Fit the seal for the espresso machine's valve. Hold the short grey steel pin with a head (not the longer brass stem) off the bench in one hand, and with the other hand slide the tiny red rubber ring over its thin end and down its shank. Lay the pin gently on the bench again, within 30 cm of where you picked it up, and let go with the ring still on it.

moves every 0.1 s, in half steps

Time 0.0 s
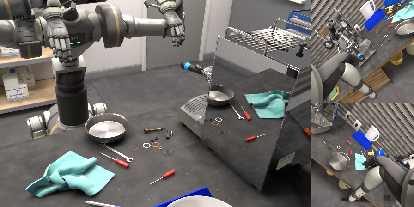C531 R430598485500600500546500411081t513490603i518589604m503590605r489590602l476588586e350569469 L521603548500600500454500589081t513510603i518411604m503411605r489410602l476412586e532612623

hold
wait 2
L498502496500500502500
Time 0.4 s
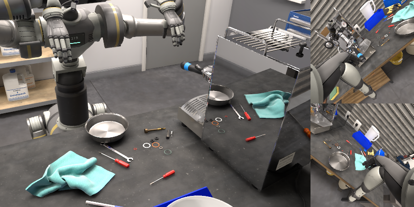C531 R430598485500600500546500411081t513490603i518589604m503590605r489590602l476588586e350569469 L521603548500600500454500589081t513510603i518411604m503411605r489410602l476412586e532612623

L498502494500500504500
L498502492498502504500e502506492
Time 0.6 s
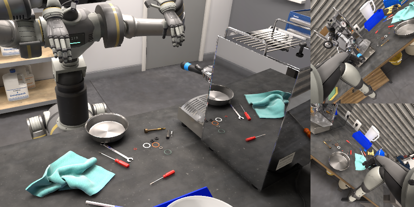C531 R430597485500600500546500411081t513490603i518589604m503590605r489590602l476588586e350569469 L521603547498600500454499589081t513510603i518411604m503411605r489410602l476412586e532612623

L498504490498502506500e504512488
L496506488498502506500e504512488
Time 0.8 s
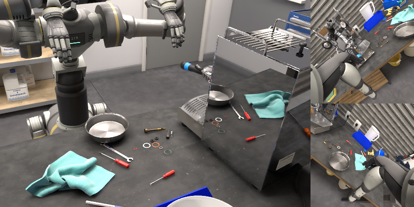C531 R430597485500600500546500411081t513490603i518589604m503590605r489590602l476588586e350569469 L521603546497600499455499589081t513510603i518411604m503411605r489410602l476412586e533613621

L494506486498502508500e502504488
L492504484498502508500e504506486
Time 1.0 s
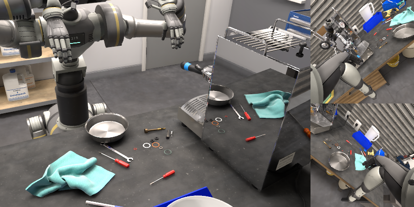C531 R430597485500600500546500411081t513490603i518589604m503590605r489590602l476588586e350569469 L520604544493600498456499590081t513510603i518411604m503411605r489410602l476412586e533614620

L493504482498504510500e507508482
L493506478498504510500e507508480
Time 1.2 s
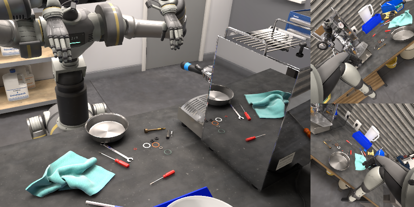C531 R430598485500600500546500411081t513490603i518589604m503590605r489590602l476588586e350569469 L519605542490599498457498590081t513510603i518411604m503411605r489410602l476412586e534615619

L491506476500504512500e509510478
L487504476498506512500e507506476
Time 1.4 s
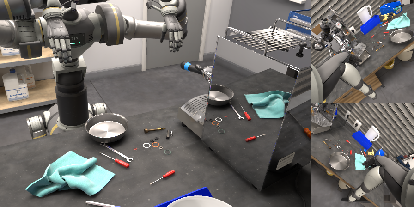C531 R430598485500600500546500411081t513490603i518589604m503590605r489590602l476588586e350569469 L518605539485599498459496591081t513510603i518411604m503411605r489410602l476412586e535615616

L485504474498506512500e507504476
L485504470500506510500e509502472
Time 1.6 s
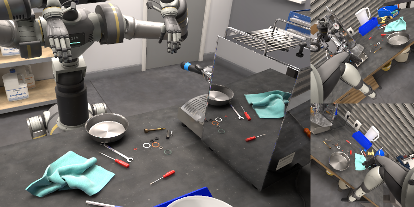C531 R430597485500600500546500411081t513490603i518589604m503590605r489590602l476588586e350569469 L516606536481598497461495592081t513510603i518411604m503411605r489410602l476412586e535616614

L481502467500506510500e511500468
L479502465500508510500e511500466
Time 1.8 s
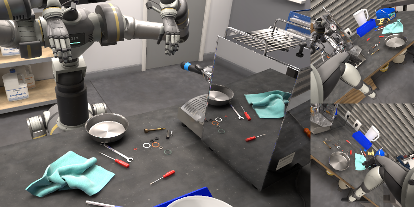C531 R430598485500600500546500411081t513490603i518589604m503590605r489590602l476588586e350569469 L514606533478597498464494593081t513510603i518411604m503411605r489410602l476412586e537616611

L479502465500508510500e509496466
L477500467502506508500e509492466
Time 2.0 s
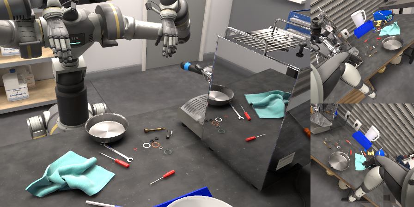C531 R430597485500600500546500411081t513490603i518589604m503590605r489590602l476588586e350569469 L511606529474597499467492594081t513510603i518411604m503411605r489410602l476412586e538615607

L475498467502506508500e509488464
L475498465504506508500e509484464
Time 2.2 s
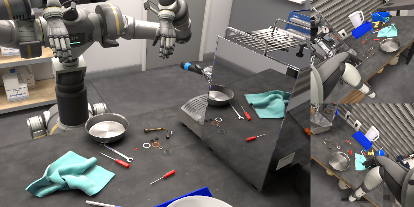C531 R430597485500600500546500411081t513490603i518589604m503590605r489590602l476588586e350569469 L508606526472596501469490595081t513510603i518411604m503411605r489410602l476412586e539614603

L475498465504506506500e509480466
L475496469504506504500e507476468
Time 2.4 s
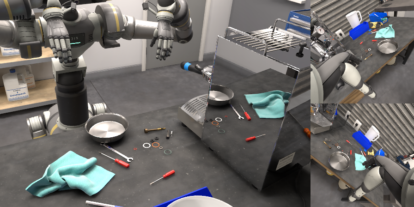C531 R430598485500600500546500411081t513490603i518589604m503590605r489590602l476588586e350569469 L506605522470595503471488595081t513510603i518411604m503411605r489410602l476412586e540612599

L475498471506506502500e507474472
L477498471506504502500e505470472
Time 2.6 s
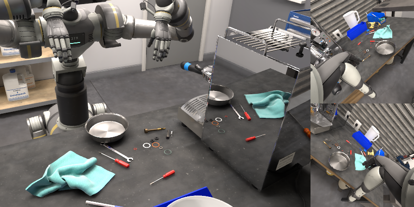C531 R430597485500600500546500411081t513490603i518589604m503590605r489590602l476588586e350569469 L503605519469595506473485595081t513510603i518411604m503411605r489410602l476412586e540609596

L479498473506502500500e505468476
L481498475506502500500e503466478
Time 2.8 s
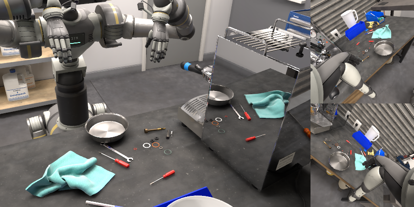C531 R430598485500600500546500411081t513490603i518589604m503590605r489590602l476588586e350569469 L501605516469595509474483595081t513510603i518411604m503411605r489410602l476412586e541606593

L485496480506500498500e501464480
L487496482506500498500e500462484
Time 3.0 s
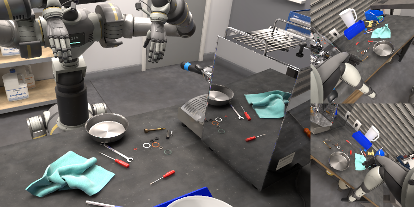C531 R430597485500600500546500411081t513490603i518589604m503590605r489590602l476588586e350568469 L499604515470595511474481595081t513510603i518411604m503411605r489410602l476412586e541602591

L488498484506498496500e500464488
L492500484506496496500e498464488
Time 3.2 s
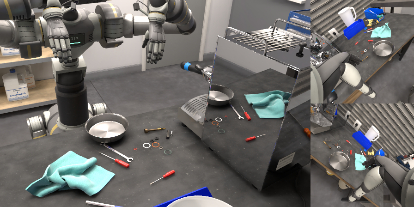C531 R430598485500600500546500411081t513490603i518589604m503590605r489590602l476588586e350569469 L498604513471595513473479594081t513510603i518411604m503411605r489410602l476412586e541598589

L494498488506496496500e496464492
L496498490506496496500e496466494
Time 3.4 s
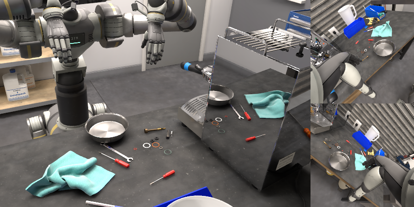C531 R430597485500600500546500411081t513490603i518589604m503590605r489590602l476588586e350569469 L498604512472595515471477593081t513510603i518411604m503411605r489410602l476412586e541594588

L498498492506496496500e496468496
L502500492504494496500e496472498
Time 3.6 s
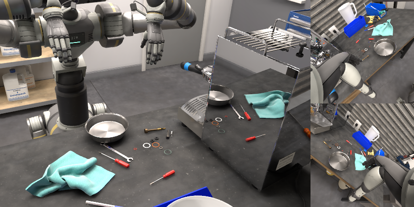C531 R430597485500600500546500411081t513490603i518589604m503590605r489590602l476588586e350568469 L498604511473595517470475592081t513510603i518411604m503411605r489410602l476412586e540590587

L504500492504494496500e496472500
L504498496504494496500e496476500
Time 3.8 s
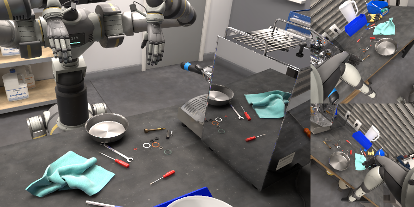C531 R430598485500600500546500411081t513490603i518589604m503590605r489590602l476588586e350569469 L498604510474595517468475591081t513510603i518411604m503411605r489410602l476412586e540588587

L502496498e496480502
L504498498502496498500e496482502
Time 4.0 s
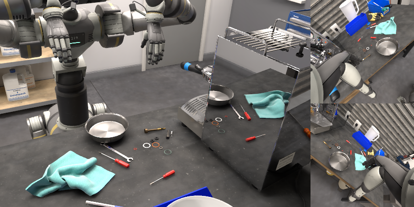C531 R430597485500600500546500411081t513490603i518589604m503590605r489590602l476588586e350569469 L498604510475595518466474590081t513510603i518411604m503411605r489410602l476412586e539585588

L504500498502496498500e498488502
L502500498e498490502
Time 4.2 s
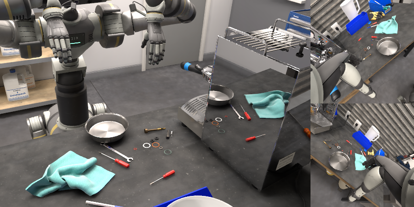C531 R430598485500600500546500411081t513490603i518589604m503590605r489590602l476588586e350569469 L499604510475595518464473589081t513510603i518411604m503411605r489410602l476412586e539584588

L502500498500498498500
hold
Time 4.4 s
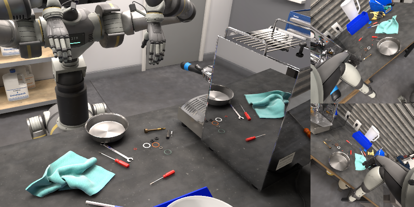C531 R430597485500600500546500411081t513490603i518589604m503590605r489590602l476588586e350569469 L499604510475595518463474589081t513510603i518411604m503411605r489410602l476412586e539583588

hold
hold
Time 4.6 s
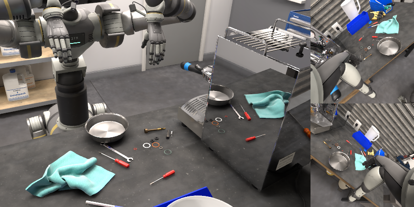C531 R430598485500600500546500411081t513490603i518589604m503590605r489590602l476588586e350569469 L499604509475595518463474589081t513510603i518411604m503411605r489410602l476412586e539583588

hold
hold
R502506498e508514490 L500506500502500500500e502512492
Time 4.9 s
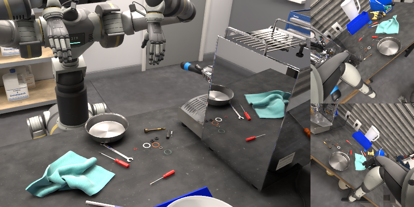C531 R430597485500600500546500411081t513490603i518589604m503590605r489590602l476588586e350569469 L499604509475595518463474589081t513510603i518411604m503411605r489410602l476412586e539583588

R504522494502500502500e525550469 L502524494504500502500e513548474
R504544490504500502500e541582449 L504544490e521582459
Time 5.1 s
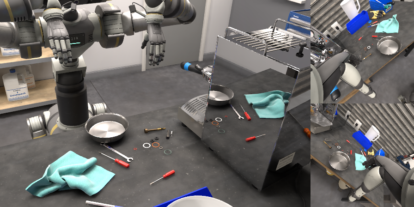C531 R430599485500600500546501411081t513490603i518589604m503590605r489590602l476588586e352573466 L499605509475595519463473589081t513510603i518411604m503411605r489410602l476412586e540587585

R504558490504500502500e552596441 L504558490504500502500e525600453
R502558494e556594444 L502558496e523600455
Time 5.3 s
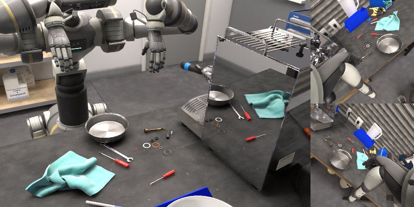C531 R431606484499600503546503411081t513490603i518589604m503590605r489590602l476588586e358584460 L500613508474594521464471588081t513510603i518411604m503411605r489410602l476412586e543598580

R500544502e547568455 L500544502e519586461
R500542502500500500500e533550465 L498534506e517574464
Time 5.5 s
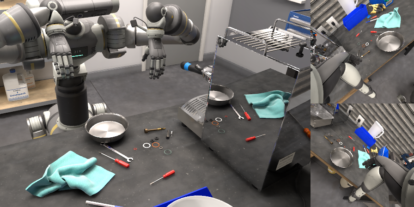C531 R431611484499600502546503411081t513490603i518589604m503590605r489590602l476588586e363592455 L500618508474594520463471588081t513510603i518411604m503411605r489410602l476412586e545608576

R506552488506500504500e523552467 L496528506498500498500e515570460
R509550482508500504500e521550469 L496518506498500498500e513562456
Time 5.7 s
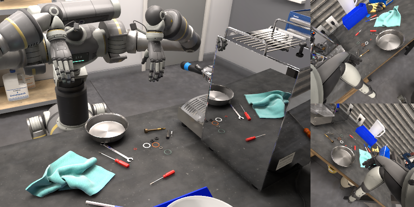C531 R431617483498600504546504411081t513490603i518589604m503590605r489590602l476588586e365597451 L500621509475595520463472589081t513510603i518411604m503411605r489410602l476412586e546615572

Re514526482 L498502506496500498500e509538466
hold
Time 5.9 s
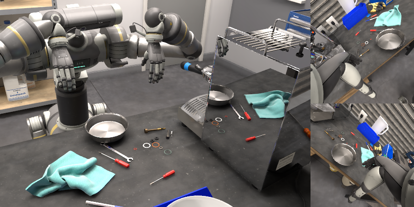C531 R432620481497600506546507411081t513490603i518589604m503590605r489590602l476588586e367601449 L500622509475595519463473589081t513510603i518411604m503411605r489410602l476412586e548620568

hold
hold
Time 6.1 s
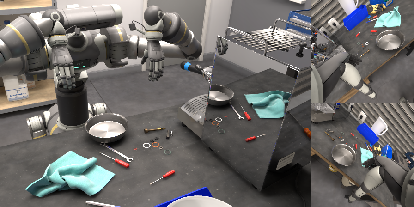C531 R432619482497600505546506411081t513490603i518589604m503590605r489590602l476588586e367600449 L499621510476596517463474589081t513510603i518411604m503411605r489410602l476412586e548620568

hold
hold
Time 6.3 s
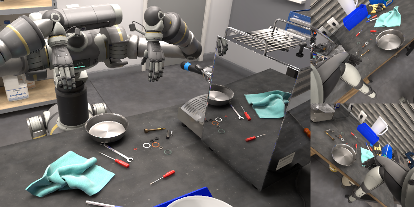C531 R432620482497600506546506411081t513490603i518589604m503590605r489590602l476588586e367601449 L499621509476595518463474589081t513510603i518411604m503411605r489410602l476412586e548620568

Ri499500500m500492500r500497501
Ri497500500m500471494r500480500l501490505
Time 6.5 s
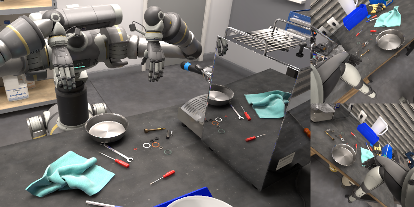C531 R432619482497600505546506411081t513490603i518589604m503588605r489590602l476588586e367600449 L499621510476595518463474589081t513510603i518411604m503411605r489410602l476412586e548620568

Ri496500500m501453476r501451484l504464503
Ri496500500m502458464r502449462l506447484
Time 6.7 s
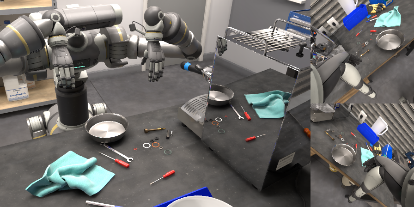C531 R432620482497600506546506411077t513490603i516589604m503570603r489577603l477583589e367601449 L499621509476595518463474589081t513510603i518411604m503411605r489410602l476412586e548620568

Rm502476467r502467457l505457462
Rr501490469l502481462
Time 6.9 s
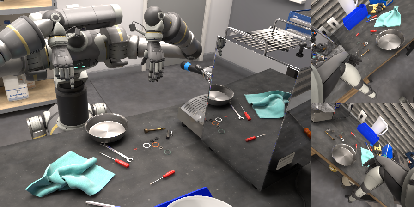C531 R432620482497600506546506411061t513490603i513588604m505538572r491534569l482535573e367601449 L499621509476595518463474589081t513510603i518411604m503411605r489410602l476412586e548620568

Rm500498493
Rm500500495
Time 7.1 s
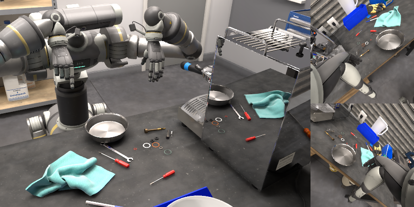C531 R432620482497600506546506411060t513489603i513588604m505536566r491533558l482533552e367601449 L499621509476595518463474589081t513510603i518411604m503411605r489410602l476412586e548620568

Rr500500498
Rl501500499 Li499500500m500508500r500503501
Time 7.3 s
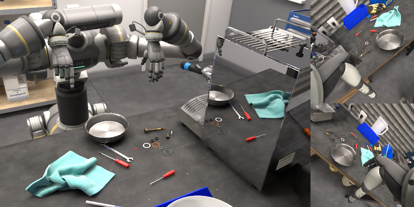C531 R432620482497600506546506411060t513489603i513588604m505537563r491533556l482533551e367601449 L499621509476595518463474589081t513510603i518411604m503411605r489410602l476412586e548620568

Li497500500m500529494r500520500l501510505
Li496500500m501547476r501549484l504536503
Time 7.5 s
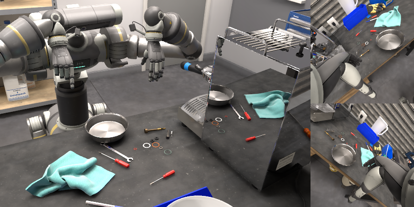C531 R432620482497600506546506411060t513489603i513588604m505537562r491533556l482533551e367601449 L499621509476595518463474589081t513510603i517411604m503421605r489416603l477414587e548620568

Li496500500m502542464r502551462l506553484
Lm502524467r502534458l505543462
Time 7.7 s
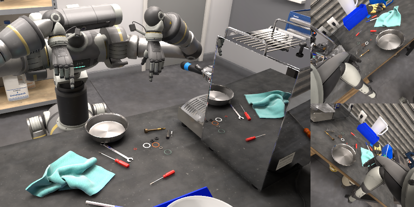C531 R432620482497600506546506411060t513489603i513588604m505537562r491533556l482533551e367601449 L499621509476595518463474589064t513510603i514411604m504456584r490457588l480448589e548620568

Lr501510471l502519464
Lm500502493l500502479
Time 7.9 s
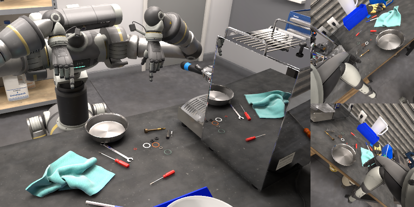C531 R432620482497600506546506411060t513489603i513588604m505537562r491533556l482533551e367601449 L499621509476595518463474589060t513511603i513412604m505463567r491467562l482468558e548620568

Lm500500495l500499493
R510504498500498500500t500502501i500497501e500498500 Lt500498501i500503501r500500496l500500496
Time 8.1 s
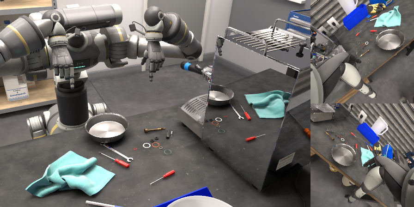C531 R432620482497600506546506411060t513489603i513588604m505537562r491533556l482533551e367601449 L499621509476595518463474589060t513511603i513412604m505464565r491467559l482467552e548620568

R536510491500488500500t500506501i500494501e506492502 L502498498500498498500t500495501i500506501
R566516484500480500500t500508501i500491497e514484502 L504496496500494496500t500492500i500509497e500488500
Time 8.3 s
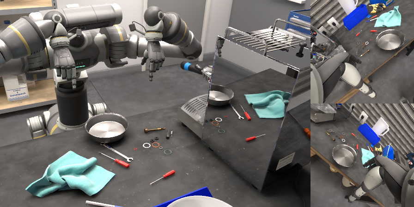C531 R435621481497600506549506413057t513491604i513584605m505537562r491533556l482533551e368600449 L499621509476595518462474589057t513509604i513416605m505463562r491467556l482467550e547619568

R589524478500472498500t500510496i500490492e522478503 L506496494498490494500t500490496i500510492e500484502
R601528475498468498500t500510494i500492489e534492497 L506494494496490494500t500490494i500508489
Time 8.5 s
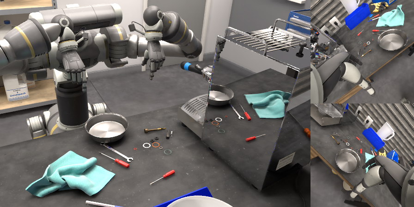C531 R444623479496600506557507418047t512496604i513576603m505537562r491533556l482533551e370598450 L500621509478596517459475588048t512504603i513424603m505463562r491467555l482467550e548618568

R605528473498466496500t500507494i500494488e552512493 L506492494496490494500i500506488e498484500
R607528473498468496500i500493493 L508494494498490492500i500507493e498478502
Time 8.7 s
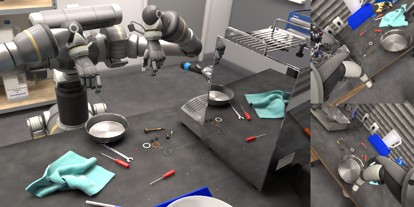C531 R455626476496600504567506426033t517509603i513572595m505537562r491533556l482533551e376598449 L501620508479597515455477586033t517491603i513428595m505463562r491467555l482467550e547616568

R607528473498468496500t496494494i501491496 L508494494498490492500t496506494i501509496e498480500
R607528475498466498500t499495491i501490499 L506492494498490494500t499505491i501510499e498484498
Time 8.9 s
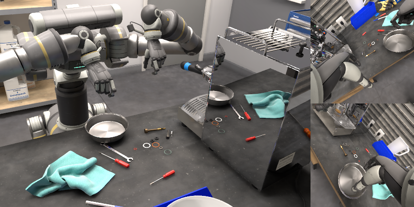C531 R464628474497600504573505432031t513509607i513568592m505537562r491533556l482533551e383601448 L502619508481597514452479585031t513491607i513432592m505463562r491467555l482467550e547614568

R607528473498466498500t499499489i500495500 L506494494498490494500t499501489i501510500e498484498
R607528473498466496500t500505491i501495500 L506494494496490492500t499495491i500505500
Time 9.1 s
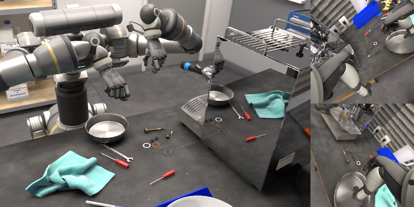C531 R478632471497600503582504444031t513506597i514561592m505537562r491533556l482533551e390604448 L502618507483598512448481583031t513495597i514440592m505463562r491467555l482467550e547612568

R607530475500466496500t500508494i500496500 L506494494496490492500t500491494i500504500e498486498
R607530475500468496500t501510496 L506494492498490494500t501490496
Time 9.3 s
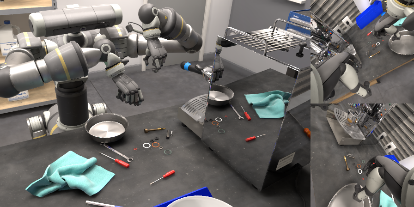C531 R489635468497600502589504454025t513510592i514559592m505537562r491533556l482533551e397608449 L503618506486599510444484581025t513490592i514442592m505463562r491467555l482467550e547611567

R605530475498468496500t501510499i500498500 L508494494498490494500t501490499i500502500e496482498
R601534475498466496500t501504500 L508494494498488492500t501490500e498482500
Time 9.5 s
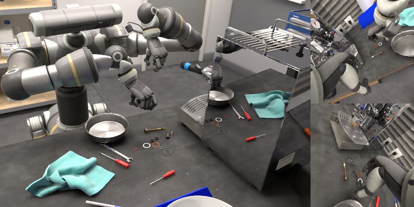C531 R500638465498600502594503465018t514516591i514558592m505537562r491533556l482533551e405611451 L504617505488599509441485579018t514484591i514443592m505463562r491467555l482467550e547609567

R595546477498466498500t500501500 L506494494498490492500t500498499i501505498e498482500
R581556480498468496500t500501500 L504494494498490494500t500504500i500501500
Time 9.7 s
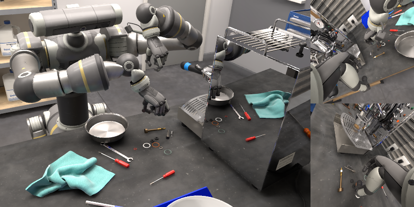C531 R508641463498600501597502474016t514518591i514557592m505537562r491533556l482533551e412614454 L505617505490599508438487577013t514480591i514444592m505463562r491467555l482467550e546607567

R560558486498474496500i500499500 L506494494498492494500t500501500e500488500
R540550489500482498500t500506498i501493497m500500499r500501499l500500499 L504496494498492496500t501497500
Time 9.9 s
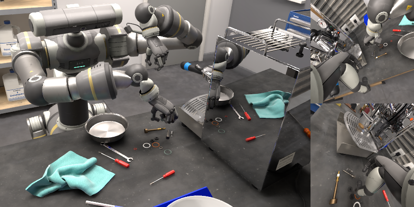C531 R517649461499600500599501487016t514519591i514557592m505537562r491533556l482533551e417618456 L506616504492599507434490575016t514483591i515445591m505463562r491467555l482467550e546606567

R522532495500488498500t500502500i500500499m500499500r500501500 L502496498498494496500i500499500e498486504
R512516498i500502500m500500501 L502498498t501495498i501505498
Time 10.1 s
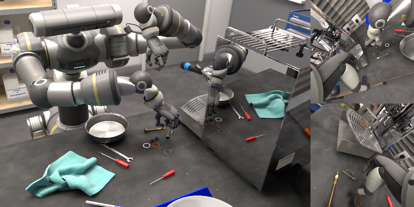C531 R520653460499600500600501492011t514522590i515554590m505537562r491534555l482533550e420621457 L506616504494600507432491573012t514479591i514445592m505463562r491467555l482467550e546605567

Rt500500501m500500501 Lt500501500i500499500
R502504500 Lt500499500i500499500
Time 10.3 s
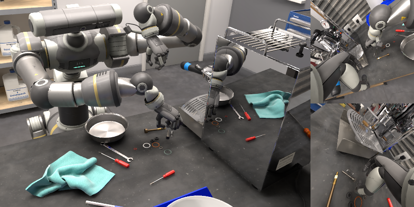C531 R521653460500600500600500492013t514521591i514557591m505536562r491534555l482533550e420621457 L506615503494600506432491573010t515477590i515447591m505463562r491467555l482467550e546604567

R500502500500500500500
R500500500
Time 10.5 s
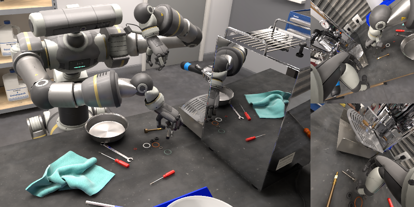C531 R521653460500600500600500492013t514522591i514558591m505536563r491534556l482533550e420621457 L506616503494600506432491573011t515477590i515444591m505463562r491467555l482467550e546604567

hold
hold
R500518500500498500500
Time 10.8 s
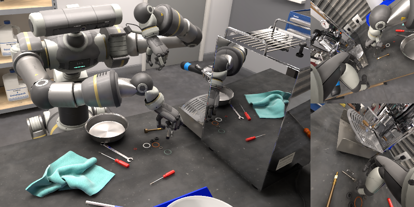C531 R521653460500600500600500492013t514522591i514558591m505536563r491534556l482533550e420621457 L506616503494600506432491573010t515477590i515444591m505463562r491467555l482467550e546604567

R502534500
R502540500500498500500
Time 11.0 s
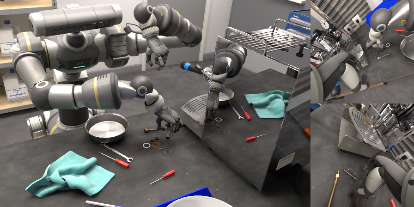C531 R521657460500600500600500493013t514522591i514558591m505536563r491534556l482533550e420623457 L506616503494600506432491573010t515477590i515444591m505463562r491467555l482467550e546604567

R502534500500498500500
R500528500500498500500
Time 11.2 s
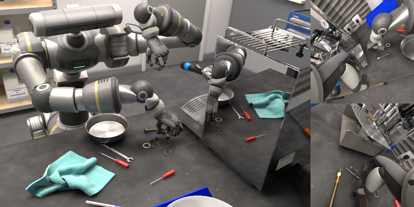C531 R521661460500600500600500494013t514522591i514558591m505536563r491534556l482533550e420625457 L506616503494600506432491573010t515477590i515444591m505463562r491467555l482467550e546604567

R500518500
R500512500
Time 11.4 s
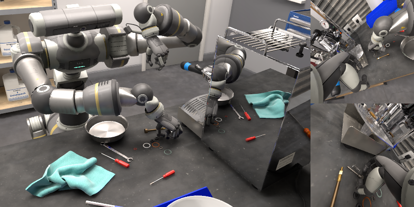C531 R521663460500600500600500494013t514522591i514558591m505536563r491534556l482533550e420627458 L506615503494600506432491573010t515477590i515444591m505463562r491467555l482467550e546604567

R500508500
hold
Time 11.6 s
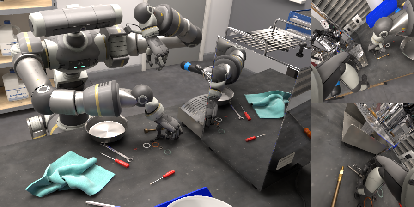C531 R521664460500600500600500494013t514522591i514558591m505536563r491534556l482533550e420627458 L506615503494600506432491573010t515477590i515444591m505463562r491467555l482467550e546604567

hold
hold
R500502500
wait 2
R500502500
Rt501499500
hold
Ri500499501
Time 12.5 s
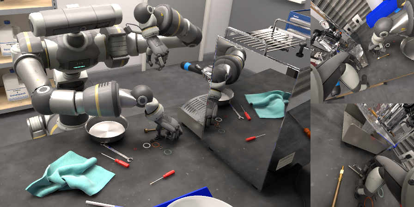C531 R521664460500600500600500494013t514522590i514558591m505536563r491534556l482533550e420627458 L506616503494600506432491573010t515477590i515444591m505463562r491467555l482467550e546604567

hold
Rt500502500
Rt500505500i500496500
R500502502i500495500
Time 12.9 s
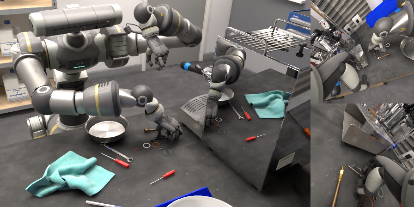C531 R521664460500600500600500494011t514523591i514557591m505536563r491534556l482533550e420627458 L506616503494600506432491573010t515477590i515444591m505463562r491467555l482467550e546604567

hold
Rt500502500i500496501
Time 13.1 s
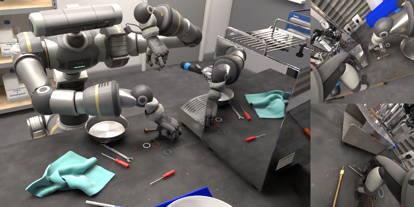C531 R521664460500600500600500494007t515525591i515553591m505536563r491534556l482533550e420627458 L506616503494600506432491573010t515477590i515444591m505463562r491467555l482467550e546604567

Ri500496501
Rt500502500i501495500
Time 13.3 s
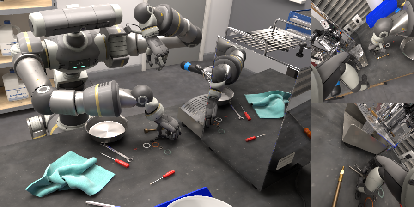C531 R521664461500600500600500494005t515527591i515551592m505536563r491534556l482533550e420627458 L506616503494600506432491573010t515477590i515444591m505463562r491467555l482467550e546604567

Rt500502500i501495500
Rt500503500i501495500
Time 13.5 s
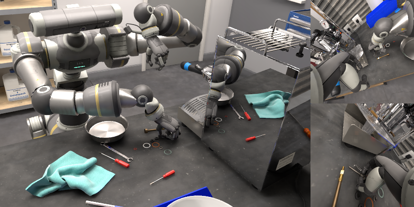C531 R521664461500600500600500494002t515527591i516548591m505536563r491534556l482533550e420627458 L506616503494600506432491573010t515477590i515444591m505463562r491467555l482467550e546604567

Rt500501500i500499500
Rt500501499i500499499m500500499r500500499
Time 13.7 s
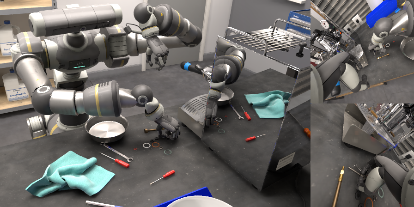C531 R521664461500600500600500494002t514528591i516547592m505536563r491534556l482533550e420627458 L506615503494600506432491573010t515477590i515444591m505463562r491467555l482467550e546604567

Rt500504497i500496497m500500497r500500497l500500498
Rl501500498
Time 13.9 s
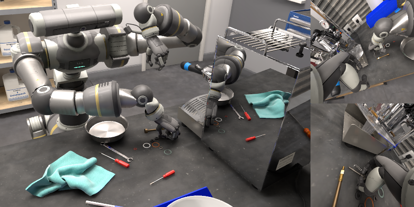C531 R521664461500600500600500494001t514528590i516547591m505537561r491534554l482533549e420627458 L506616503494600506432491573010t515477590i515444591m505463562r491467555l482467550e546604567

Rt501505498i501495498m500500497
Rm500500497r500500498l501501498
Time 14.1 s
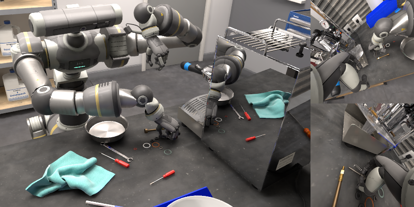C531 R521664461500600500600500494000t514529590i516547591m505537559r492534553l483533548e420627458 L506615503494600506432491573010t515477590i515444591m505463562r491467555l482467550e546604567

R500498500r500500498
R498492500m500500497r500500498l500500498
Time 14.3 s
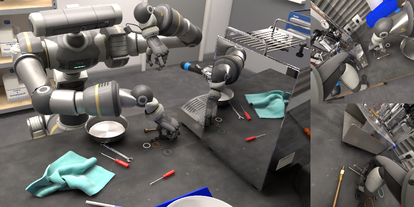C531 R521664461500600500600500494000t515529590i516546591m505537558r492534551l483534546e420627458 L506616503494600506432491573010t515477590i515444591m505463562r491467555l482467550e546604567

R496480498r500500498l500500498
R490460494506504500500
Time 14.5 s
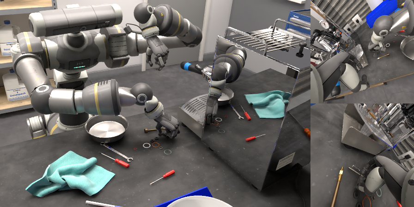C531 R520661460500600500600500494000t515528590i516546591m505537556r492534550l482533545e420626457 L506616503494600506432491573010t515477590i515444591m505463562r491467555l482467550e546604567

R478442487512508500500m500500498r500500498l500500498
R459432477520510501500
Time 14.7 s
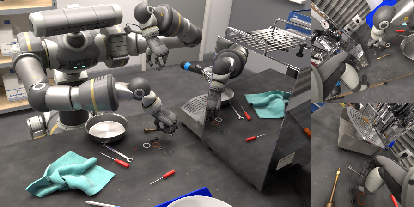C531 R518654459500600506600501491000t515528590i516546591m505537555r492534549l482533544e418624456 L506615503494600506432491573010t515477590i515444591m505463562r491467555l482467550e546604567

R441434466524514501500 L498500496500498500500e498492500
R425444458526516501500m500501498r500501498l500501499 L489502474500488498500e495476480
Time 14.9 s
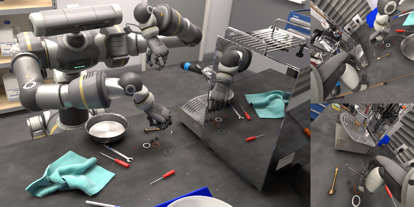C531 R511647455500599515599502485000t515528590i516546591m505537554r492534549l482533544e413622454 L506616503494600506431491572010t515477590i515444591m505463562r491467555l482467550e546604567

R413454454526514501500 L477504447498478498500e484462446
R405460447526514499500 L466506425500472498500e474452423
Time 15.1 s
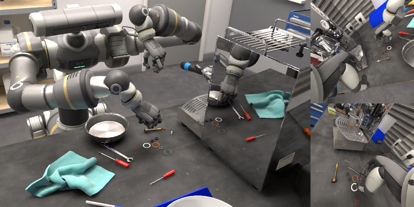C531 R501643450501597524598504480001t515528590i516546591m505538553r492535547l482534543e405621450 L503616496494600505425492565010t515477590i515444591m505463562r491467555l482467550e544600562

R405464447526514501500 L464508413500466498500e463454405
R405462449526514501500 L462510411498464496500e453452405
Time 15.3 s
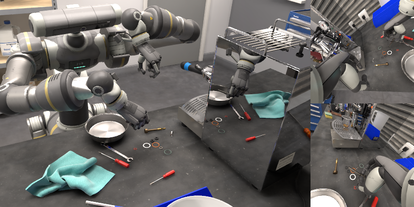C531 R491639445503594533597506476001t515528590i516546591m505538553r492535547l482534543e396621448 L499617486494600505417493555010t515477590i515444591m505463562r491467555l482467550e540594552

R405464449526514501500 L464516411498464496500e448458411
R405464449526516501500 L472526415498464496500e448472417
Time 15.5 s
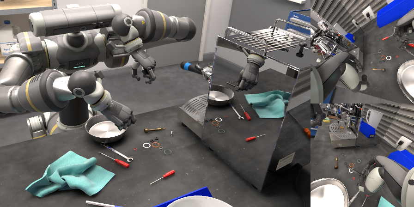C531 R484635441505592540596507472001t515529590i516546591m505538553r492535547l482534543e388621446 L496618479495600504412494546010t515477590i515444591m505463562r491467555l482467550e535590542

R405464449526516501500 L482542421498464498500e450478429
R405464449526514501500 L492558430498464498500e458492439
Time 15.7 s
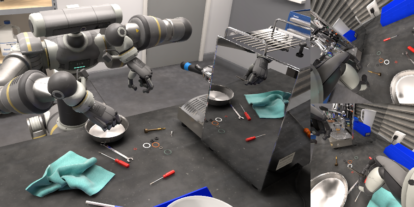C531 R471631435508586550593511466001t515529590i516546591m505538553r492535547l482534543e380621446 L494624469496600503405495531010t515477590i515444591m505463562r491467555l482467550e529588534

R405464449526514501500 L498566436498464496500e462510439
R405464449526514501500 L502574438498464496500e460512441
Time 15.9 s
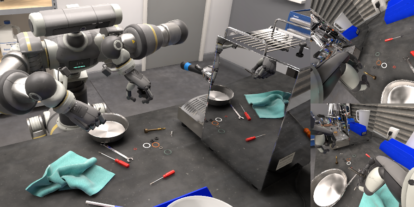C531 R461626430511581557592515462001t515529590i516546591m505538553r492535547l482534543e373621446 L494631462497600502402497518010t515477590i515444591m505463562r491467555l482467550e525588527

R407466449524514501500 L502578436498464496500e458516441
R423470458520512501500 L498578438498464498500e452518439
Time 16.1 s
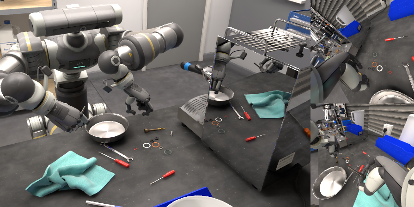C531 R451623425514576563589518459001t515529590i516546591m505538553r492535547l482534543e368620446 L494640455498600501400498504010t515477590i515444591m505463562r491467555l482467550e520590521

R441478468516510500500 L494578444498466498500e448520441
R465484481510506500500 L495562454498472498500e455522453
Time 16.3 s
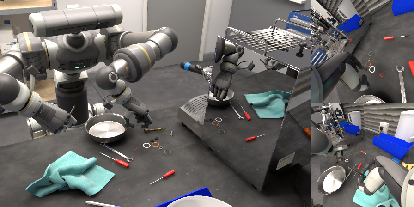C531 R447621422515573566588520458001t515529590i516546591m505538553r492535547l482534543e365620447 L494646450498600501400498495010t515477590i515444591m505463562r491467555l482467550e515592514

R478490491506502500500 L493548466498478498500
L497532480498486498500
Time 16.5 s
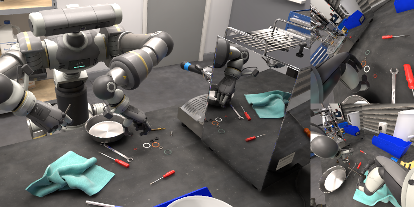C531 R444620421516571568588521457001t515529590i516546591m505538553r492535547l482534543e364619447 L493652446499600500401499485010t515477590i515444591m505463562r491467555l482467550e511595510

L498520488500492498500
R500500500 L498506496
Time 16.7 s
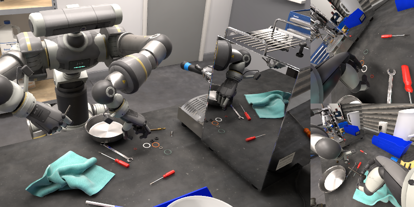C531 R444620421516571568588521457001t515529590i516546591m505538553r492535547l482534543e364619447 L493654445500600500402500483010t515477590i515444591m505463562r491467555l482467550e510596508

L498502500
hold
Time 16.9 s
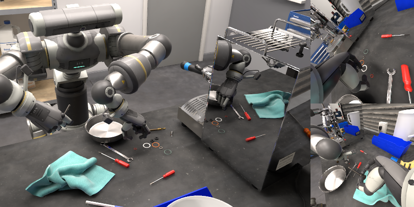C531 R444620421516571568588521457001t515529590i516546591m505538553r492535547l482534543e364619447 L493654445500600500402500483010t515477590i515444591m505463562r491467555l482467550e509597508

hold
hold
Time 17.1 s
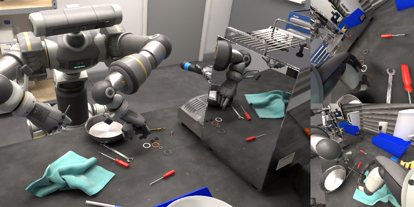C531 R444620421516571568588521457001t515529590i516546591m505538553r492535547l482534543e364619447 L493654445500600500402500483010t515477590i515444591m505463562r491467555l482467550e509597508

hold
L500514500
L500532498
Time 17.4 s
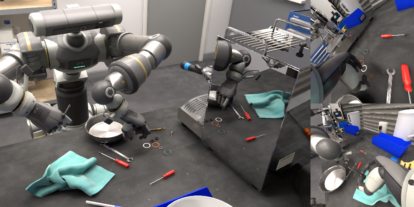C531 R444620421516571568588521457001t515529590i516546591m505538553r492535547l482534543e364619447 L493655445500600500402500483010t515477590i515444591m505463562r491467555l482467550e510597508

L500540498
L500536500
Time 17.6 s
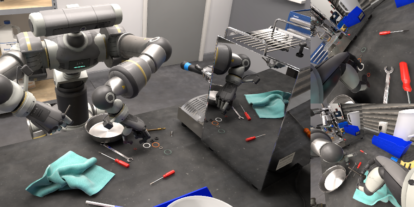C531 R444620421516571568588521457001t515529590i516546591m505538553r492535547l482534543e364619447 L493659445500600500402500483010t515477590i515444591m505463562r491467555l482467550e510600507

L500526500
L500518500
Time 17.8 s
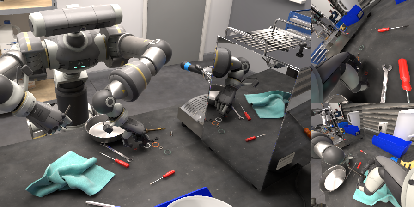C531 R444620421516571568588521457001t515529590i516546591m505538553r492535547l482534543e364619447 L493662445500600500402500483010t515477590i515444591m505463562r491467555l482467550e510601507

L500512500
L500508500
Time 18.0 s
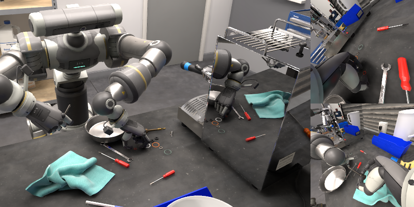C531 R444620421516571568588521457001t515529590i516546591m505538553r492535547l482534543e364619447 L493664445500600500402500483010t515477590i515444591m505463562r491467555l482467550e510602507

hold
hold
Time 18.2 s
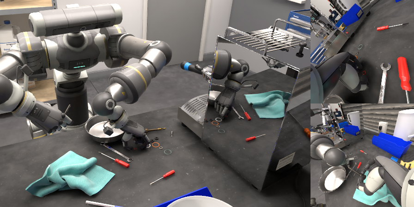C531 R444620421516571568588521457001t515529590i516546591m505538553r492535547l482534543e364619447 L493664445500600500402500483010t515477590i515444591m505463562r491467555l482467550e510602507

hold
Lt500497500i500503500
Lt500495500i500504500
hold
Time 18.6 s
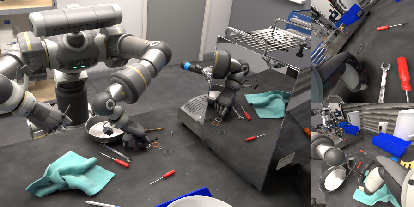C531 R444620421516571568588521457001t515529590i516546591m505538553r492535547l482534543e364619447 L493664445500600500402500483007t515475590i515446591m505463562r491467555l482467550e510603507

Li500504500
Li500504501
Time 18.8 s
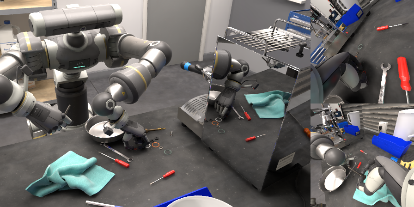C531 R444620421516571568588521457001t515529590i516546591m505538553r492535547l482534543e364619447 L493664445500600500402500483004t515473590i515448591m505463562r491467555l482467550e510603507

Lt500499500i500504500
Lt500499500i501504500
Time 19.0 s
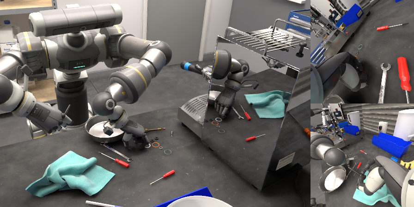C531 R444620421516571568588521457001t515529590i516546591m505538553r492535547l482534543e364619447 L493664445500600500402500483002t515472590i515451592m505463562r491467555l482467550e510602507

L500500500t500497500i501505500
Lt500497500
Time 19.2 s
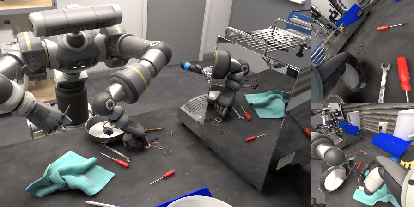C531 R444620421516571568588521457001t515529590i516546591m505538553r492535547l482534543e364619447 L493664445500600500402500483000t515471590i516453591m505463562r491467555l482467550e510602507

Lt500501500i500501500
Lt500498498i500502498m500500499r500499499
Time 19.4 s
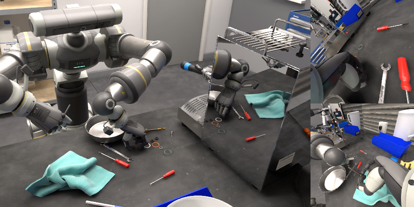C531 R444620421516571568588521457001t515529590i516546591m505538553r492535547l482534543e364619447 L493664445500600500402500483000t515471591i516453592m505463562r491467555l482467550e510602507

Lm500500497r500500498l501499498
Lt500496499i500503499r500500497
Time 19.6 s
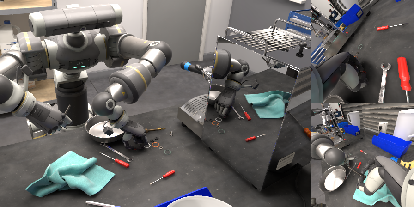C531 R444620421516571568588521457001t515529590i516546591m505538553r492535547l482534543e364619447 L493664445500600500402500483000t514471590i516454591m505463561r491466555l482467549e510602507

Lm500500497
Lt501496499m500500497r500500498l500500498
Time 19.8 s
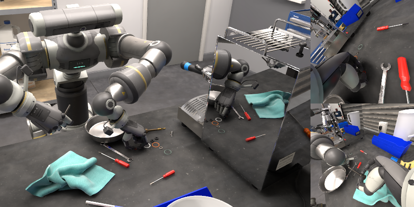C531 R444620421516571568588521457001t515529590i516546591m505538553r492535547l482534543e364619447 L493664445500600500402500483000t514471591i516454592m505463559r491467553l482466548e510602507

Lr500499498
Ll500500498
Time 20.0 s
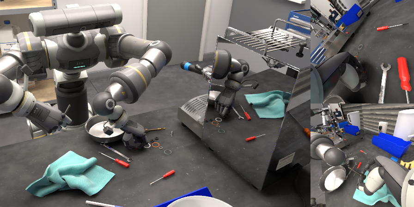C531 R444620421516571568588521457001t515529590i516546591m505538553r492535547l482534543e364619447 L493664445500600500402500483000t514471591i515454592m505463557r491466552l482467547e510602507

hold
hold
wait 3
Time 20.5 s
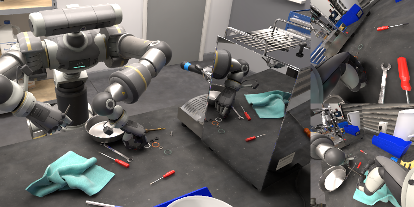C531 R444620421516571568588521457001t515529590i516546591m505538553r492535547l482534543e364619447 L493664445500600500402500483000t514471591i515454592m505463557r492466551l482466546e510602507

L500492500
L498482500e498484504
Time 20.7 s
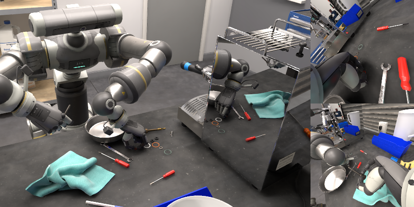C531 R444620421516571568588521457001t515529590i516546591m505538553r492535547l482534543e364619447 L493663445500600500402500483000t515471591i515454592m505463557r492466551l482466546e510602507

L490462498496508500500e498470508
L480444495492516498500
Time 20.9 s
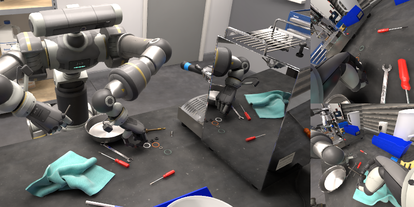C531 R444620421516571568588521457001t515529590i516546591m505538553r492535547l482534543e364619447 L492660445500600499401500485000t515471591i515454592m505463557r492466551l482466546e510599507

L468428493488526496500
L456422489486532496500
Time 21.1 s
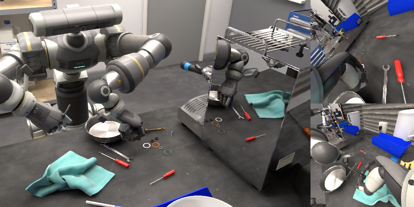C531 R444620421516571568588521457001t515529590i516546591m505538553r492535547l482534543e364619447 L489652444501600495400501494000t515471591i515454592m505463557r492466551l482466546e509595509

L444420484484534496500
L438422484484534494500e478452509
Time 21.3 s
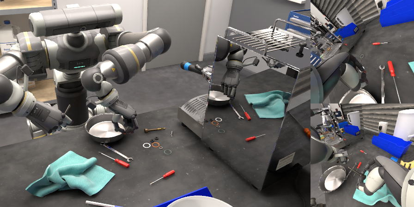C531 R444620421516571568588521457001t515529590i516546591m505538553r492535547l482534543e364619447 L483643442502599489400502506000t515471591i515454592m505463557r492466551l482466546e508590510

L434424484484534494500e474450509
L434424482484536496500
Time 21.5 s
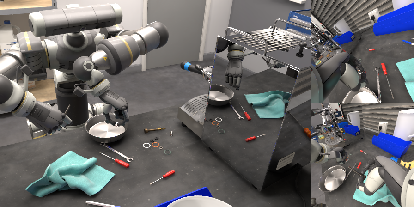C531 R444620421516571568588521457001t515529590i516546591m505538553r492535547l482534543e364619447 L476635440503598483402506519000t515471591i515454592m505463557r492466551l482466546e505585511

L434428482484536496500
L434428482484534496500
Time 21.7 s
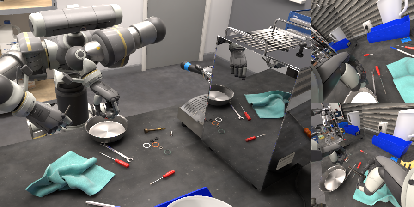C531 R444620421516571568588521457001t515529590i516546591m505538553r492535547l482534543e364619447 L470627438501597477405509531000t515471591i515454592m505463557r492466551l482466546e503581511

L432426484484534496500e482488497
L436428482484534496500e486492498
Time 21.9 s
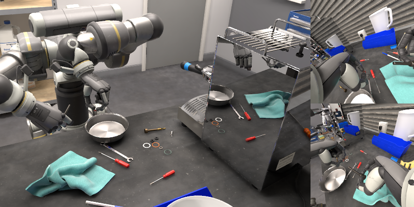C531 R444620421516571568588521457001t515529590i516546591m505538553r492535547l482534543e364619447 L462619436500596471410513542000t515471591i515454592m505463557r492466551l482466546e501580511

L443442478484534494500e490508490
L449458477484534494500e494510490
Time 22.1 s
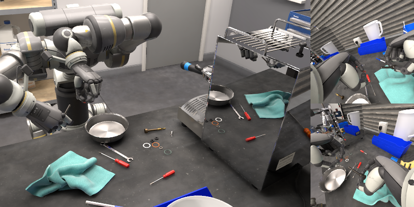C531 R444620421516571568588521457001t515529590i516546591m505538553r492535547l482534543e364619447 L456612434498594466417518552000t515471591i515453592m505463557r492466551l482466546e499580510

L463482477486528496500e502512494
L477498479490522498500e504520490
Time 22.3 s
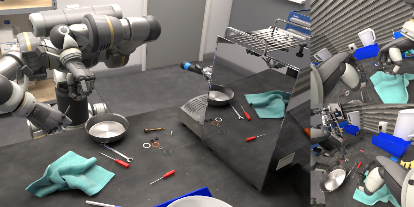C531 R444620421516571568588521457001t515529590i516546591m505538553r492535547l482534543e364619447 L451610431496592461423522560000t515471591i515453592m505463557r492466551l482466546e499581510

L486506486494514498500e506526488
L494510490496508500500e508528488
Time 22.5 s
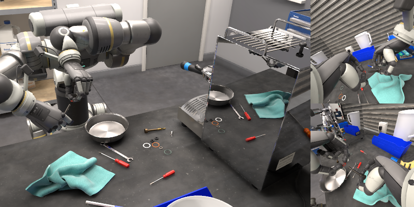C531 R444620421516571568588521457001t515529590i516546591m505538553r492535547l482534543e364619447 L450610429495591460427524564000t515471591i515453592m505463557r492466551l482466546e500584508

hold
hold
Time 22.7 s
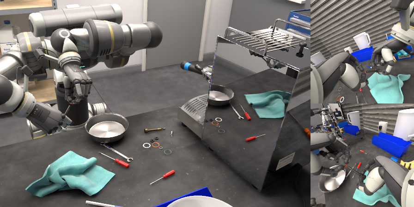C531 R444620421516571568588521457001t515529590i516546591m505538553r492535547l482534543e364619447 L449612428494591459428524565000t515471591i515453592m505463557r492466551l482466546e500586507

R500498502
L500500500
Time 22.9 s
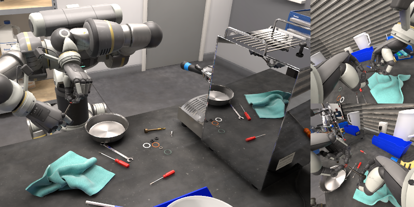C531 R444620421516571568588521457001t515529590i516546591m505538553r492535547l482534543e364619447 L449611429494591459428524565000t515471591i515453592m505463557r492466551l482466546e500585508

hold
hold
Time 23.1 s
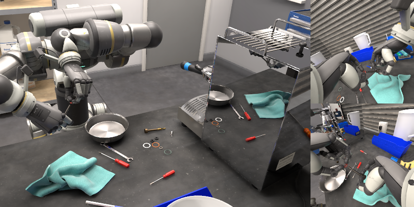C531 R444620421516571568588521457001t515529590i516546591m505538553r492535547l482534543e364619447 L450611428494591459428524565000t515471591i515453592m505463557r492466551l482466546e500586508

hold
L496498496500500498500
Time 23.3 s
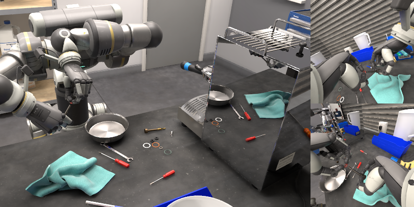C531 R444620421516571568588521457001t515529590i516546591m505538553r492535547l482534543e364619447 L449611429494591459428524565000t515471591i515453592m505463557r492466551l482466546e500586508

L492500492
L494502492502500498500
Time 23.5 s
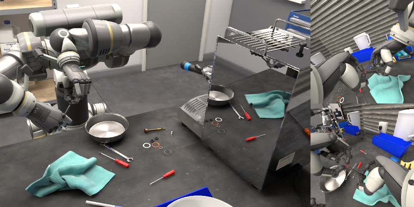C531 R444620421516571568588521457001t515529590i516546591m505538553r492535547l482534543e364619447 L449611428494591459428525565000t515471591i515453592m505463557r492466551l482466546e499585507

hold
L500502500
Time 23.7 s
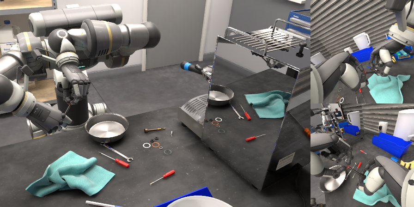C531 R444620421516571568588521457001t515529590i516546591m505538553r492535547l482534543e364619447 L449611427495591460428525565000t515471591i515453592m505463557r492466551l482466546e499586507

L500502502
L502504502498500502500
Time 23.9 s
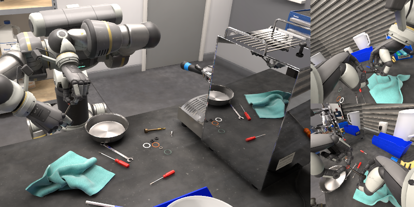C531 R444620421516571568588521457001t515529590i516546591m505538553r492535547l482534543e364619447 L448612427495591460428525565000t515471591i515453592m505463557r492466551l482466546e499586507

L504504500496500504500
L504504500490504510500
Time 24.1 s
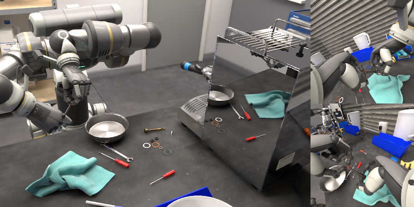C531 R444620421516571568588521457001t515529590i516546591m505538553r492535547l482534543e364619447 L449612427494591458428525565000t515471591i515453592m505463557r492466551l482466546e500586507

L500504502482506515500
L502504500475508521500t500497498i501504497r500499499
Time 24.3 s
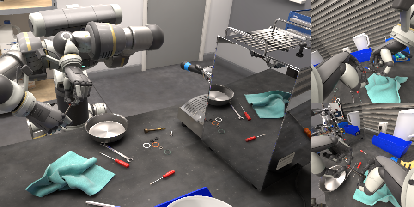C531 R444620421516571568588521457001t515529590i516546591m505538553r492535547l482534543e364619447 L449612427488587453428525565000t515471591i515454592m505463557r492466551l482466546e503588508

L502504500475508523500
L502504500475510523500e540526515
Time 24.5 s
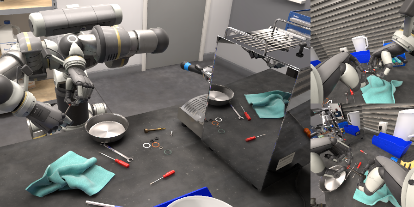C531 R444620421516571568588521457001t515529590i516546591m505538553r492535547l482534543e364619447 L449612427479581446428525564000t514471591i516454591m505463557r492465550l482466546e508592509

L500504500473510523500
L500502500473508523500
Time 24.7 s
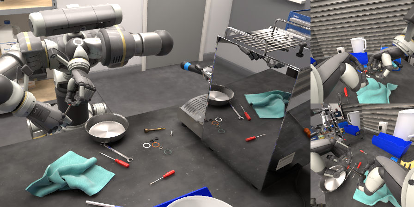C531 R444620421516571568588521457001t515529590i516546591m505538553r492535547l482534543e364619447 L449612427473576441428525565000t514472591i516454591m505463557r492465550l482466545e512594511

L500504498477508521500
L500504498486506514500
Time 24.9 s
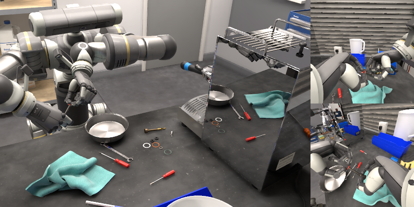C531 R444620421516571568588521457001t515529590i516546591m505538553r492535547l482534543e364619447 L448613427463565434428525565000t514472591i516454591m505463557r492465550l482466545e515599512

L498502498
L498498500
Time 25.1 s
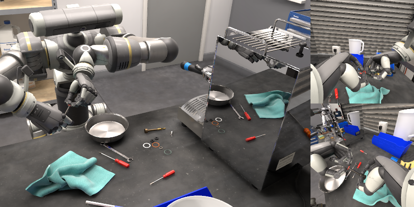C531 R444620421516571568588521457001t515529590i516546591m505538553r492535547l482534543e364619447 L448613426461563433428525565000t514472591i516454591m505463557r492465550l482466545e516600512

hold
hold
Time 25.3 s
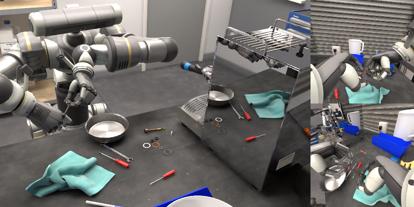C531 R444620421516571568588521457001t515529590i516546591m505538553r492535547l482534543e364619447 L448612426461563433428525565000t514472591i516454591m505463557r492465550l482466545e516600512

hold
hold
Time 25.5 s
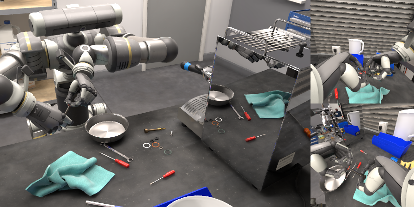C531 R444620421516571568588521457001t515529590i516546591m505538553r492535547l482534543e364619447 L448613426461563433428525565000t514472591i516454591m505463557r492465550l482466545e516600512

Li500503499
hold
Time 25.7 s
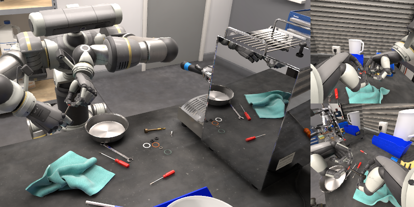C531 R444620421516571568588521457001t515529590i516546591m505538553r492535547l482534543e364619447 L448613426461563433428525565000t514471591i516454591m505463557r492465550l482466545e516600512

hold
L498502498
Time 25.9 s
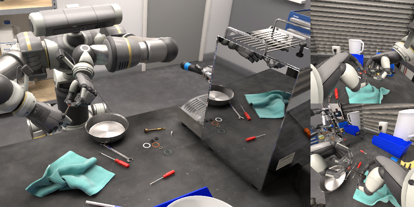C531 R444620421516571568588521457001t515529590i516546591m505538553r492535547l482534543e364619447 L448613426461563433428525565000t514471591i516454592m505463557r492465550l482466545e516600512

L498504494
L496508492
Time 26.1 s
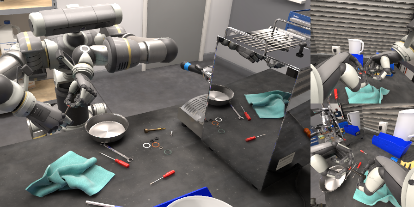C531 R444620421516571568588521457001t515529590i516546591m505538553r492535547l482534543e364619447 L448613426461563433428525565000t514471591i516454592m505463557r492465550l482466545e515600511

L494510490
L492512488
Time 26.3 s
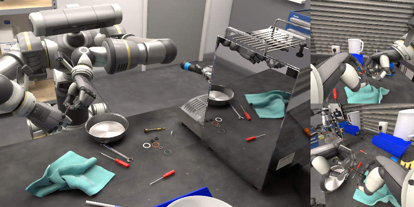C531 R444620421516571568588521457001t515529590i516546591m505538553r492535547l482534543e364619447 L447614425461563433428525565000t514471591i516454592m505463557r492465550l482466545e515601511

L492512486
L494512488e492500494
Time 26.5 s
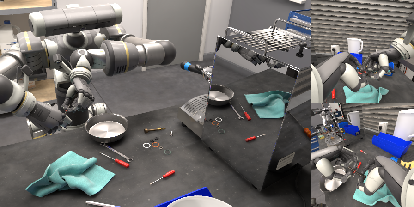C531 R444620421516571568588521457001t515529590i516546591m505538553r492535547l482534543e364619447 L446616423461563433428525565000t514471590i516454592m505463557r492465550l482466545e514602510

L496510490
L496506494
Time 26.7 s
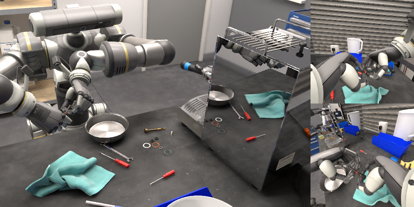C531 R444620421516571568588521457001t515529590i516546591m505538553r492535547l482534543e364619447 L446616422461563433428525565000t514471590i516454592m505463557r492465550l482466545e513602509

Rt502504499i501495497r500501499l500501500 L498504496
hold
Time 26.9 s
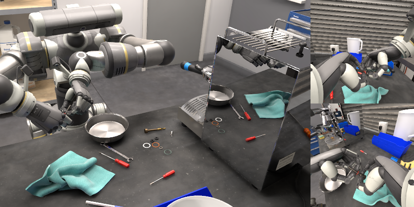C531 R444620421516571568588521457001t515528590i516546591m505538553r492535547l482535543e364619447 L446617422461563433428525565000t514471590i516454592m505463557r492465550l482466545e513602509

hold
hold
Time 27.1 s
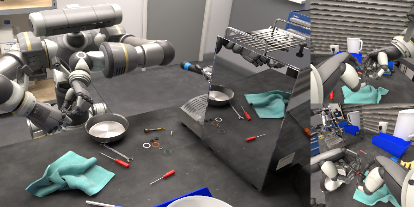C531 R444620421516571568588521457001t516528591i516546591m505538553r492536547l482535543e364619447 L446617422461563433428525565000t514471590i516454592m505463557r492465550l482466545e513602509

Lt500498499i500502499
Lt500501500i500501500
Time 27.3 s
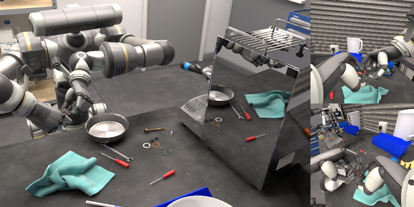C531 R444620421516571568588521457001t516528591i516546591m505538553r492536547l482535543e364619447 L446617422461563433428525565000t514471590i516454592m505463557r492465550l482466545e513602509

Li500499500
Lt500501500
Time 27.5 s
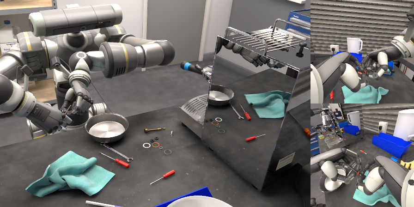C531 R444620421516571568588521457001t516528591i516546591m505538553r492536547l482535543e364619447 L446617422461563433428525565001t514472591i516454592m505463557r492465550l482466545e513602509

Lt500501500i500497500
Lt500504500i499493500m500500502r500501502l500500501
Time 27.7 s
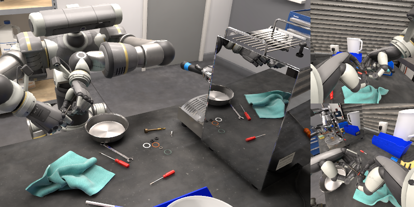C531 R444620421516571568588521457001t516528591i516546591m505538553r492536547l482535543e364619447 L446617422461563433428525565002t514473591i516452592m505463557r492465550l482466545e513602509

Lt500505500i499492500r500502503l501501502
Lt500503500
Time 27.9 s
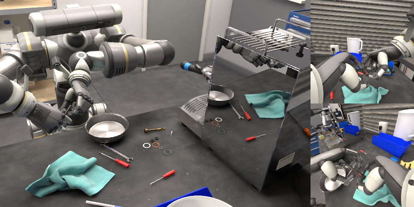C531 R444620421516571568588521457001t516528591i516546591m505538553r492536547l482535543e364619447 L446617422461563433428525565008t514476590i515447592m505463559r492466552l482467547e513602509

Lm500500504r500501502l501501502
Lr500500502
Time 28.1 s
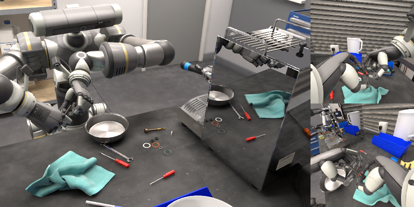C531 R444620421516571568588521457001t516528591i516546591m505538553r492536547l482535543e364619447 L446617422461563433428525565009t514476590i515445592m505464560r492467553l483468548e513602509

L502496506l500500501
Rt499505498i500496498 L508484516l500500501
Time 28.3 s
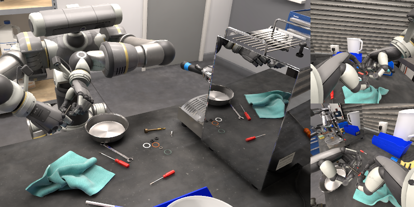C531 R444620421516571568588521457001t516528591i516546591m505538553r492536547l482535543e364619447 L446616423461563433428525565009t514476590i515445592m505464562r492467554l482468548e513602509

L513472528r500500501l500500501
L519466539
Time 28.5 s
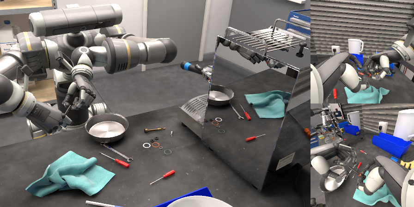C531 R444620421516571568588521457001t515528591i516546591m505538553r492536547l482535543e364619447 L447614425461563433428525565010t514476590i515445592m505464562r492467555l482468549e515601511

L517462550e525472531
L508452562l500499501e521464533
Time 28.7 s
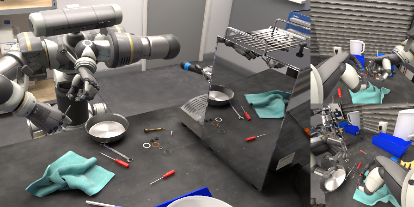C531 R444620421516571568588521457001t515528590i516546591m505538553r492536547l482535543e364619447 L449610430461563432428525565010t514476590i515445592m505464562r492467555l482468549e518598514

R516506500494502502500 L500446576e517460534
R544518503484506506500 L494442586e515458536
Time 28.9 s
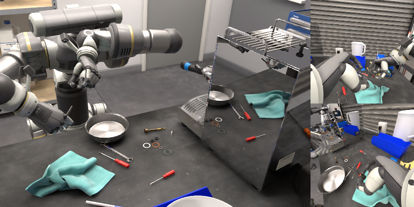C531 R447621421516574566587521456001t515528590i516546591m505538553r492536547l482535543e364619447 L449602440461563432428525565010t514476590i515445592m505464562r492467555l482467550e520594518

R574534506474508509500 L494444586e511462532
R592544505468508511500 L494452576e507464530
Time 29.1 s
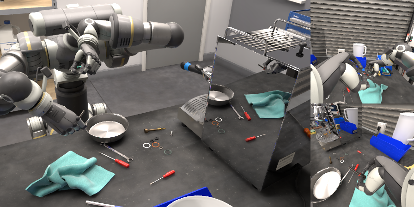C531 R455625421515581557585519451001t515528590i516546591m505538553r492536547l482535543e368619446 L448597449461563432428525565010t514476590i515445592m505464562r492467555l482467550e521590522

R602548505464510513500 L494464558e505476520
R606546507462510513500 L497472540e500496504
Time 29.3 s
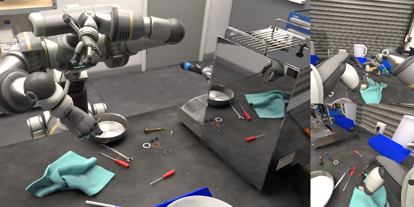C531 R466630422513588545582516446001t515528590i516546591m505538553r492536547l482535543e374618446 L448593455461563432428525565010t514476590i515445592m505464562r492467555l482467550e522587524

R606548507464510513500 L497484524e500510494
R606548505464510513500 L498494510e500506496
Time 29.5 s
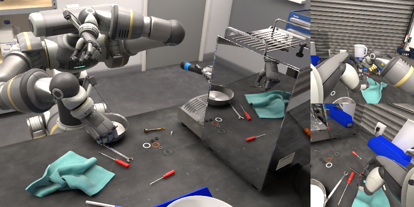C531 R477636422509594533580513441001t515528590i516546591m505538553r492536547l482535543e382617446 L447592457461563433428525565010t514476590i515445592m505464562r492467555l482467550e522588523

R600554507462510513500 Le500502498
R594560507462510513500
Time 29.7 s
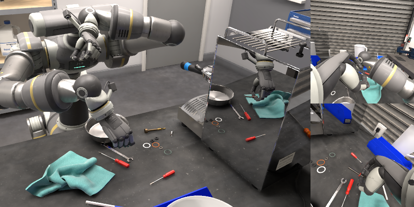C531 R485640422506597523578509438001t515528590i516546591m505538553r492536547l482535543e391616447 L447592457461563433428525565010t514476590i515445592m505464562r492467555l482467550e522588523

R580572506466510511500
R560580504470510509500
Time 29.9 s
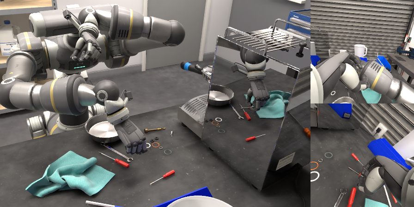C531 R496650422502600507575503434001t515528590i516546591m505538553r492536547l482535543e399617448 L447592457461563433428525565010t514476590i515445592m505464562r492467555l482467550e522588523

R536576503478506507500
R516562500
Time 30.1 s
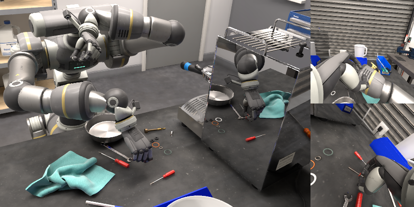C531 R499657423499600500574501432001t515528590i516546591m505538553r492536547l482535543e403619450 L447592457461563433428525565010t514476590i515445592m505464562r492467555l482467550e522588523

R504546500
R498530500
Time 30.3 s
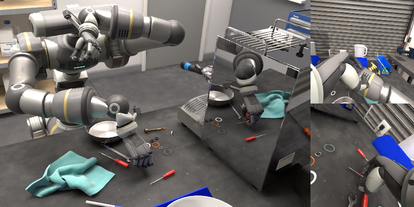C531 R499662422499600500574501432001t515528590i516546591m505538553r492536547l482535543e403622450 L447592457461563433428525565010t514476590i515445592m505464562r492467555l482467550e522588523

R500516500
R500510500
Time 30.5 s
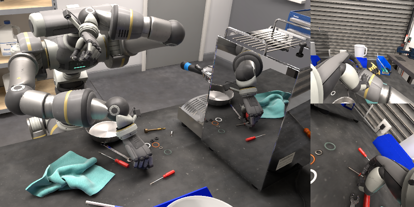C531 R499663422500600500574500432001t515528590i516546591m505538553r492536547l482535543e403623450 L447592457461563433428525565010t514476590i515445592m505464562r492467555l482467550e522588523

R500506500
hold
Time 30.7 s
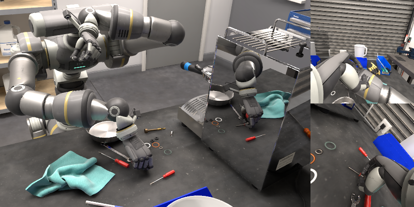C531 R499664422500600500574500432001t515528590i516546591m505538553r492536547l482535543e403623450 L447592457461563433428525565010t514476590i515445592m505464562r492467555l482467550e522588523

hold
Rt501504499i501497499
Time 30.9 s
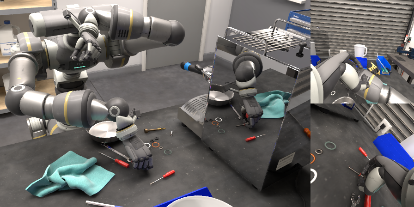C531 R499664422500600500574500432001t515528591i516546591m505538553r492536547l482535543e403623450 L447592457461563433428525565010t514476590i515445592m505464562r492467555l482467550e522588523

Rt500501500i500499500
Rt500499500i500501500
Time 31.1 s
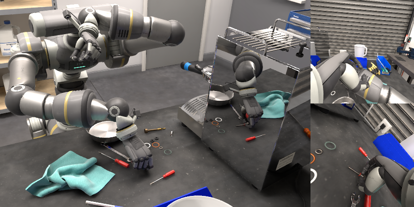C531 R499664422500600500574500432002t515528591i516547591m505538553r492536547l482535543e403623450 L447592457461563433428525565010t514476590i515445592m505464562r492467555l482467550e522588523

hold
Ri500501499
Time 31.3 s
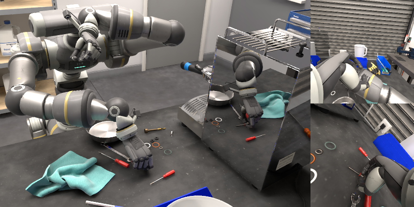C531 R499664422500600500574500432003t515527591i516547591m505538553r492536547l482535543e403623450 L447592457461563433428525565010t514476590i515445592m505463562r492467555l482467550e522588523

Rt500499500
Rt500497500i500503500
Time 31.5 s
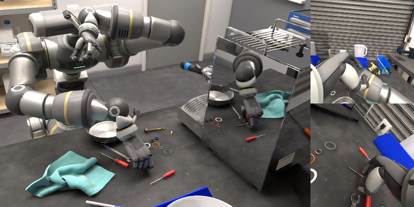C531 R499664422500600500574500432004t515527591i516548591m505538553r492536547l482535543e403623450 L447592457461563433428525565010t514476590i515445592m505464562r492467555l482467550e522588523

Rt500492499i499508500m500499503r500500501l500499502
Rt500494500m500499506r500499503
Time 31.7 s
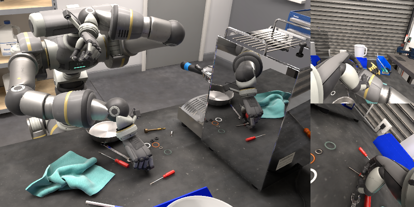C531 R499664422500600500574500432010t515522590i515553591m505537554r492536547l481535544e403623450 L447592457461563433428525565010t514476590i515445592m505464562r492467555l482467550e522588523

Rt500498500m500498506r500498507l501498505
Rm500500505l500500503
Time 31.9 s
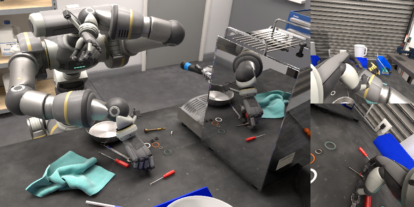C531 R499664422500600500574500432012t514521591i515556591m505536558r492534551l482534546e403623450 L447592457461563433428525565010t514476590i515445592m505464562r492467555l482467550e522588523

R500490500i500501501m500500504r500499503l501499504
R500478500t500501500m500501503r500500502
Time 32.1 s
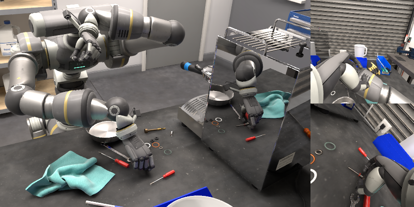C531 R499662422500600500574500432012t514522591i515556591m505536561r492534553l482533548e403623450 L447592457461563433428525565010t514476590i515445592m505464562r492467555l482467550e522588523

R498458500r500500502
R494442502l500500501
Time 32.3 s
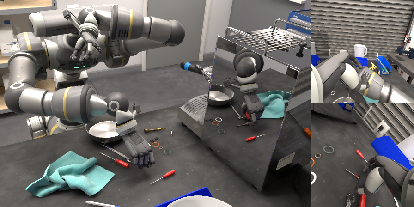C531 R499657422500600500574500432012t514522591i515556592m505537562r492534555l482533549e403621450 L447592457461563433428525565010t514476590i515445592m505464562r492467555l482467550e522588523

R484428502l500500501
R474422503
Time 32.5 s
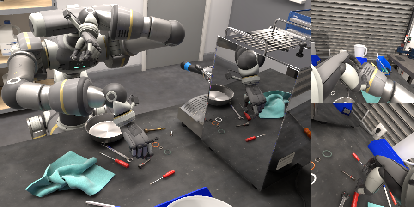C531 R497650423500600500574500432012t514522591i515557592m505537562r492534555l482533550e402617449 L447592457461563433428525565010t514476590i515445592m505464562r492467555l482467550e522588523

R468426503
R468438503
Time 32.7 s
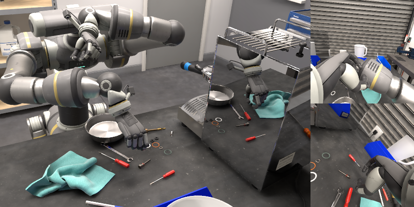C531 R493642423500600500574500432012t514522591i515557592m505537562r492534555l482533550e399613449 L447591457461563433428525565010t514476590i515445592m505464562r492467555l482467550e522588523

R474456503
R484468502
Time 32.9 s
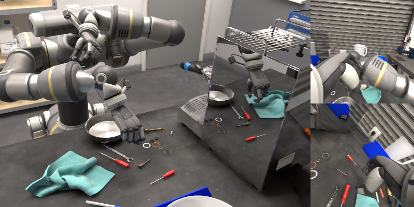C531 R491638423500600500574500432012t514522591i515557592m505537562r492534555l482533550e397611449 L447592457461563433428525565010t514476590i515445592m505464562r492467555l482467550e522588523

R492484502
hold
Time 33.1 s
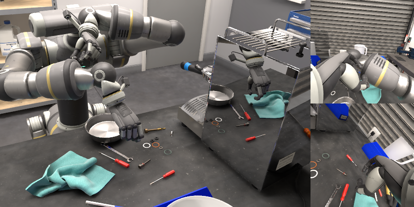C531 R490636423500600500574500432012t514522591i515557592m505537562r492534555l482533550e396610448 L447592457461563433428525565010t514476590i515445592m505464562r492467555l482467550e522588523

hold
hold
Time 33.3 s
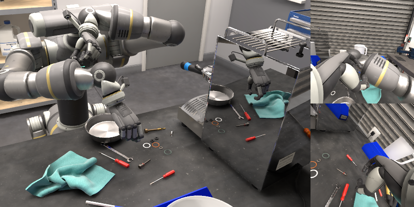C531 R490636423500600500574500432012t514522591i515557592m505537562r492534555l482533550e396610448 L447592457461563433428525565010t514476590i515445592m505463562r492467555l482467550e522588523

hold
R500500500
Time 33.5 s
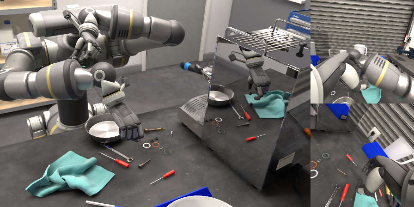C531 R490636423500600500574500432012t514522591i515557592m505537562r492534555l482533550e396610448 L447592457461563433428525565010t514476590i515445592m505464562r492467555l482467550e522588523

hold
hold
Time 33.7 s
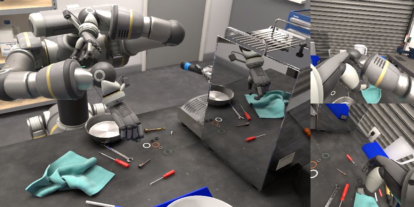C531 R490636424500600500574500432012t514522591i515557592m505537562r492534555l482533550e396610448 L447592457461563433428525565010t514476590i515445592m505464562r492467555l482467550e522588523

done
